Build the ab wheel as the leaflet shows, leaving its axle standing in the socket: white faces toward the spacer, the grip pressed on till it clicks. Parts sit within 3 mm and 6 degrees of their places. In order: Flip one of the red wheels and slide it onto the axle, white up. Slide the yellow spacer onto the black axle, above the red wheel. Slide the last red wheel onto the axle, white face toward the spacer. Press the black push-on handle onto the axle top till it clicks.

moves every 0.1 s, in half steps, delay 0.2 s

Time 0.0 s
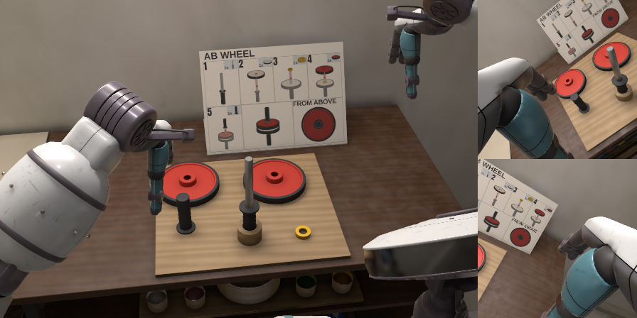C538 R581648509501600500501500600119t521486652i530630654m506630655e677639438 L456669453499600500499500400119t521514652i530370654m506370654e389675354

hold
R491510504500498500500t500503501i500497501m500496500 L498494508505506497500t500497501i500503501m500504500
R477526511500492500500t500507501i500493501m500493500 L494482523514512493500t500493501i500507501m500507500
R454550522500486500500t500510501i500490501m500490500 L490468543526524486500t500490501i500510501m500510500
R435570532500480500500t500510500i500490500m500490500 L485456562536534480500t500490500i500510500m500510500
R421586537500476500500t500510500i500491500m500489500e464542537 L481450571541540477500t500490500i500509500m500511500
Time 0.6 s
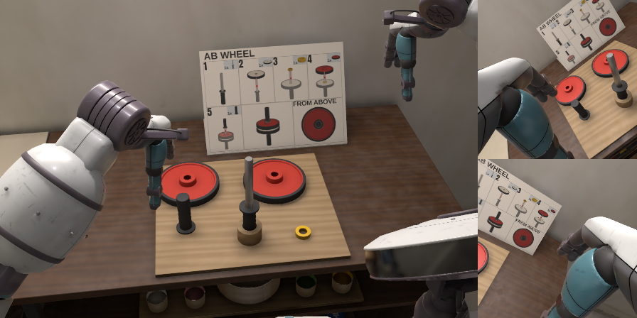C538 R578651510501600500498500600112t521492653i530623655m506625654e677640439 L455666456502600506493507400112t522508653i530377655m506375654e389677355

R419588538500474500500t500510500i500490500m500489500e461540536 L479448577545540476500t500490500i500510500m500511500
R419586536501474502500t500511500i500490500m500489500e459542535 L482446576545540474500t500489500i500510500m500511500
R421586537501474502500t500511500i500490500m500490500 L482446576545542474500t500489500i500510500m500510500
R428578532501478502500t500511500i500490500m500490500 L483452570541538477500t500489500i500510500m500510500
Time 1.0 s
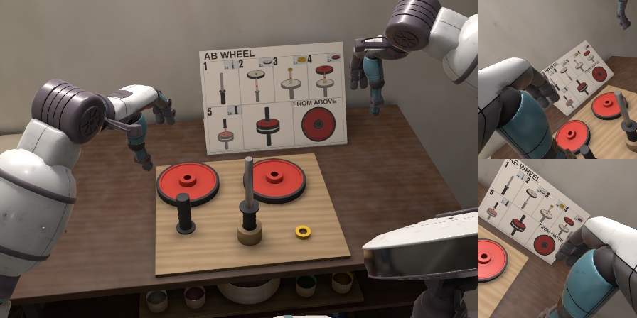C538 R562667517501600499481501598085t521505653i530610655m506611654e669647446 L453656471523593530470536412085t522495653i530390655m506390654e389690358

R442564527501482502500t500503500i500499500m500499500 L485464560533530481500t500490500i500510500m500506500
R453550524501484502500t501516499i500491499m500494499 L488470549528524484500t500492500i500505500e500492508
R458546519501486502500t499500500i500498500m500497500 L490470543527522484500t500502500i500501500m500501500e500482510
R461542515502488500500t500501500i500497500m500496500 L491474539524520485500t500501500i500501500m500504500e502492519
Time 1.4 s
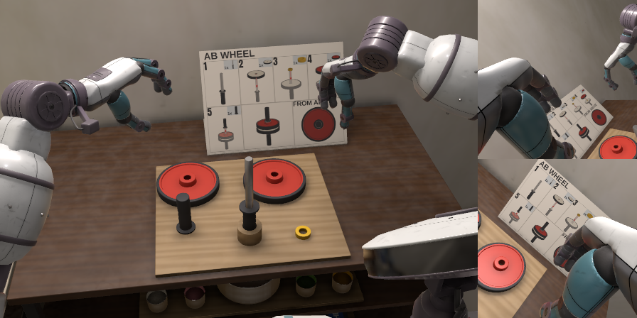C538 R549682524501600500467501594066t522515653i530602655m506602654e661656453 L451647485544579543457561433060t522482653i530403655m506400655e390692361

R466540514502490500500 L489478536521516489500t500499500i500502500m500501500e509530547
R467534517500490500500 L492480535519516490500t501483498i500511498m500504499
R469536517500490502500 L494482535517516490500t500499500i500501500m500501500
R467536517500488502500e479518509 L496480534517516490500t500502500m500501500
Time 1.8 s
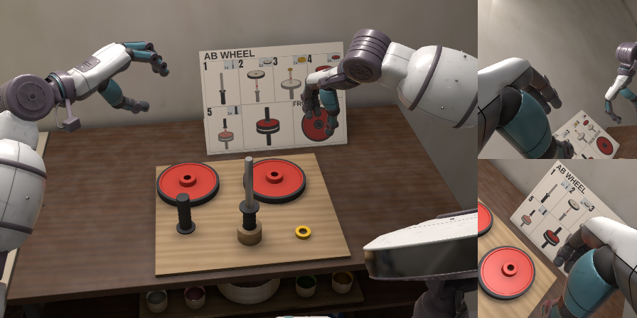C538 R541690527501600500459500591059t521519653i530598655m506598654e656661456 L449641492556567548455574449057t522480653i530405655m506403654e391691365

R454552522502484500500e468526513 L495478536519518490500
R436570528502480500500e450538519 L494476535519518488500
R427590532500478500500e441552521 L495486528514514493500t500501500
R432592533500480502500e449554516
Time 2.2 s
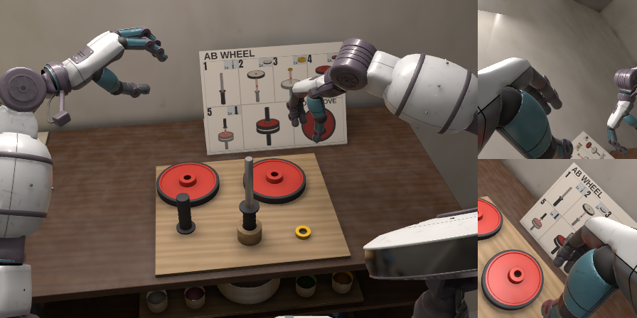C538 R533699531501600500450500586058t521519653i530598655m506598654e650665459 L448636499567557548455582465054t522479653i530405655m506404654e396702383

R446590526501482502500e458552512
R459584517502486500500 L501496494
R475570508502492500500
R489554503
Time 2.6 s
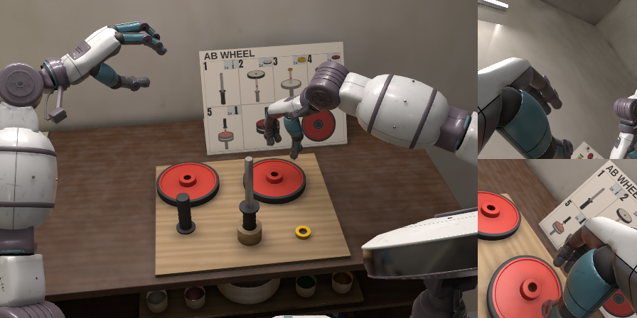C538 R520718537500600499438501579058t522519653i530598655m506598654e639676463 L448635502570553548456585470055t522479653i530405655m506404654e400706391

R500530502
hold
R500500500
hold
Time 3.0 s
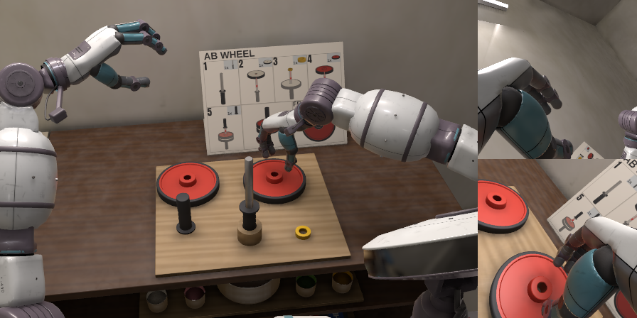C538 R518727538500600500436500577058t522519653i530598655m506598654e636682463 L448635502570553548456585470055t522479653i530405655m506404654e400706391

hold
hold
R494524499i500498500m500499500
R489546495t500503500i500496500m500496500
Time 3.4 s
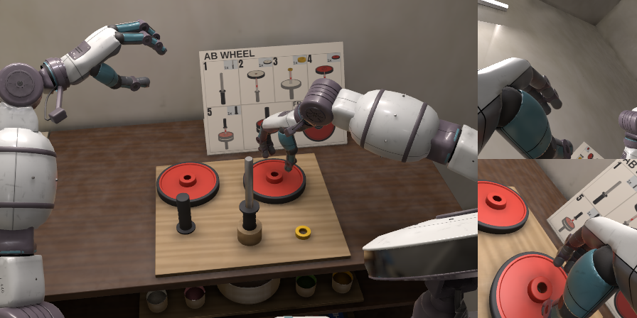C538 R518727538500600500436500577058t522519653i530598655m506598654e636683463 L448635502570553548456585470055t522479653i530405655m506404654e400706391

R489554495t500508499i500494499m500497499e496524499
R494542499t500501500i500499500m500499500e500514498
R500530500t500501500i500498500m500499500
R500528498t500499501i500501501m500499501
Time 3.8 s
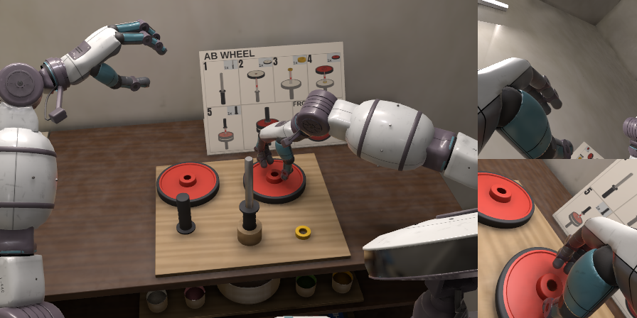C538 R516735537500600500436500577050t522524653i530593654m506594654e635686463 L448635502570553548456585470055t522479653i530405655m506404654e400706391

R500518500
R500508500i500501500
hold
Rt500499500
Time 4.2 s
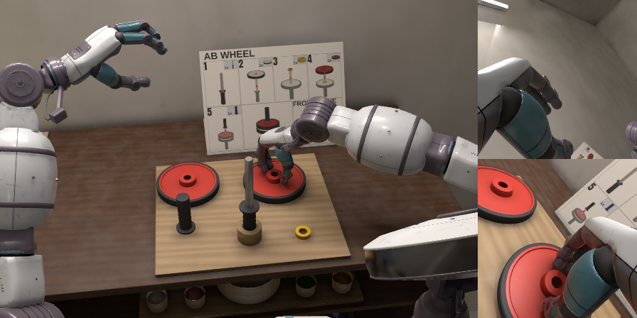C538 R516738537500600500436500577050t521523654i530593655m506594655e635688463 L448635501570553548456585470055t522479653i530405655m506404654e400706391

hold
Rt500504500i500496500m500496500
R500504500t500505500i500495500m500495500
Ri500495500m500495500
Rt500506500i500499500m500495500
Rt500505500m500495500
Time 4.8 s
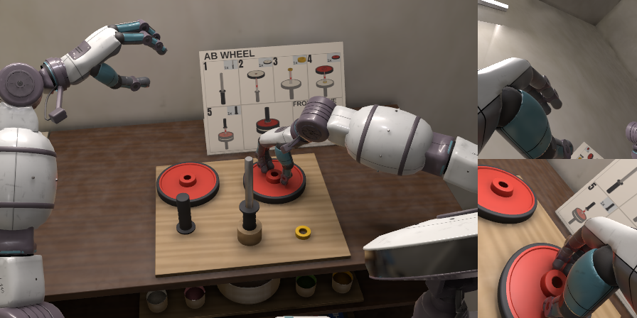C538 R516738537500600500436500577046t521524654i530591655m506590655e635688463 L448635501570553548456585470055t522479653i530405655m506404654e400706391

Rt500506500m500499500
Rt500506499
Rt500503499
Rt500505499i500495499m500496499
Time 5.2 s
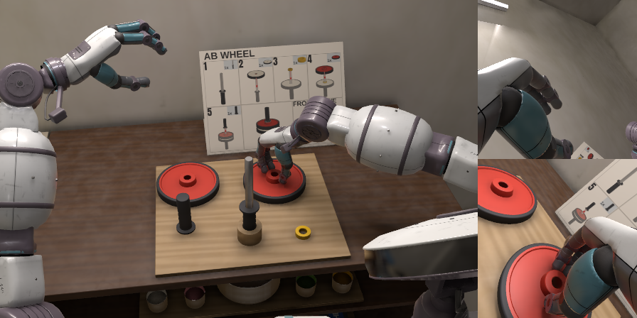C538 R516738537500600500436500577040t521529653i530591655m506588655e635688463 L448635501570553548456585470055t522479653i530405655m506404654e400706391

Rt501509498i500492498m500494498
Rt501513497i500491498m500493498
hold
hold
Rt501512498
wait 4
R500480500
R500452500
R500418500499496506500e504466501
R500400500497494512500e506462501
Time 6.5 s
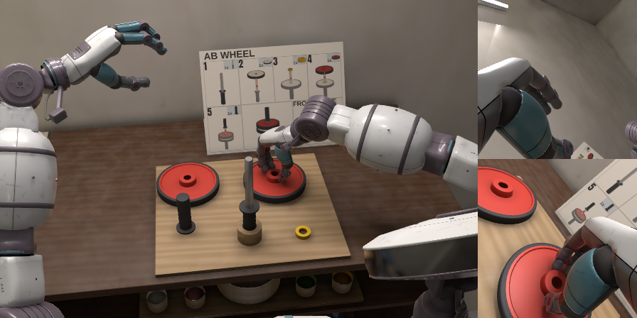C538 R516736537500600500436500577037t522530653i530589654m506586655e635688463 L448635502570553548456585470055t522479653i530405655m506404654e400706391

R494390499494492515500e506462499
R487392495492490515500e496470501 L502502500
R475392492492488517500e487474501 L505506505
R465392490491486520500e479478503 L507510506
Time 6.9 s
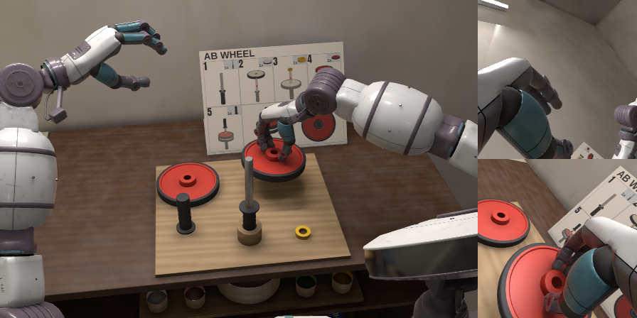C538 R515717536493600497433498574037t522530653i530589654m506586655e636681463 L448635501570553548456585470055t522479653i530405655m506404654e400706391

R456392485490486522500e470480503 L512516509
R450396484490486522500e460482505 L518522512
R445398483490486522500e452482505 L522526518
R443402482489486522500e448480504 L524532520
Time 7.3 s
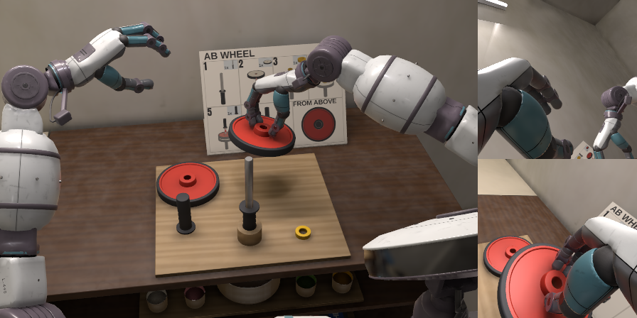C538 R507695534480597489427492568037t522530653i530589654m506586655e632676464 L450637503570553548456585470055t522479653i530405655m506404654e400707391

R441402480489486522500e444478503 L528534521
R439402479490486522500e440476502 L526532519
R439400481490486522500e435474499 L518520512
R443404480491486520500e433474496
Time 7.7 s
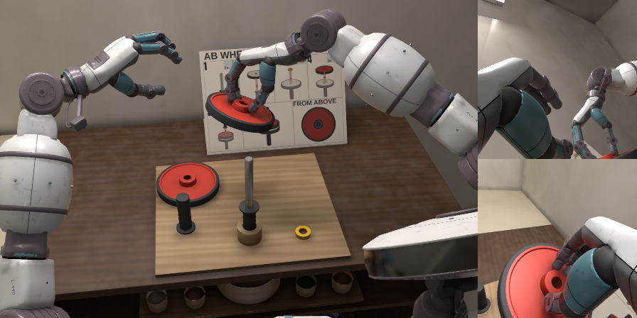C538 R495675530467592479422486561037t522530653i530589654m506586655e621672465 L455643507570553548456585470055t522479653i530405655m506404654e402710393

R452424484494490517500e443480497
R466446488495492513500e462486495
R484472496
R496490499
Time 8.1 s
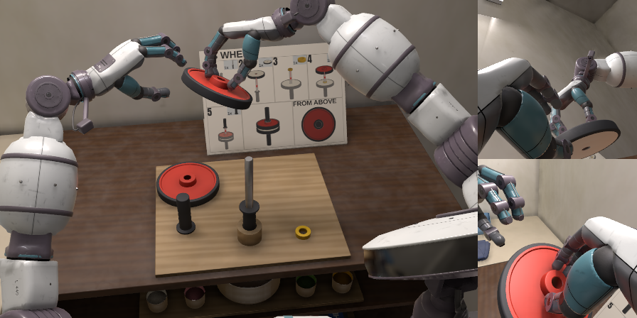C538 R483657526458586472419479555037t522530653i530589654m506586655e608666464 L456645508570553548456585470055t522479653i530405655m506404654e403712393

hold
hold
hold
R500498500500500502500 L518510521502500499500t500497500i500505499m500503500
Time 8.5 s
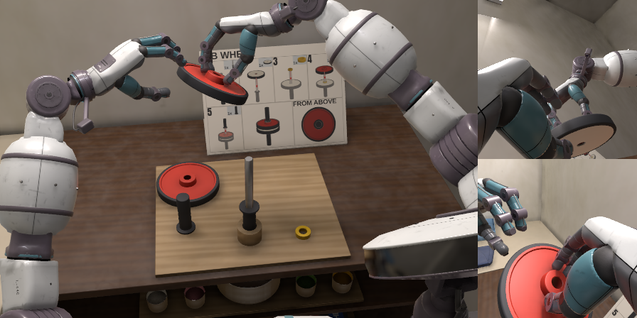C538 R482655526457585470419478554037t522530653i530589654m506586655e606665464 L457645508570553548456585470055t522479653i530405655m506404654e403712393

L538520540t500495500i500506499m500505500
L550532549502502500500i500505500
L546530538t500496500i500504500m500505500
L532522522t500497500i500504500m500505500
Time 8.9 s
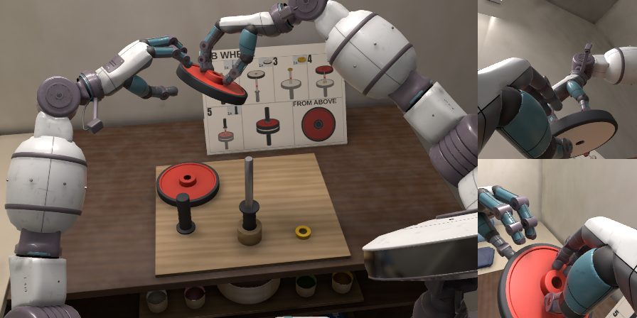C538 R482654525456585470419477554037t522530653i530589654m506586655e606666464 L461648513570552548456585471047t522476653i530410654m506408654e405714397

L517512508t500497500i500504500m500505500
L506504501t500496500i500504500m500505500
L502502500i500504500m500505500
Lt499496500i500504500m500505500
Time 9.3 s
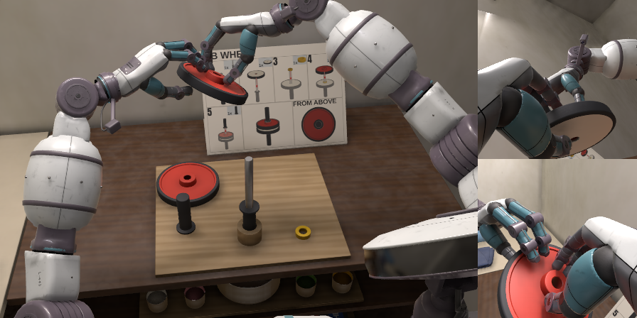C538 R482654525456585470419477554037t522530653i530589654m506586655e606666464 L467652517570553548456585472038t522472653i530415654m506414654e408717401

Lt499496500i500504500m500505500
Lt500496500i500504500m500505500
Lt500496500i500504500m500505500
Lt500496500i500504500m500505500
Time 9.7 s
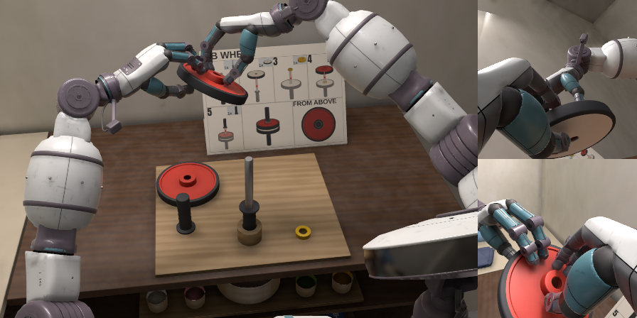C538 R482655526456585470419477554037t522530653i530589654m506586655e606666464 L467652518570553548456585472027t521468653i530420654m506420654e408717401

R500500500 Lt500496500i500504500m500505500
Rt500513498m501495499 Lt500495500i500504500m499500500
Lt500501500i500505500m500499500
Lt500493498i500504499m500504499
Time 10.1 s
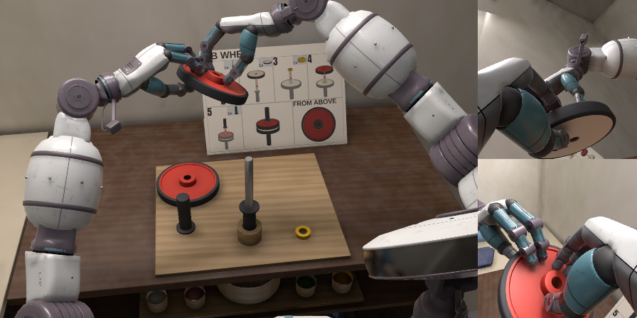C538 R482655525456585470419477554037t521530653i530589654m506586655e606666464 L467652518570552548456585472019t521464653i530424655m506425655e408717401

Lt502478493i500512495m501509497
Lt504465487i499520491m501512495
Lt504462485i499523490m501513494
hold
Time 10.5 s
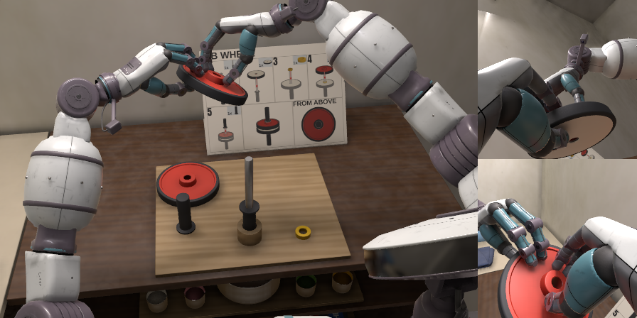C538 R482655525456585470419477554037t521530654i530589654m506586655e606666464 L467652518570552548456585472016t522462653i530426654m506425655e408717401

hold
Lm500514494
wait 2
Rt500506499i500496500m500497499
R502494500t500499500i500499500m500499500
R510484502i500501500m500501500
R519472505500502498500
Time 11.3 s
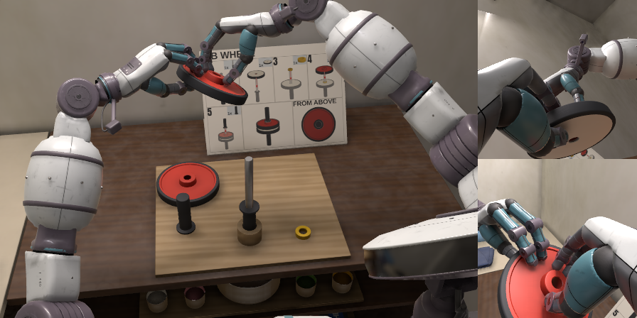C538 R482655526456585470419477554038t521530654i530589654m506586655e606666464 L467652517570553548456585472015t521461653i528426654m505426654e408717401

R531466499501504496500t500499500i500502500m500501500
R542468488501506494500t500495500i500505500m500505500
R554470472502510492500t500492500i500508500m500508500
R566476458502514490500e591480497 L502498500498498500500
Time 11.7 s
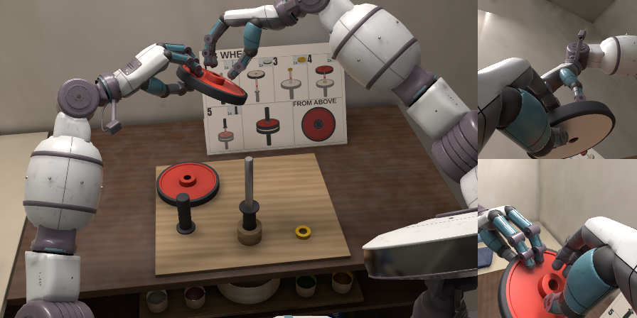C538 R485650526457585470420478555040t521529654i530590655m506587655e607663464 L467652518570553548456585472015t521461653i528426654m505426655e408717401

R573492446503516486500i500503500m500503499 L502498500493496496500e490488489
R575512438504518482500i500499500 L502498500485496492500
R567530434504520482500i500498500 L499494498476492490500
R563554437505522481500i500498500 L500500500464490485500
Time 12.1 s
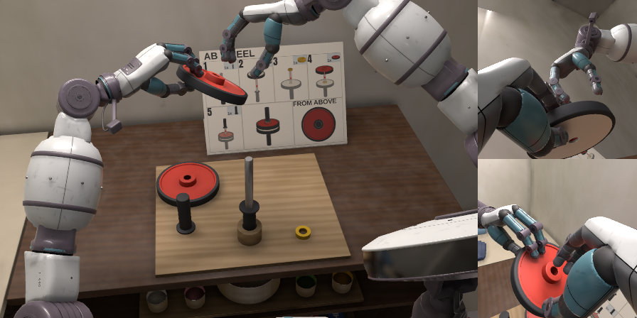C538 R498647519460589476424483562055t521521654i530598655m506595655e624659463 L467653518570553547457585469015t521461653i528426654m505426655e408716401

R551574449503522480500 L500496502457486481500
R543588457503522480500i500499500 L501496504451484480500
R536604463503522480500 L500498502445482479500
R533610465505522481500e544510488 L500498500444482476500e476442472
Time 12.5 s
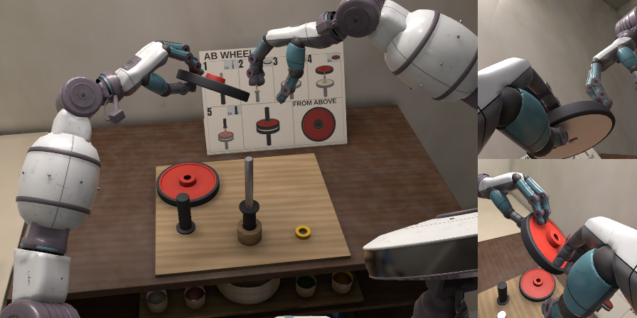C538 R511656507469594485433489573054t521521654i530596655m506595654e644658459 L468652518573556539467579448015t521461653i528426654m505426655e403710396

R533616465503520480500e540508489 L500500498444482476500
R533614467503522480500 L501500496444482476500
R531616466503522480500 L503502495444482478500
R528614468505522481500 L504502493444482478500
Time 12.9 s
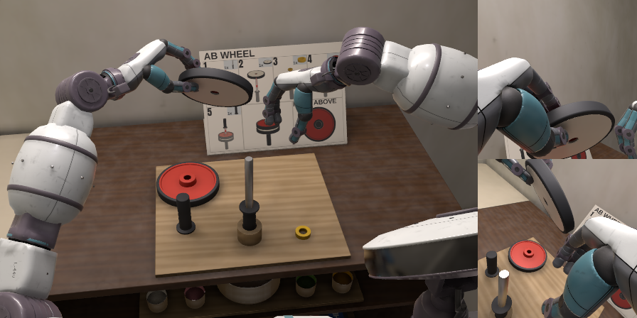C538 R519678500479597492444494583054t521521654i530595655m506595654e654660457 L468652517578558526486556418015t521461653i528426654m505426654e399699391

R528614468505520481500e506516499 L504506491444482478500e494466492
R527610472504518482500e504516501 L505508487444482476500
R522608477504516484500e499522504 L504506483444482476500
R517608481503514488500e494538507 L507510479442482478500
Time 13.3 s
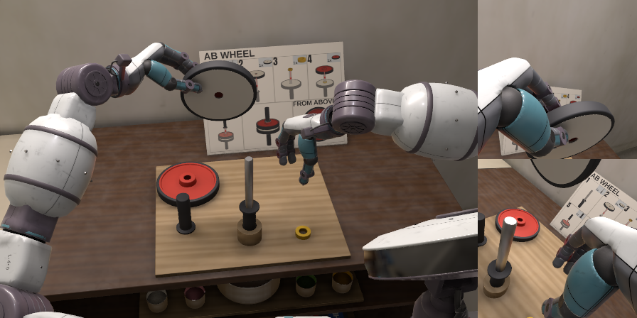C538 R525702493491600497457498590054t521521654i530595655m506595654e657665456 L469653515584552513503520402015t521461653i528426654m505426654e397692390

R511604488502508492500e492542506 L510510478442482478500
R508594494501504494500e495542505 L512512474444482478500
R503576497e497534503 L514512468444484478500
R500552498e500528502 L515512464444484478500
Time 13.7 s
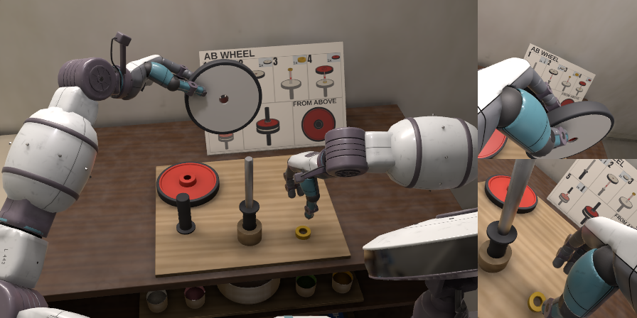C538 R530723489498600500466499594054t521521654i530595655m506595654e656671457 L471654511591541505515478404015t521461653i528426654m505426654e397688389

R500528500 L513516462442484478500
L515520463442484478500
L516526461444484478500t503464485
L516536459444484478500
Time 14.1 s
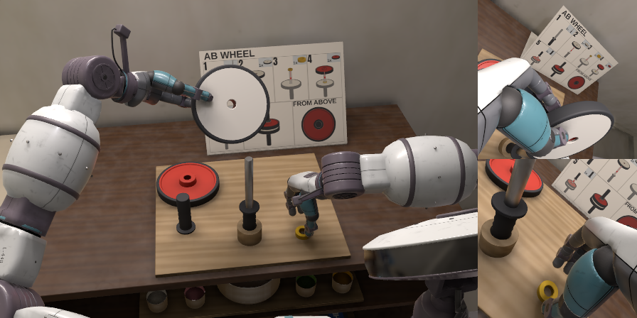C538 R530735489500600500466500594054t521521654i530595655m506595654e656677458 L474657504596527502519440423015t521461653i528426654m505426654e396686387

L517546457442484476500
L517554457442484476500
L519562455442484478500
L519562457445486479500
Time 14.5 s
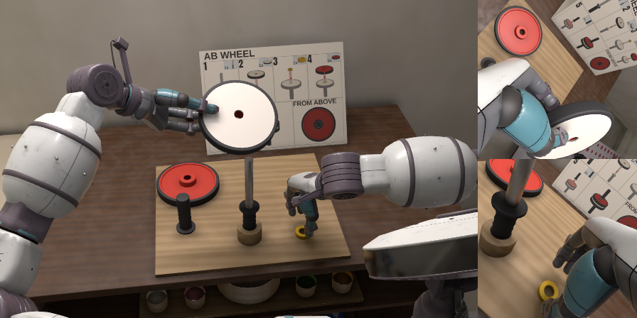C538 R530735489500600500466499594054t521521654i530595655m506595654e656677458 L478663496599513506515412455015t521461653i528426654m505426654e395686383

L517552463455488481500
L510538474466492486500
L506520485481496491500
hold
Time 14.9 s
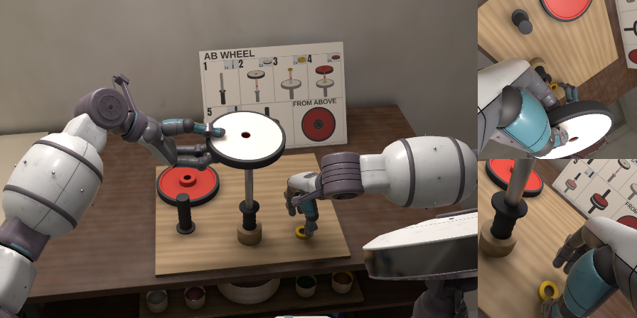C538 R530735489500600500466500594054t521521654i530595655m506595654e656677458 L481674488599502515504400492015t521461653i528426654m505426654e392686376

hold
hold
R504516499t500504499i500497500m500497500 L501508502502500499500
R507532498t500503499i500499500m500500501 L503518505507500498500
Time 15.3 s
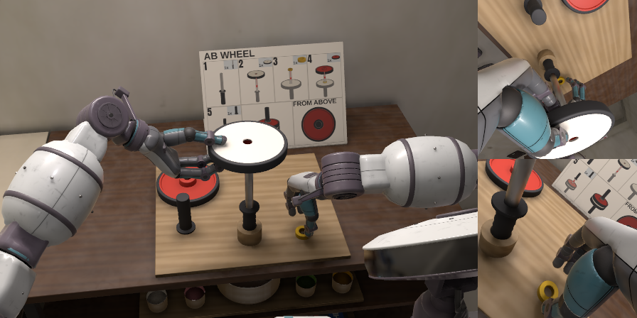C538 R530735489500600500466500594054t521521654i530595655m506595654e656677458 L482677486599500517500400500015t521461653i528426654m505426654e392686374

R507538498t500507499i500496500m500499500 L503520503
R502530500t500502500i500498500m500498500 L503516503
R500526500t500501500i500498500 L502514500500500498500
R500524500t500505499i500496499m500496499 L500514500
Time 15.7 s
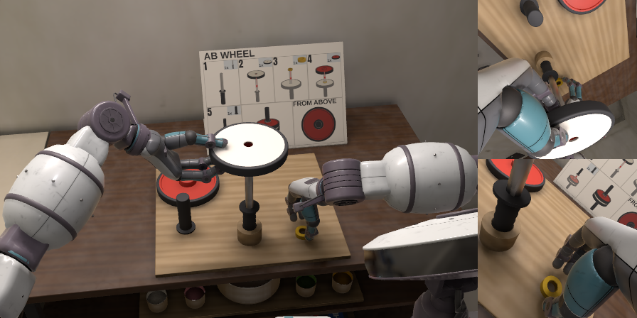C538 R531740489500600500466500594048t521525653i530593655m506594655e657680457 L482680487599499517499400497015t521461653i528426654m505426654e392686373

Rt500499500i500499500m499500500 L498512500
R502506500t501503500i500498500m500499500 L500512500
Rt500498501i500501501m500500501e500494500
Ri500502500
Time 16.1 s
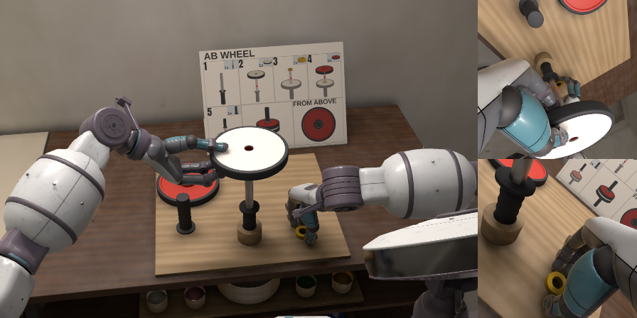C538 R531744489500600500466500594043t521527652i530589654m506590654e657683457 L483682487599498516499400497015t521461653i528426654m505426654e392687372

Ri500502500
hold
hold
R500504500t500502500i500497500m500496499 L500530500
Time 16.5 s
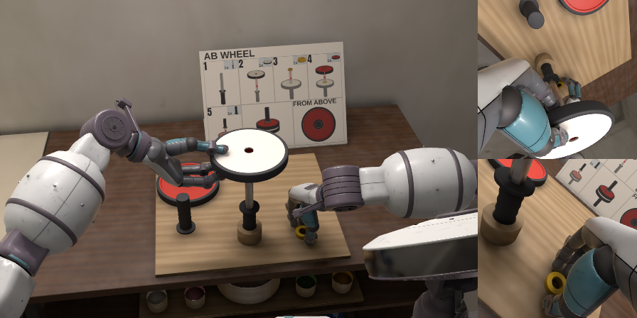C538 R531744489500600500466500594044t522526653i530591654m506590655e657682457 L483683487599498517499400497015t521461653i528426654m505426654e392687372

Rt500504500i500496500m500494500 L500560500e496496483
Ri500496500 L500576500t502465486
Rt500504500i500496500m500495500 L498572500
Rt500505500i500496500m500495500 L500576500
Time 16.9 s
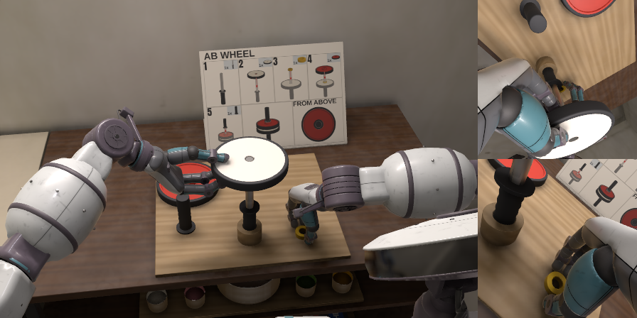C538 R531744489500600500466500594039t522527653i530588654m506586655e657682457 L483691487599498516499400497015t521461653i528426654m505426654e391687371

Rt500505500i500496500m500495500 L500576500
Rt500506500i500496500m500495500 L500572500
Rt500507500i500496500m500494500 L500566502
Rt500502499i500498500m500500499 L500554502
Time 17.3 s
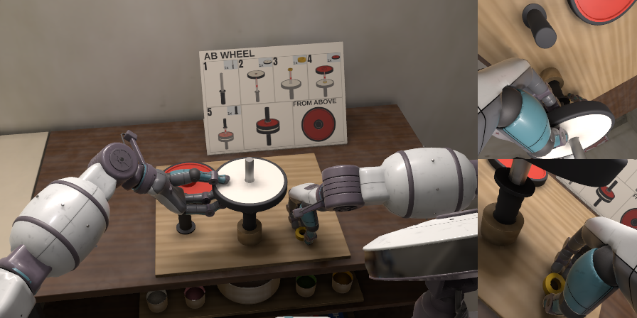C538 R531744489500600500466500594033t521528654i530583654m506580655e657682457 L483706487599498516499400497015t521461653i528426654m505426654e391688368

Rt500508498i500498499m500499499 L500540500
Rt501512497i500496498m500498498 L500522500
Rt501516497i500494498m500496499
hold
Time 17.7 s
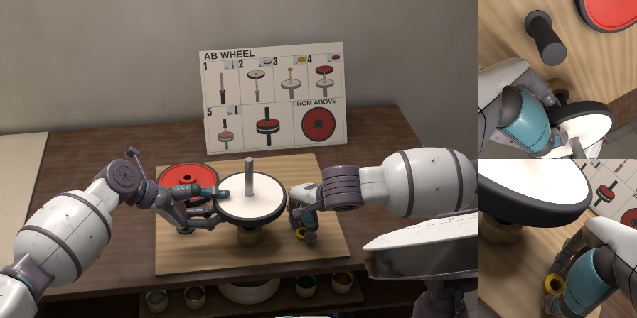C538 R531744489500600500466500594032t521528653i530581654m506579654e657682457 L483716487599498516499400497015t521461653i528426654m505426654e391689368

L500500500500500500500
Ri499493499
hold
hold
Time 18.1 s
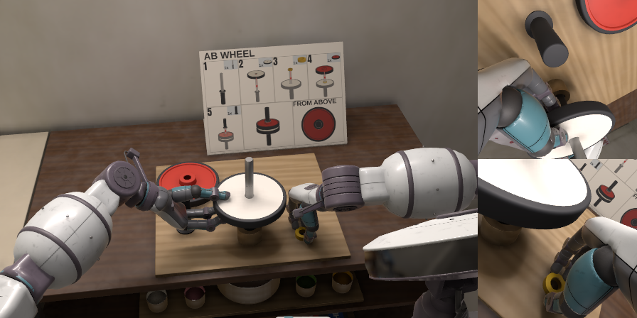C538 R531744489500600500466500594030t521530653i530581654m505578654e657682457 L483716487599498516499400497015t521461653i528426654m505426654e391689367

hold
R502472500500498500500 Lt501473490i501518493m501510495
R504440501500492500500 Lt500491497i501506498m500504498
R510406502502476500500e530448487 L494500499t500501500i499500500m500499500
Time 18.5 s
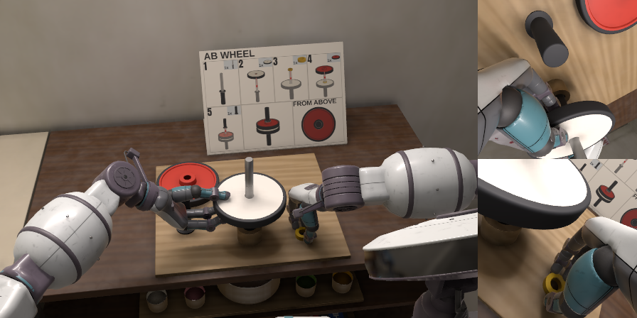C538 R531744489500600500466500594029t521530653i530581655m505578654e657682457 L483716487599498516499400497015t521461653i528426654m505426654e391689367

R516396500500462500500e544444480 L488500497i499499500
R518384500500450500500e549442475 L476500496m500499500
R516382500500444500500e543450475 L463500493t500500499i500499500m500499500
R506380501500438502500e531460481 L445500491t500502500i500498500m500497500
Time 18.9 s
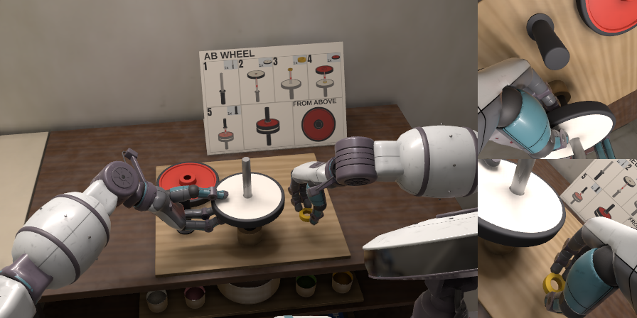C538 R533725489500600500449500586029t521531653i530582655m505579655e662673455 L481716486599498516499400497020t520464653i528424654m505424655e391689367

R492384500498436501500e506470493 L434498490t500506500i501493500m500492500
R477386501498434501500e485478505 L431490489505504503500t501508501i501489500m501490500
R465390500500434502500e464480514 L432478492510510509500t501509500i501488500m501489500
R453396499500434502500 L440462494515518514500t501509500i501490500m501490500
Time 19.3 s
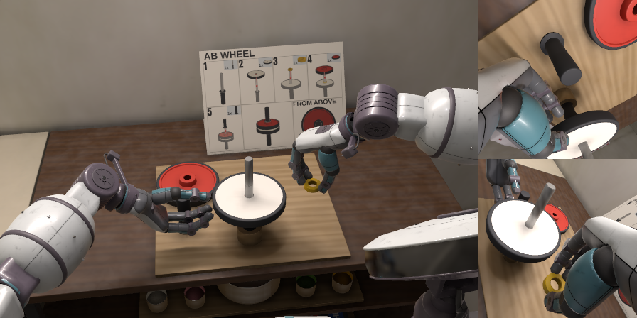C538 R534702489500600500418500557029t521531653i530582655m505579655e668665451 L470716485599498516499400496029t520468653i528419654m505418655e390686363

R441406498500436500500 L450446496519524517500t500505500m500494500
R429424497498436500500 L459428500525530523500
R418446497498436500500 L468416503533536526500
R410470497498440500500e376500530 L476406505536540529500
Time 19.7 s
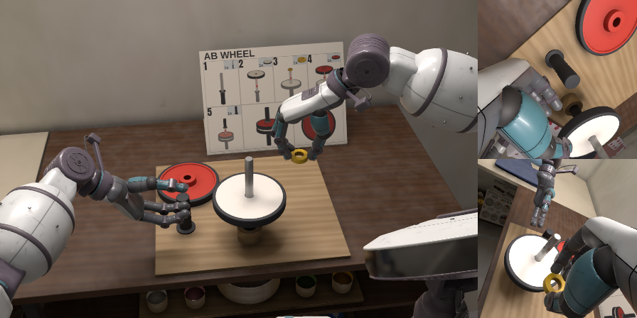C538 R524682489500600501401500515029t521531653i530582655m505579655e657662456 L458708483600507504507401485049t521477653i529407655m506407655e390684361

R408486496500446500500 L482404506538542532500
R413502495500460500500 L486408509538542532500e513504565
R425514496500474500500 L490420516538542532500e516500570
R453512499500488500500 L495440530538542532500
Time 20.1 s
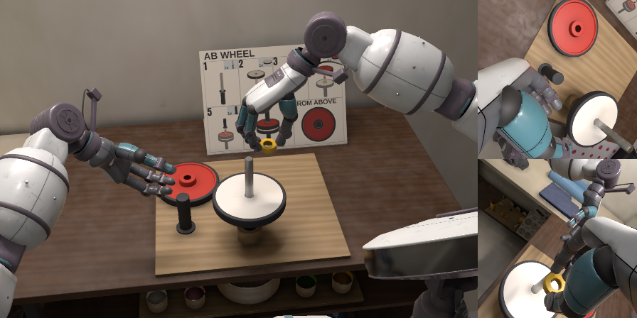C538 R506676488500600500403500475029t521531653i530582655m505579655e632662462 L453690482594529482519412457050t521477653i529407655m506407655e391685370

R484506500502496500500 L502460542537542534500
L511484556537542534500
L517502568540544532500
L518522578540544532500
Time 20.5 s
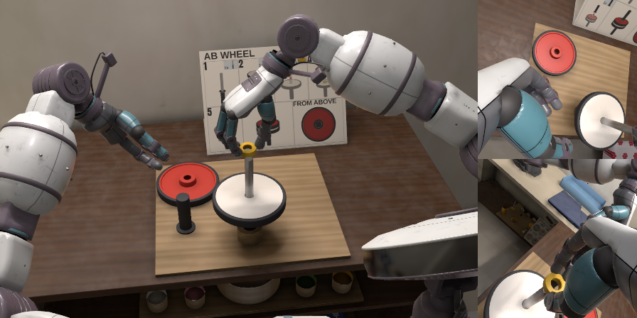C538 R498678488500600500406500466029t521531653i530582655m505579655e620663464 L450681488577555468521431431050t521477653i529407655m506407655e395686385

L519534585540542532500
L521538585540540532500e528506556
L523536586539540534500
L521536583539540534500
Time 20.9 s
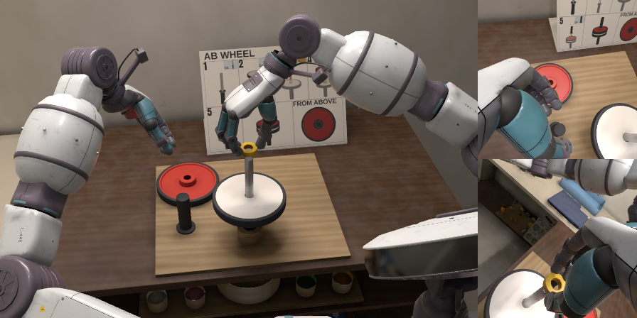C538 R498678488500600500406500467029t521531653i530582655m505579655e620663464 L452686503552579466509456411050t521477653i529407655m506407655e402688400

L523540582540542532500
L520544579538540532500
L519546576536538529500
L517552566533534526500
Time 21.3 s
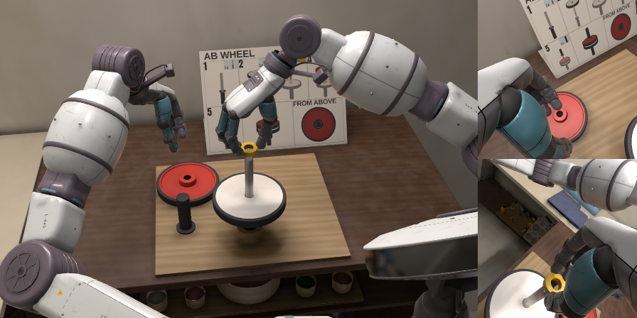C538 R498678488500600500406500467029t521531653i530582655m505579655e620663464 L455694520524595478489480403050t521477653i529407655m506407655e407690410

L514562553528528521500e505524503
L509572539521520515500e499524494
L508580527516514512500e497528489
L505590515511508507500e494534482
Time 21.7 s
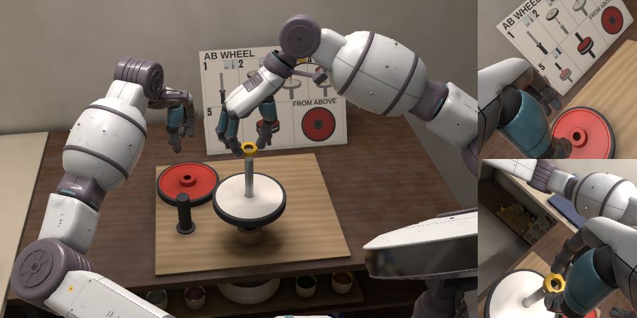C538 R498678488500600500406500467029t521531653i530582655m505579655e620663464 L457705533504600495470496405050t521477653i529407655m506407655e411694414

L503594505e493534480
Rt500512497i500492497m501496498 L500578500e494524484
L502558500
L502530500
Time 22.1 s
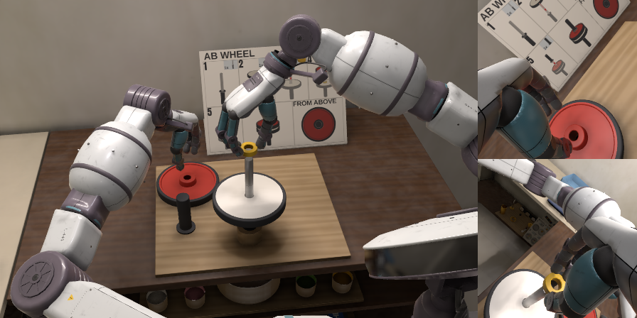C538 R498678488500600500406500467029t521531653i530582655m505579655e620663464 L457723536500600500465500406050t521477653i529407655m506407655e410700411

hold
hold
hold
hold
R500510500t502512498 L498518500t500501500m500499500
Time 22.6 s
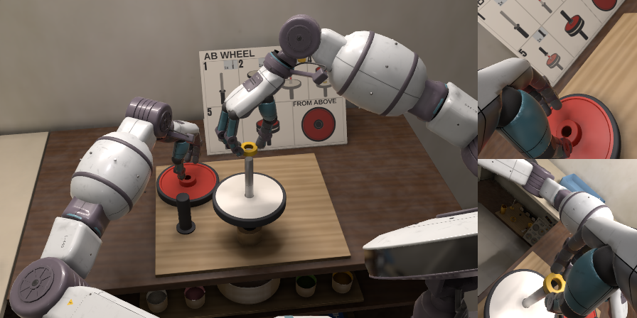C538 R498678488500600500406500467029t520530653i530581654m506579654e620663464 L458729536500600500465500406050t521477653i529407655m506407655e409703410

R500520500 L497534497
R500524500501500502500 L497542497
R500518500 L498534500
R500514498 L500528500
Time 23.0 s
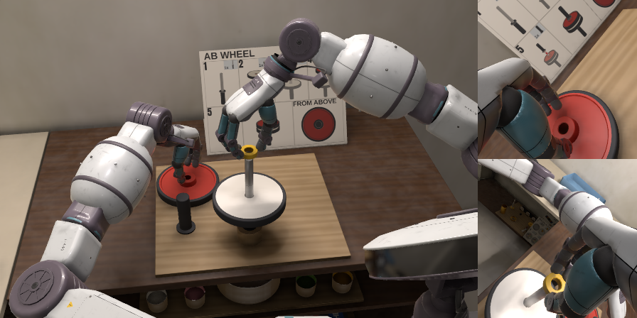C538 R498680488500600500406500467029t521530653i530581654m506579654e620664464 L457733536500600500465500406051t521478653i529407655m506406655e409704409

R500514498 L500522500
R500514500 L500516500
R500514502
R500510502
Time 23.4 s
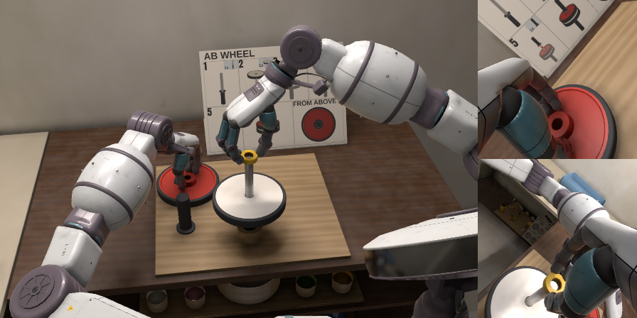C538 R498683487499600501406499467029t521530653i530581654m506579654e622667464 L457738536500600501465501406051t521478653i529407655m506406655e409706408

hold
Li500499500
hold
hold
Li501499500
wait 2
Lm501500499
Li500501500
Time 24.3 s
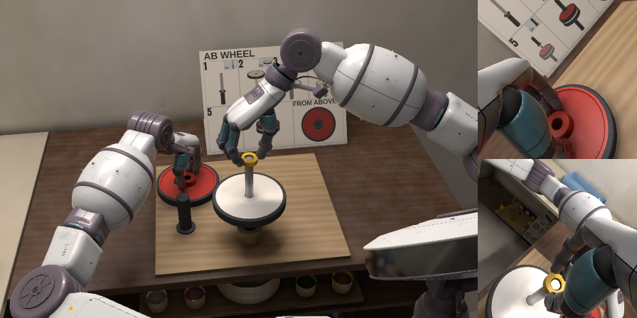C538 R498685487499600501406499467029t521530653i530581654m506579654e622668464 L457738536500600500465500406051t521478653i530406654m506406654e409706408

Li499501500
R500502502t503513498 Lm500500501
hold
R498518501e502502500 L498508500t500497500i500503500m499502500
R498544501e508516502 L498506500t500495500i500505500m499505500
R500566502e507532504 L500504500
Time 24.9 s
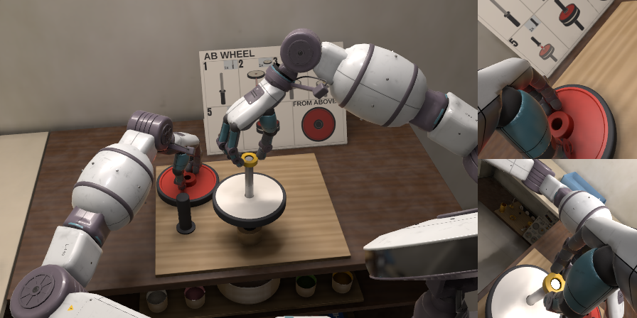C538 R498685487499600501406499467029t522530654i530581654m506578654e622668464 L457738536500600500465500406051t521478653i530406654m506406655e409706408

R501574504e512542503 Li500505500m500505500
R501572502500500500500e512538501 Lt500496500i500499500m501500500
R500570500 Lt500496500i500498500m500499500
R500558500 Lt500495500
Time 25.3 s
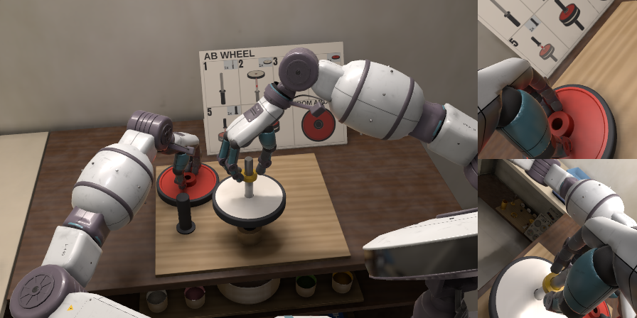C538 R498698488499600501406499467029t522530654i530582654m506578654e624673464 L457738536500600500465500406043t521475653i530411655m506411655e409706408

R498546501 Lt500495500
R500530502 Lt500495500
Lt500495500
Rt500512497 Lt500494500
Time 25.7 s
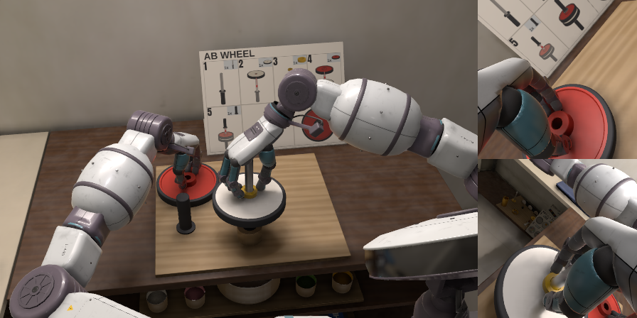C538 R498709488499600501406499467029t522530654i530582654m506578654e625680464 L457737536500600500465500406042t521472654i530409655m506410655e409706408

Lt501496499i500503500m500502500
Lt501492498i500506499m500504499
Lt501488497i500508499m500505499
hold
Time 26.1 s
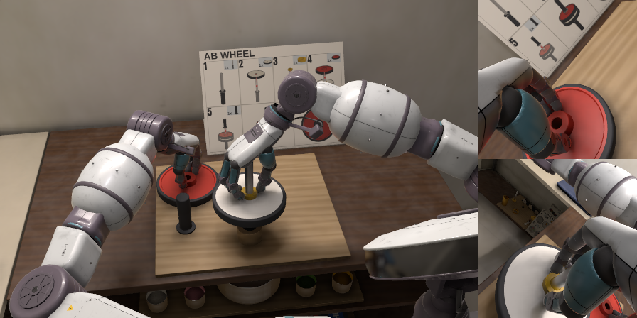C538 R498709487499600501406500467029t522530653i530582654m506578654e626681464 L457737536500600500465500406040t521470654i530410655m506410655e409706408

Lm501504499
Lt501488498
Lm500505499
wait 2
R500498502t500506499i500496499m500498499 L500476500500502500500
R500486502t501500500i500499500m500499500 L503444497500504500500
R500454500t500499500i500501500m500501500e496470501 L511410488500508500500
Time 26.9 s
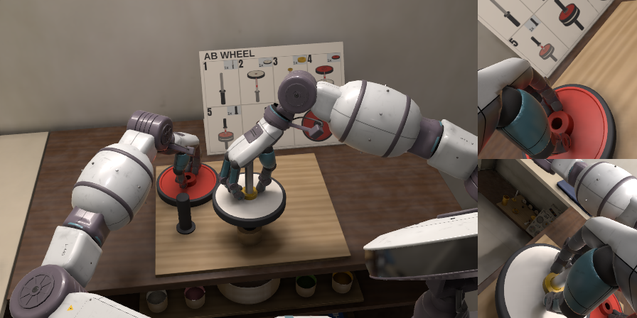C538 R498709487499600501406500467029t522530653i530582654m506578654e626681464 L457737536500600500465500406038t521469653i530411655m505411655e409706408

R500420498e492452500 L520396478500512500500e498464510
R504396499t499500500i500501500m500502500e488440497 L525386471500514500500e498460510
R510394500t500499500i500501500e491442496 L526382467500516500500e500460510
R526402510t500495500i500505500m500506500e503448495 L532386462500518500500e503464513
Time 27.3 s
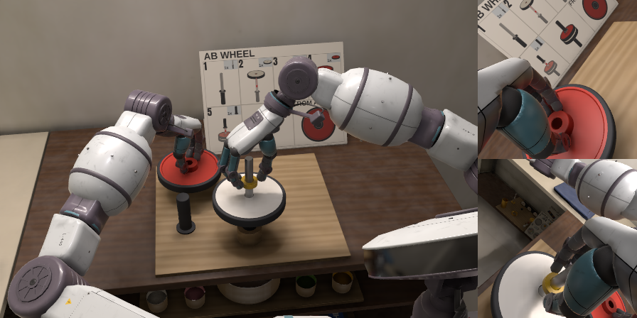C538 R498698488499600501406499467033t522528653i530583654m506580654e625676465 L460720533500600500459500409038t521469653i530411655m505411655e409701410

R543416517t500493500i500510500m500512500e516456494 L537388459498520500500e505464515
R566432526t500493500i499510500m500513500e537468492 L539390456498520500500
R585452531t500496500e549484493 L545394451498520500500
R604470537t500499500e566498491 L548400446500522500500
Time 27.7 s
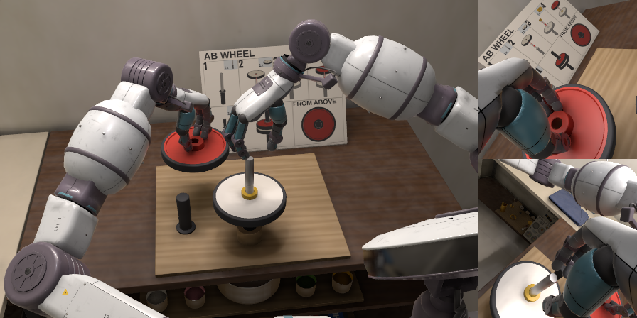C538 R504679490499600501406499467047t522523653i530591654m506589654e625665464 L466697525500600501448501415038t521469653i530411655m505411655e409693412

R617486543499500498500e573504489 L553408441498522500500
R625494546e573508487 L557422435498520500500
R621494546e567506485 L562438431498520500500
R600496536e557506487 L563458427498520500500
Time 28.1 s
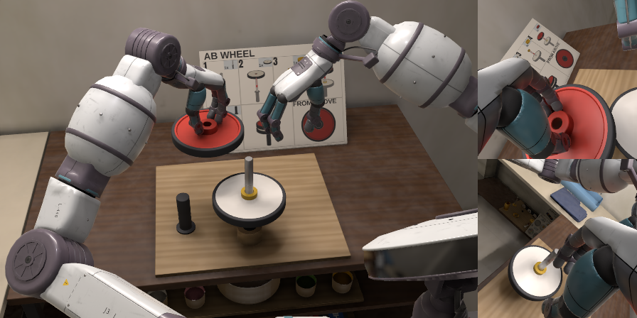C538 R526674498499600501406500467054t522521653i530595654m506595654e638664462 L476678514500600501436501423038t521469653i530411655m505411655e410687415

R572500526e539504491 L563474425498518500500
R537502515499500498500e517500496 L563492427498516500500
L558500430499514498500
L547510441497510497500
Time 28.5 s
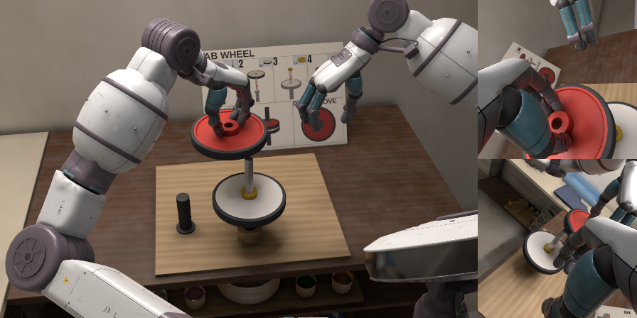C538 R545673504499600500406499467054t522521653i530595654m506595654e650666459 L489670499499600501427500432038t521469653i530411655m505411655e411685416

L533510457
L519506480
hold
L502502500
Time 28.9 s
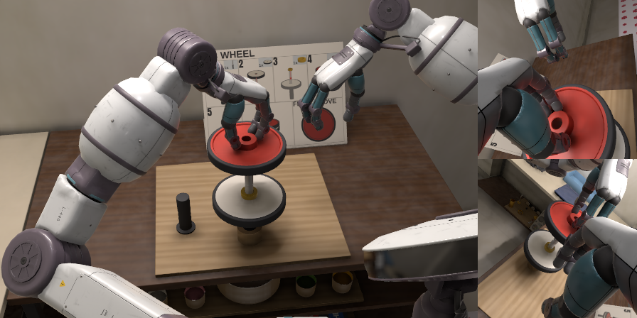C538 R545673504500600500406500467054t522521653i530595654m506595654e651665458 L497671488500600501423500436038t521469653i530411655m505411655e410685414

R500500500
hold
hold
hold
R500498498
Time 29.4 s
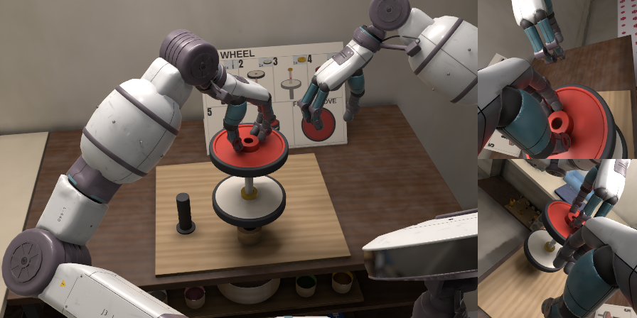C538 R545673505500600500406500467054t522521653i530595654m506595654e651665458 L498672488501600500423500436038t521469653i530411655m505411655e410685414

R500498498
Lt500489497i500507498m501505498
hold
hold
hold
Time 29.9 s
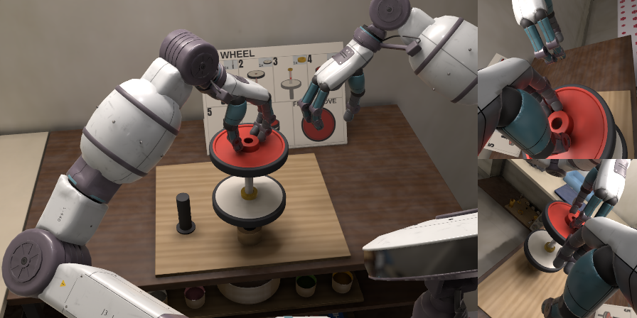C538 R545673504500600500406500467054t522521653i530595654m506595654e651665458 L498672488501600500423500436037t521469653i530411655m505411655e410685414

L500508500
L500516500
L500520500501500502500
L500514500
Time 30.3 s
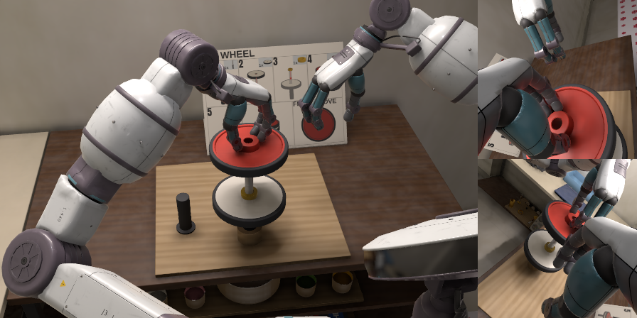C538 R545673505500600500406500467054t522521653i530595654m506595654e651665458 L498672488501600500423500436038t521469653i530412654m506411654e410686414

L502512500500500500500
L500512500
L500512500
L500512500
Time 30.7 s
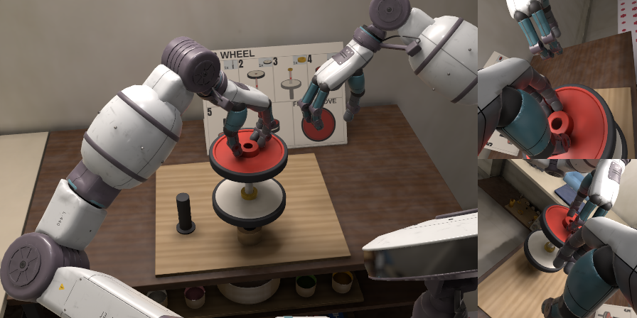C538 R545673504500600500406500467054t522521653i530595654m506595654e651665458 L498676488500600500423500436038t521469653i530412654m506411654e409687413

hold
hold
hold
L500524498
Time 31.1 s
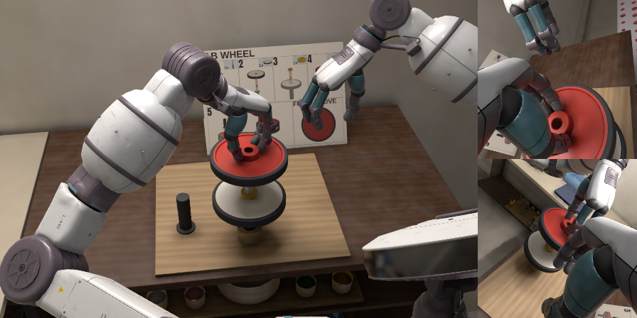C538 R545673504500600500406500467054t522521653i530595654m506595654e651665458 L498678488500600500423500436038t521469653i530412654m506411654e408688412

L499550498e486514474
L498568500
L498564500
L500562500
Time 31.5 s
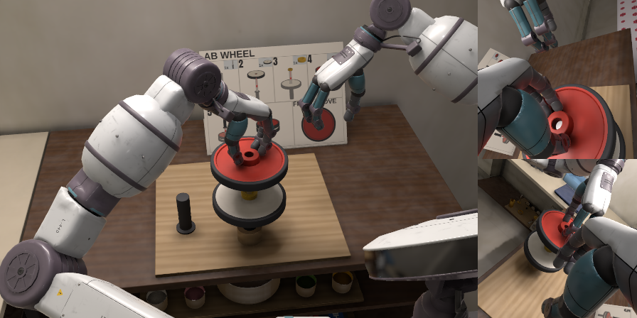C538 R545673504500600500406500467054t522521653i530595654m506595654e651665458 L498683488500600500423500436038t521469653i530412654m506411654e407690410

L500554500
L502542500
L500532498
L500516498
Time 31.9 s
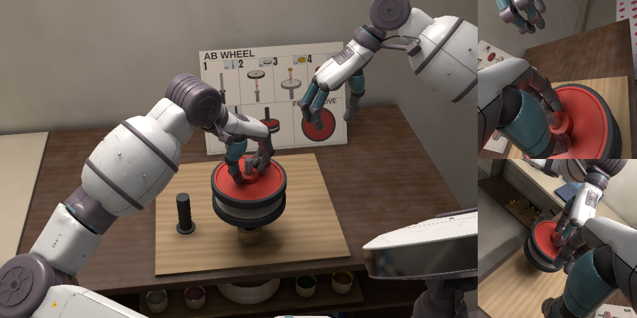C538 R545673505500600500406500467054t522521653i530595654m506595654e651665458 L498696488500600500423500436038t521469653i530412654m506411654e405694405

hold
L500502500
hold
hold
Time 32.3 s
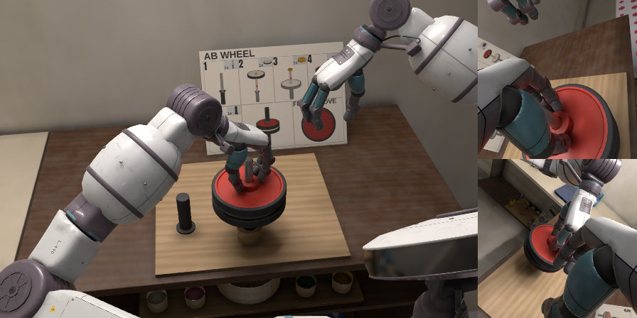C538 R545673504500600500406500467054t522521653i530595654m506595654e651665458 L498700488500600500423500436038t521469653i530412654m506411654e404695403

L500498500t501494499i500503500m500502500
L500488500t500501500i500501500m500501500
L500458500i500499500m500499500
L498430501e509474523
L489418503500502500500t500503500i500497500m500498500e510468525
L478426505500506500500t500507500i500494500m500495500
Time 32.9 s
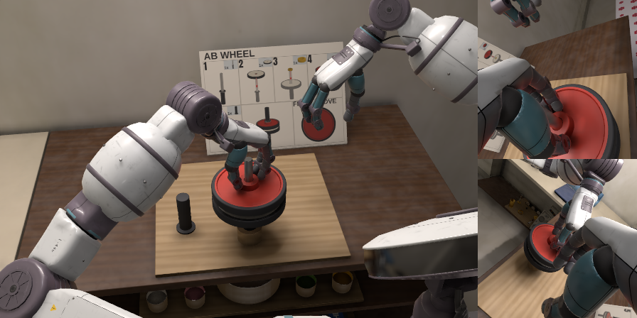C538 R545673505500600500406500467054t522521653i530595654m506595654e651665458 L498697488500600500423500436039t521471653i530411654m506411654e405695404

L463446510500510500500i500495500m500496500
L448466512500512500500i500498500
L430498516500516500500i500501500
L417526519500520500500
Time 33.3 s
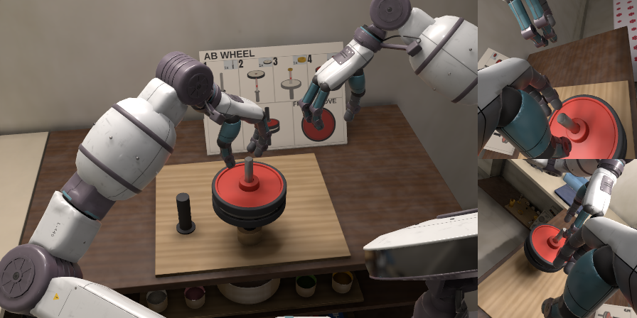C538 R545673504500600500406500467054t522521653i530595654m506595654e651665458 L494682489500600500420500439049t521476653i530406654m506407654e406689408

L407552521500522500500
L407566521500524500500e482516463
L413576520498522501500e485514468
L424580519500520502500
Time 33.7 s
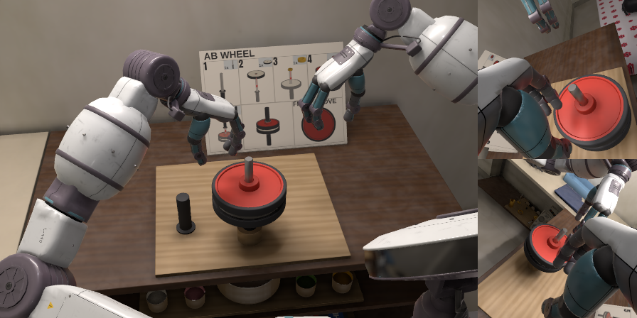C538 R545673504500600500406500467054t522521653i530595654m506595654e651665458 L478685493501600501413501451051t521477653i530407654m506406654e404692403

L435582515500516502500
L448580512500514500500
L470568507
L489550502
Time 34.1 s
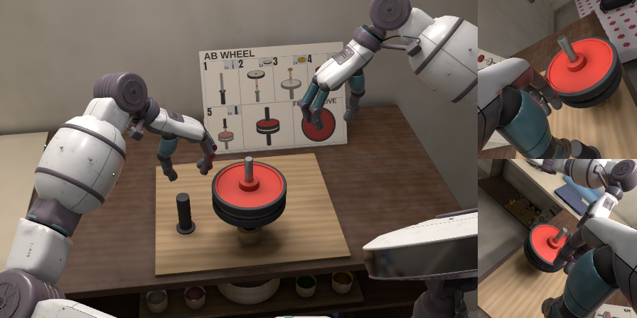C538 R545673504500600500406500467054t522521653i530595654m506595654e651665458 L462702496500600500407501464051t521477653i530407654m506406654e401695397

L500526500
hold
hold
hold
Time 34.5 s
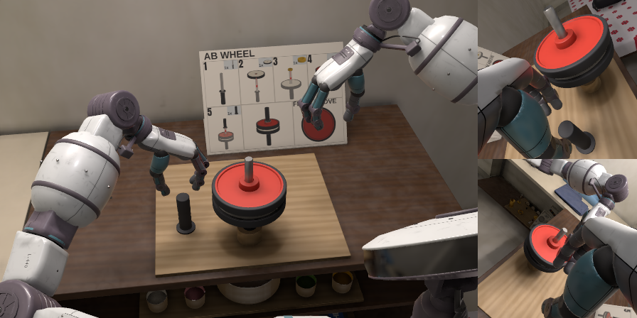C538 R545673504500600500406500467054t522521653i530595654m506595654e651665458 L458712497501600500406501467051t521477653i530407654m506406654e400698394

hold
L500524498t501497500i500502500m500503500
L501548496t501499500i499500500m500501500
L501564496t501495500i500502500m500501500e494508482
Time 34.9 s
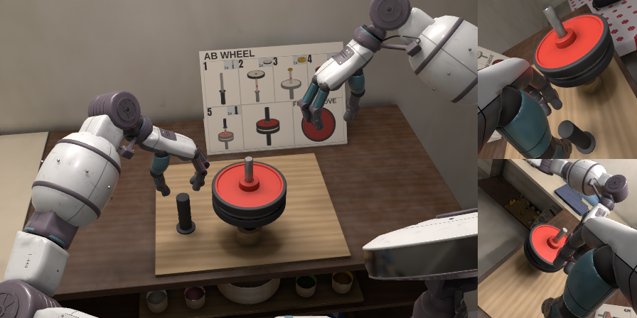C538 R545673504500600500406500467054t522521653i530595654m506595654e651665458 L458713497500600500406500467050t521477653i530407654m506406654e400698394

L500562498t500498500m500502500e494506482
L500562500i500500501m500501500
L500558500t500495499i500503500m500503500
L500536500t500499500i500502500m500502500
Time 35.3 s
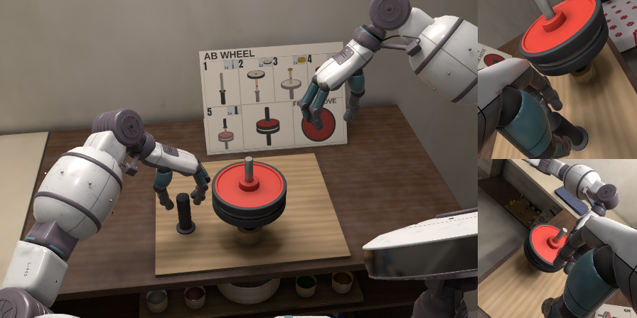C538 R545673504500600500406500467054t522521653i530595654m506595654e651665458 L458725497500600500406500467045t522474653i530409654m506409654e399700391

Lt500498500i500502500m500501500
L500500500t500502500
Lt500502500
hold
Lt500497500i500504500m500503500
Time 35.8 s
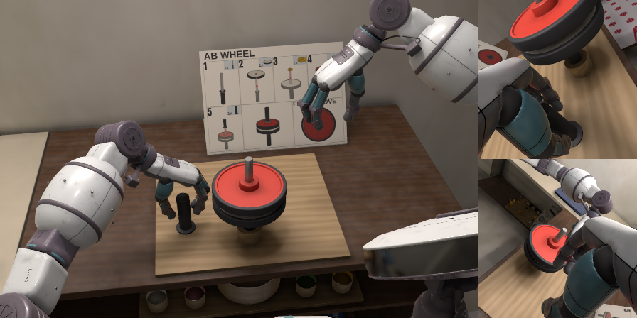C538 R545673504500600500406500467054t522521653i530595654m506595654e651665458 L458731497500600500406500467041t522472653i530411655m506411654e399702389

Li500505500m500505500
Lt500496500i500505500
Lt500497500i500505500m500505500
Lt500497500i500505500m500505500
Lt500497500i500505500m500505500
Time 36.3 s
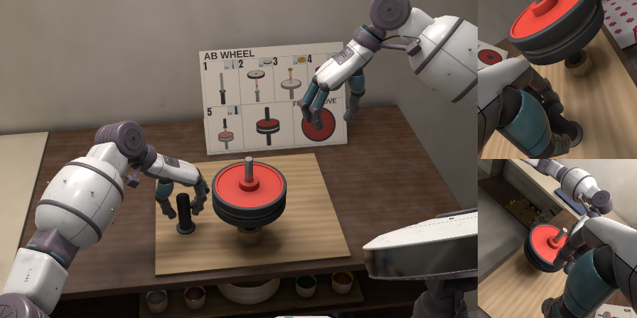C538 R545673504500600500406500467054t522521653i530595654m506595654e651665458 L458731497500600500406500467034t522470653i530415655m506415654e399702389

Lt500497500i500506500m500505500
Lt500497500i500506500m500505500
Lt500499500i500502499m500500499
Lt500494499i500503498m500500499
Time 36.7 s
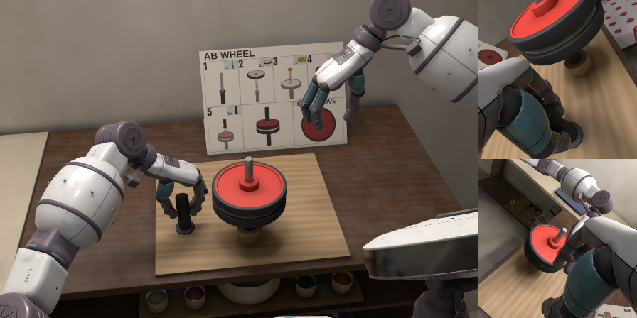C538 R545673504500600500406500467054t522521653i530595654m506595654e651665458 L458731497500600500406500467026t522467653i530421655m506420655e399702389

Lt501489498i500505498m500501499
Lt501488497i500506498m500503499
Li499508498m500504499
Lm500505499
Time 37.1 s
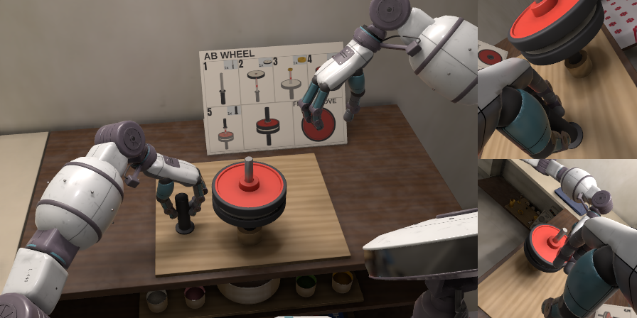C538 R545673504500600500406500467054t522521653i530595654m506595654e651665458 L458731497500600500406500467024t522466653i530422654m506421654e399702389

hold
hold
hold
hold
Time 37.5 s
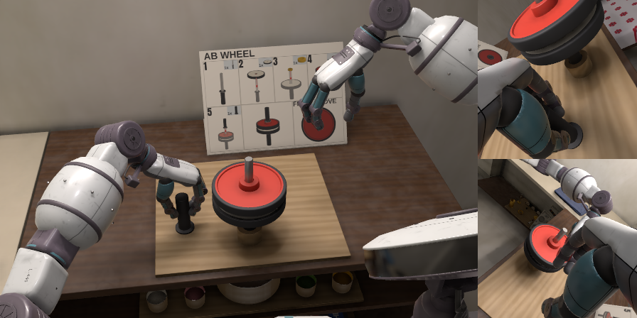C538 R545673504500600500406500467054t522521653i530595654m506595654e651665458 L458731497500600500406500467023t522466653i530423654m506422654e399702389

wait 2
L500472500t501480494i500513496m501507497
L502440500500498500500t503468489i500521493m501511496
L504410499500494500500t503464487i499523491m501512495
L509398498500492500500t504464487i499523491m500513495e504472519
L511386497500490500500m500514495e505466524
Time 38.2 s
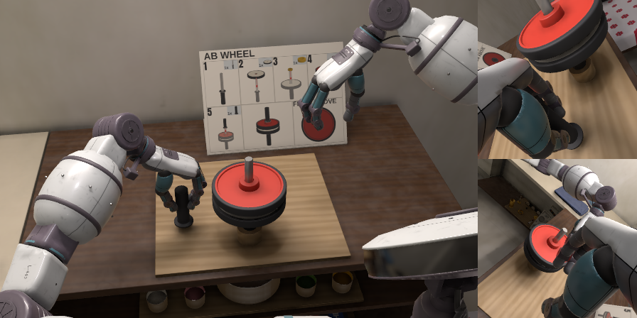C538 R545673505500600500406500467054t522521653i530595654m506595654e651665458 L458724497500600500406500466021t522464652i531425654m506422654e399701390

L513382497500488500500t504464486m501514494
L517382496500486500500
L524382495500486500500
L532386493500486502500
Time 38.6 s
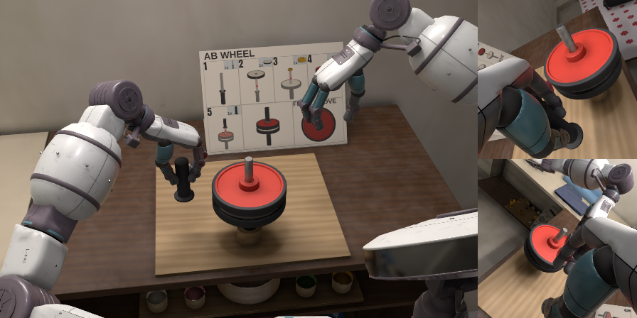C538 R545673504500600500406500467054t522521653i530595654m506595654e651665458 L461701496501600500409501459020t521464653i531425654m506422655e400695394

L539390491500486502500e518462543
L552396490500486500500e520462544
L561402488500484500500e522462544
R500500500 L572418484500486500500
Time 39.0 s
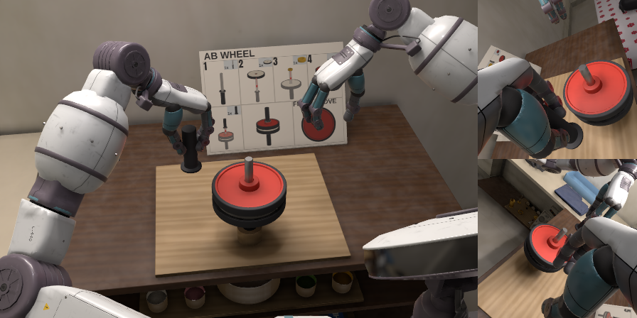C538 R545673505500600500406500467054t522521653i530595654m506595654e651665458 L467678495500600500414500450020t521464653i531425654m506421655e403689403

L578432482500486500500
L583448481500486500500
L585460481500488500500
L580484482500492500500
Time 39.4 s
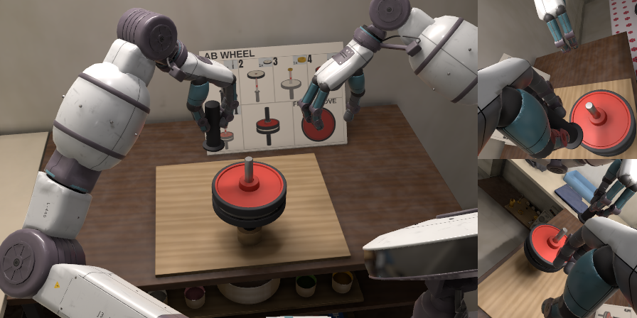C538 R545673505500600500406500467054t522521653i530595654m506595654e651665458 L482662492500600500419500441020t521464653i531425654m506421655e408682412

L567504485e512496517
L541510491500498498500
hold
L500500500
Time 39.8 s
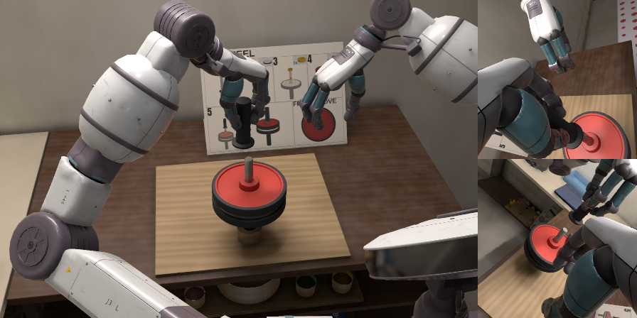C538 R545673505500600500406500467054t522521653i530595654m506595654e651665458 L497659488499600500422499437020t521464653i531425654m506421655e413679419

Lt505465486m501515493
hold
L500512500502500499500
L502534499504500499500
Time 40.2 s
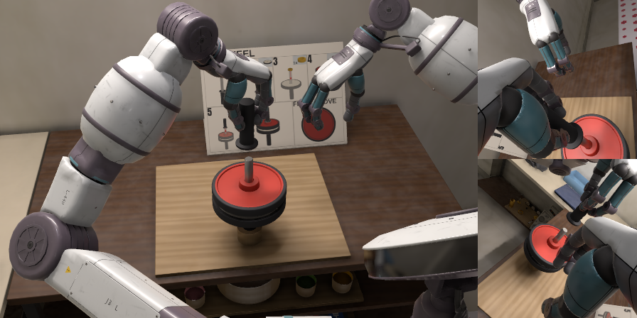C538 R545673504500600500406500467054t522521653i530595654m506595654e651665458 L498659488500600500423500437020t522464653i531425654m506421655e413679419

L501548496507500498500
L502546499
L500534498504500499500
L502522500
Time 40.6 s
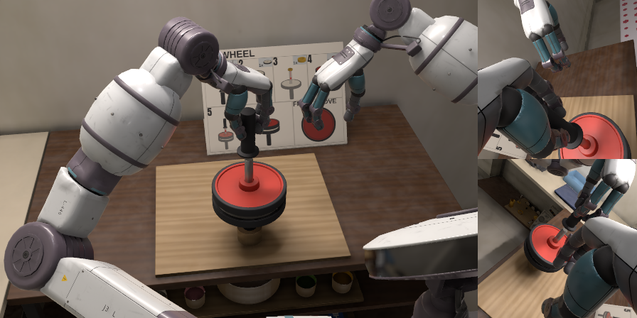C538 R545673505500600500406500467054t522521653i530595654m506595654e651665458 L498666488501600503423503437020t522464653i531425654m506422654e411683416

L502516500
L500514500
L498512500
hold
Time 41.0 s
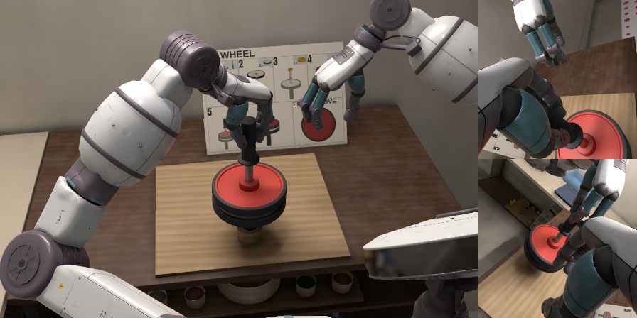C538 R545673504500600500406500467054t522521653i530595654m506595654e651665458 L499671488501600505423504437020t522464653i531425654m506422654e409685413

L500502500
hold
hold
L500526500
L500550498
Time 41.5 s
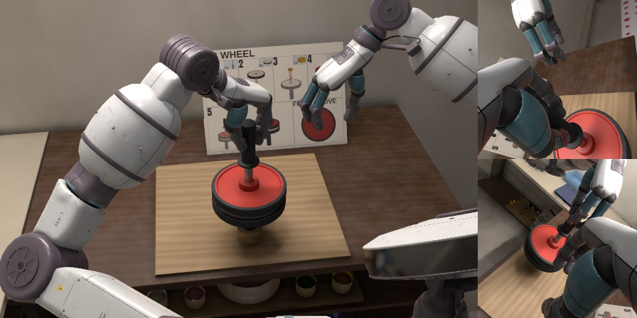C538 R545673505500600500406500467054t522521653i530595654m506595654e651665458 L498672488501600505423504437020t522463653i531425654m506422654e408686412

L500558498
L500546500e489512479
L500534500
L500524500
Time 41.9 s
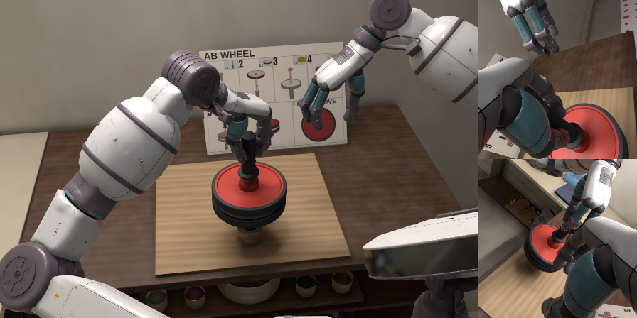C538 R545673505500600500406500467054t522521653i530595654m506595654e651665458 L499681488501600505423504436020t522463653i531425654m506422654e407689409

L500518500
L500516500
L500522500
L500528500
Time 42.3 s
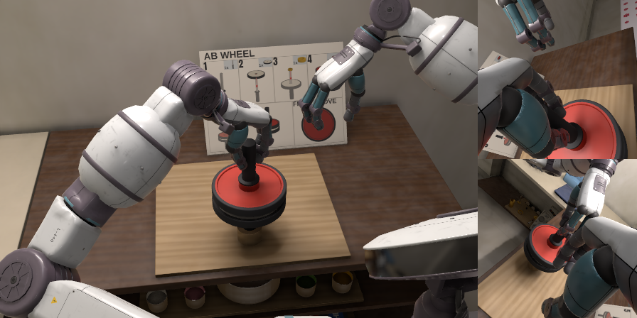C538 R545673504500600500406500467054t522521653i530595654m506595654e651665458 L499685488501600505423504436020t522463652i531425654m506421654e405691407

L500526502498500500500
L500524502t503466487i498522491m500514496
hold
hold
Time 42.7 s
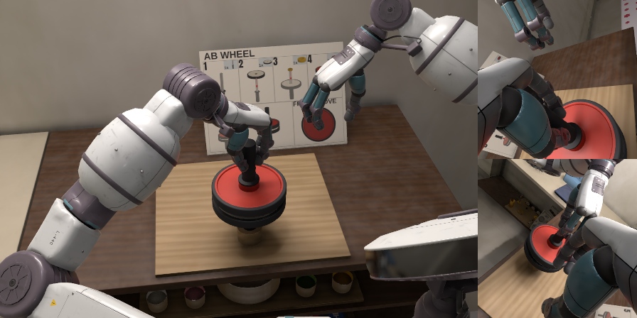C538 R545673504500600500406500467054t522521653i530595654m506595654e651665458 L499686488502600506423505436018t523463652i531426654m506421654e405691406

L498512501
L498504501
L500496502
L500490502
hold
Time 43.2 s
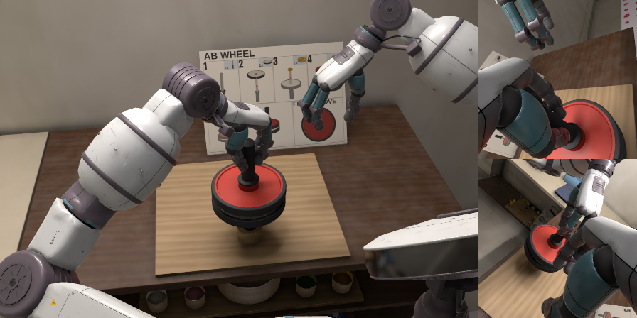C538 R545673504500600500406500467054t522521653i530595654m506595654e651665458 L499685488502600505423505436018t523462652i531427654m505421655e405691406

hold
hold
L500494498
hold
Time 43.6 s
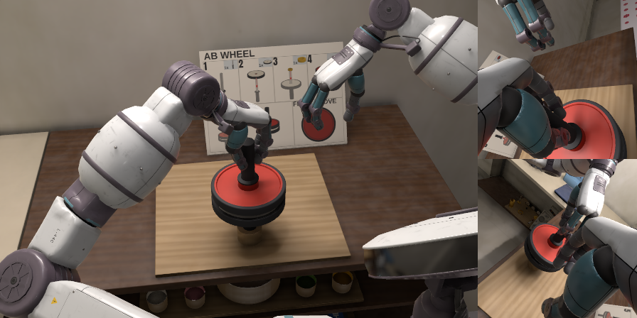C538 R545673505500600500406500467054t522521653i530595654m506595654e651665458 L498685488502600505423504436018t523463652i531427654m505421655e405691407

L500498500t501482494i499511496m501507497
L500502500t501500500i500501500m500501500
L500490498t500501500i500499500m500499500
L500466498
L497446497t500499500i500499500m500499500
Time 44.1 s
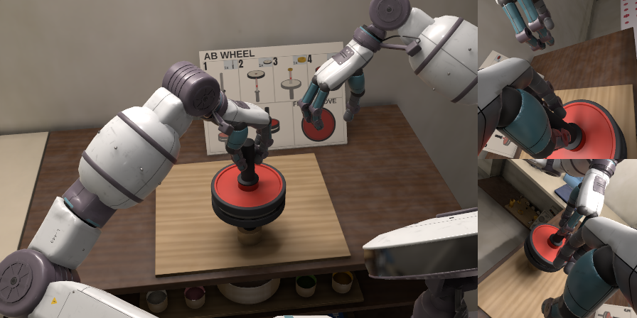C538 R545673505500600500406500467054t522521653i530595654m506595654e651665458 L498685488502600505423504436021t524465653i531426654m505421655e405691406

L491434494t499500500e506470516
L479430485t499504499i500495500m500496499
L466430471498500501500t498508500i499489501m501492499
L447440456t499511500i499486500m501489498
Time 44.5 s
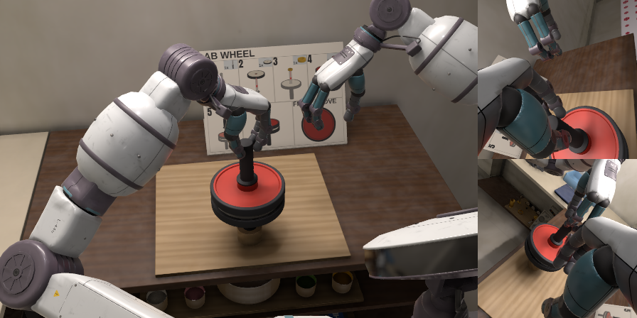C538 R545673505500600500406500467054t522521653i530595654m506595654e651665458 L498674487502600505423504436024t523466653i531425654m505418656e407688409

L431454444496500501500t499510500i499487500m501491499
L417472435496500501500t499505501m500495500
L409484427496500501500
L414492430496500501500e459488404
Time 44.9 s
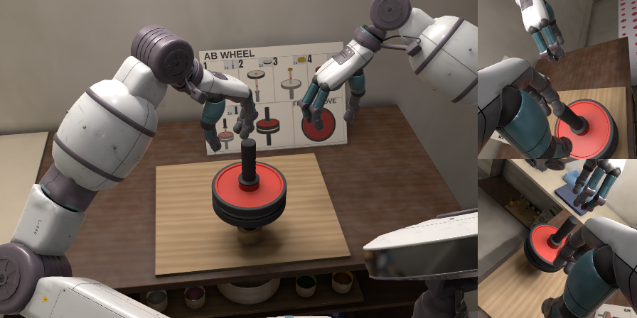C538 R545673504500600500406500467054t522521653i530595654m506595654e651665458 L486663478501600503423503436049t522477653i530409654m506406654e404683404

L431496444494500501500m500501500e470486421
L457498465
L481500485
hold
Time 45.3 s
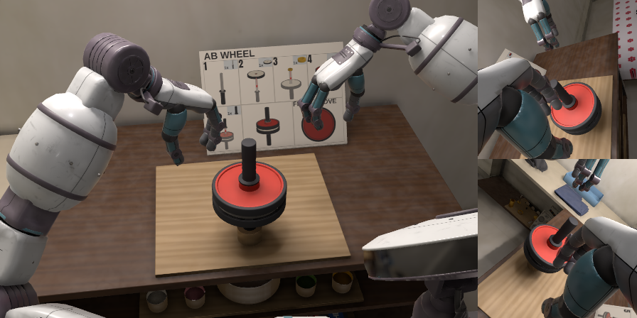C538 R545673504500600500406500467054t522521653i530595654m506595654e651665458 L470661465501600501423501436051t521478654i530407654m506406654e395680386

hold
L500502502500500502500
hold
L500500500
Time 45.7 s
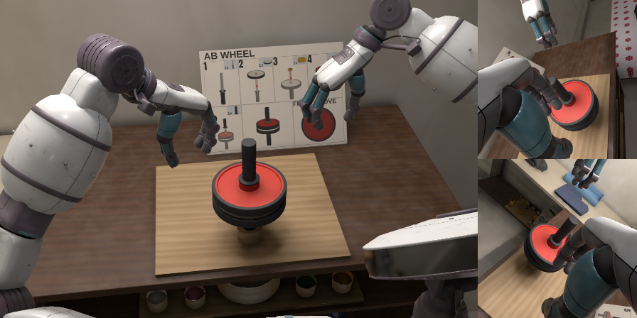C538 R545673505500600500406500467054t522521653i530595654m506595654e651665458 L469661464501600500423501436051t521478654i530407654m506406654e395680383

hold
hold
hold
hold
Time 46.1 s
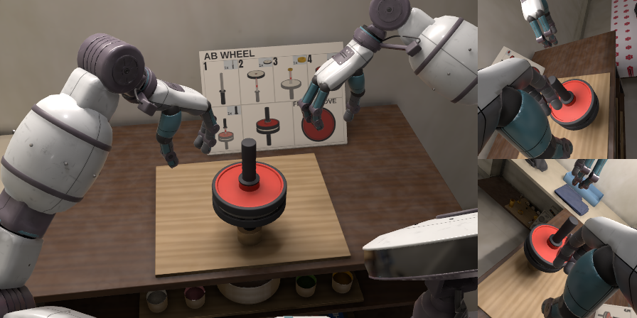C538 R545673505500600500406500467054t522521653i530595654m506595654e651665458 L469661464500600500423500436051t521478654i530407654m506406654e395680384

hold
hold
hold
hold
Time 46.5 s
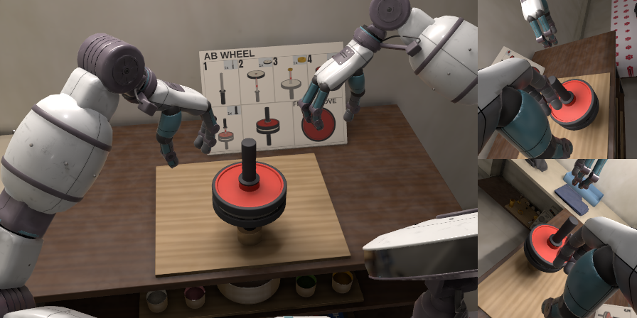C538 R545673504500600500406500467054t522521653i530595654m506595654e651665458 L469661464500600500423500436051t521478654i530407654m506406654e395680384

done
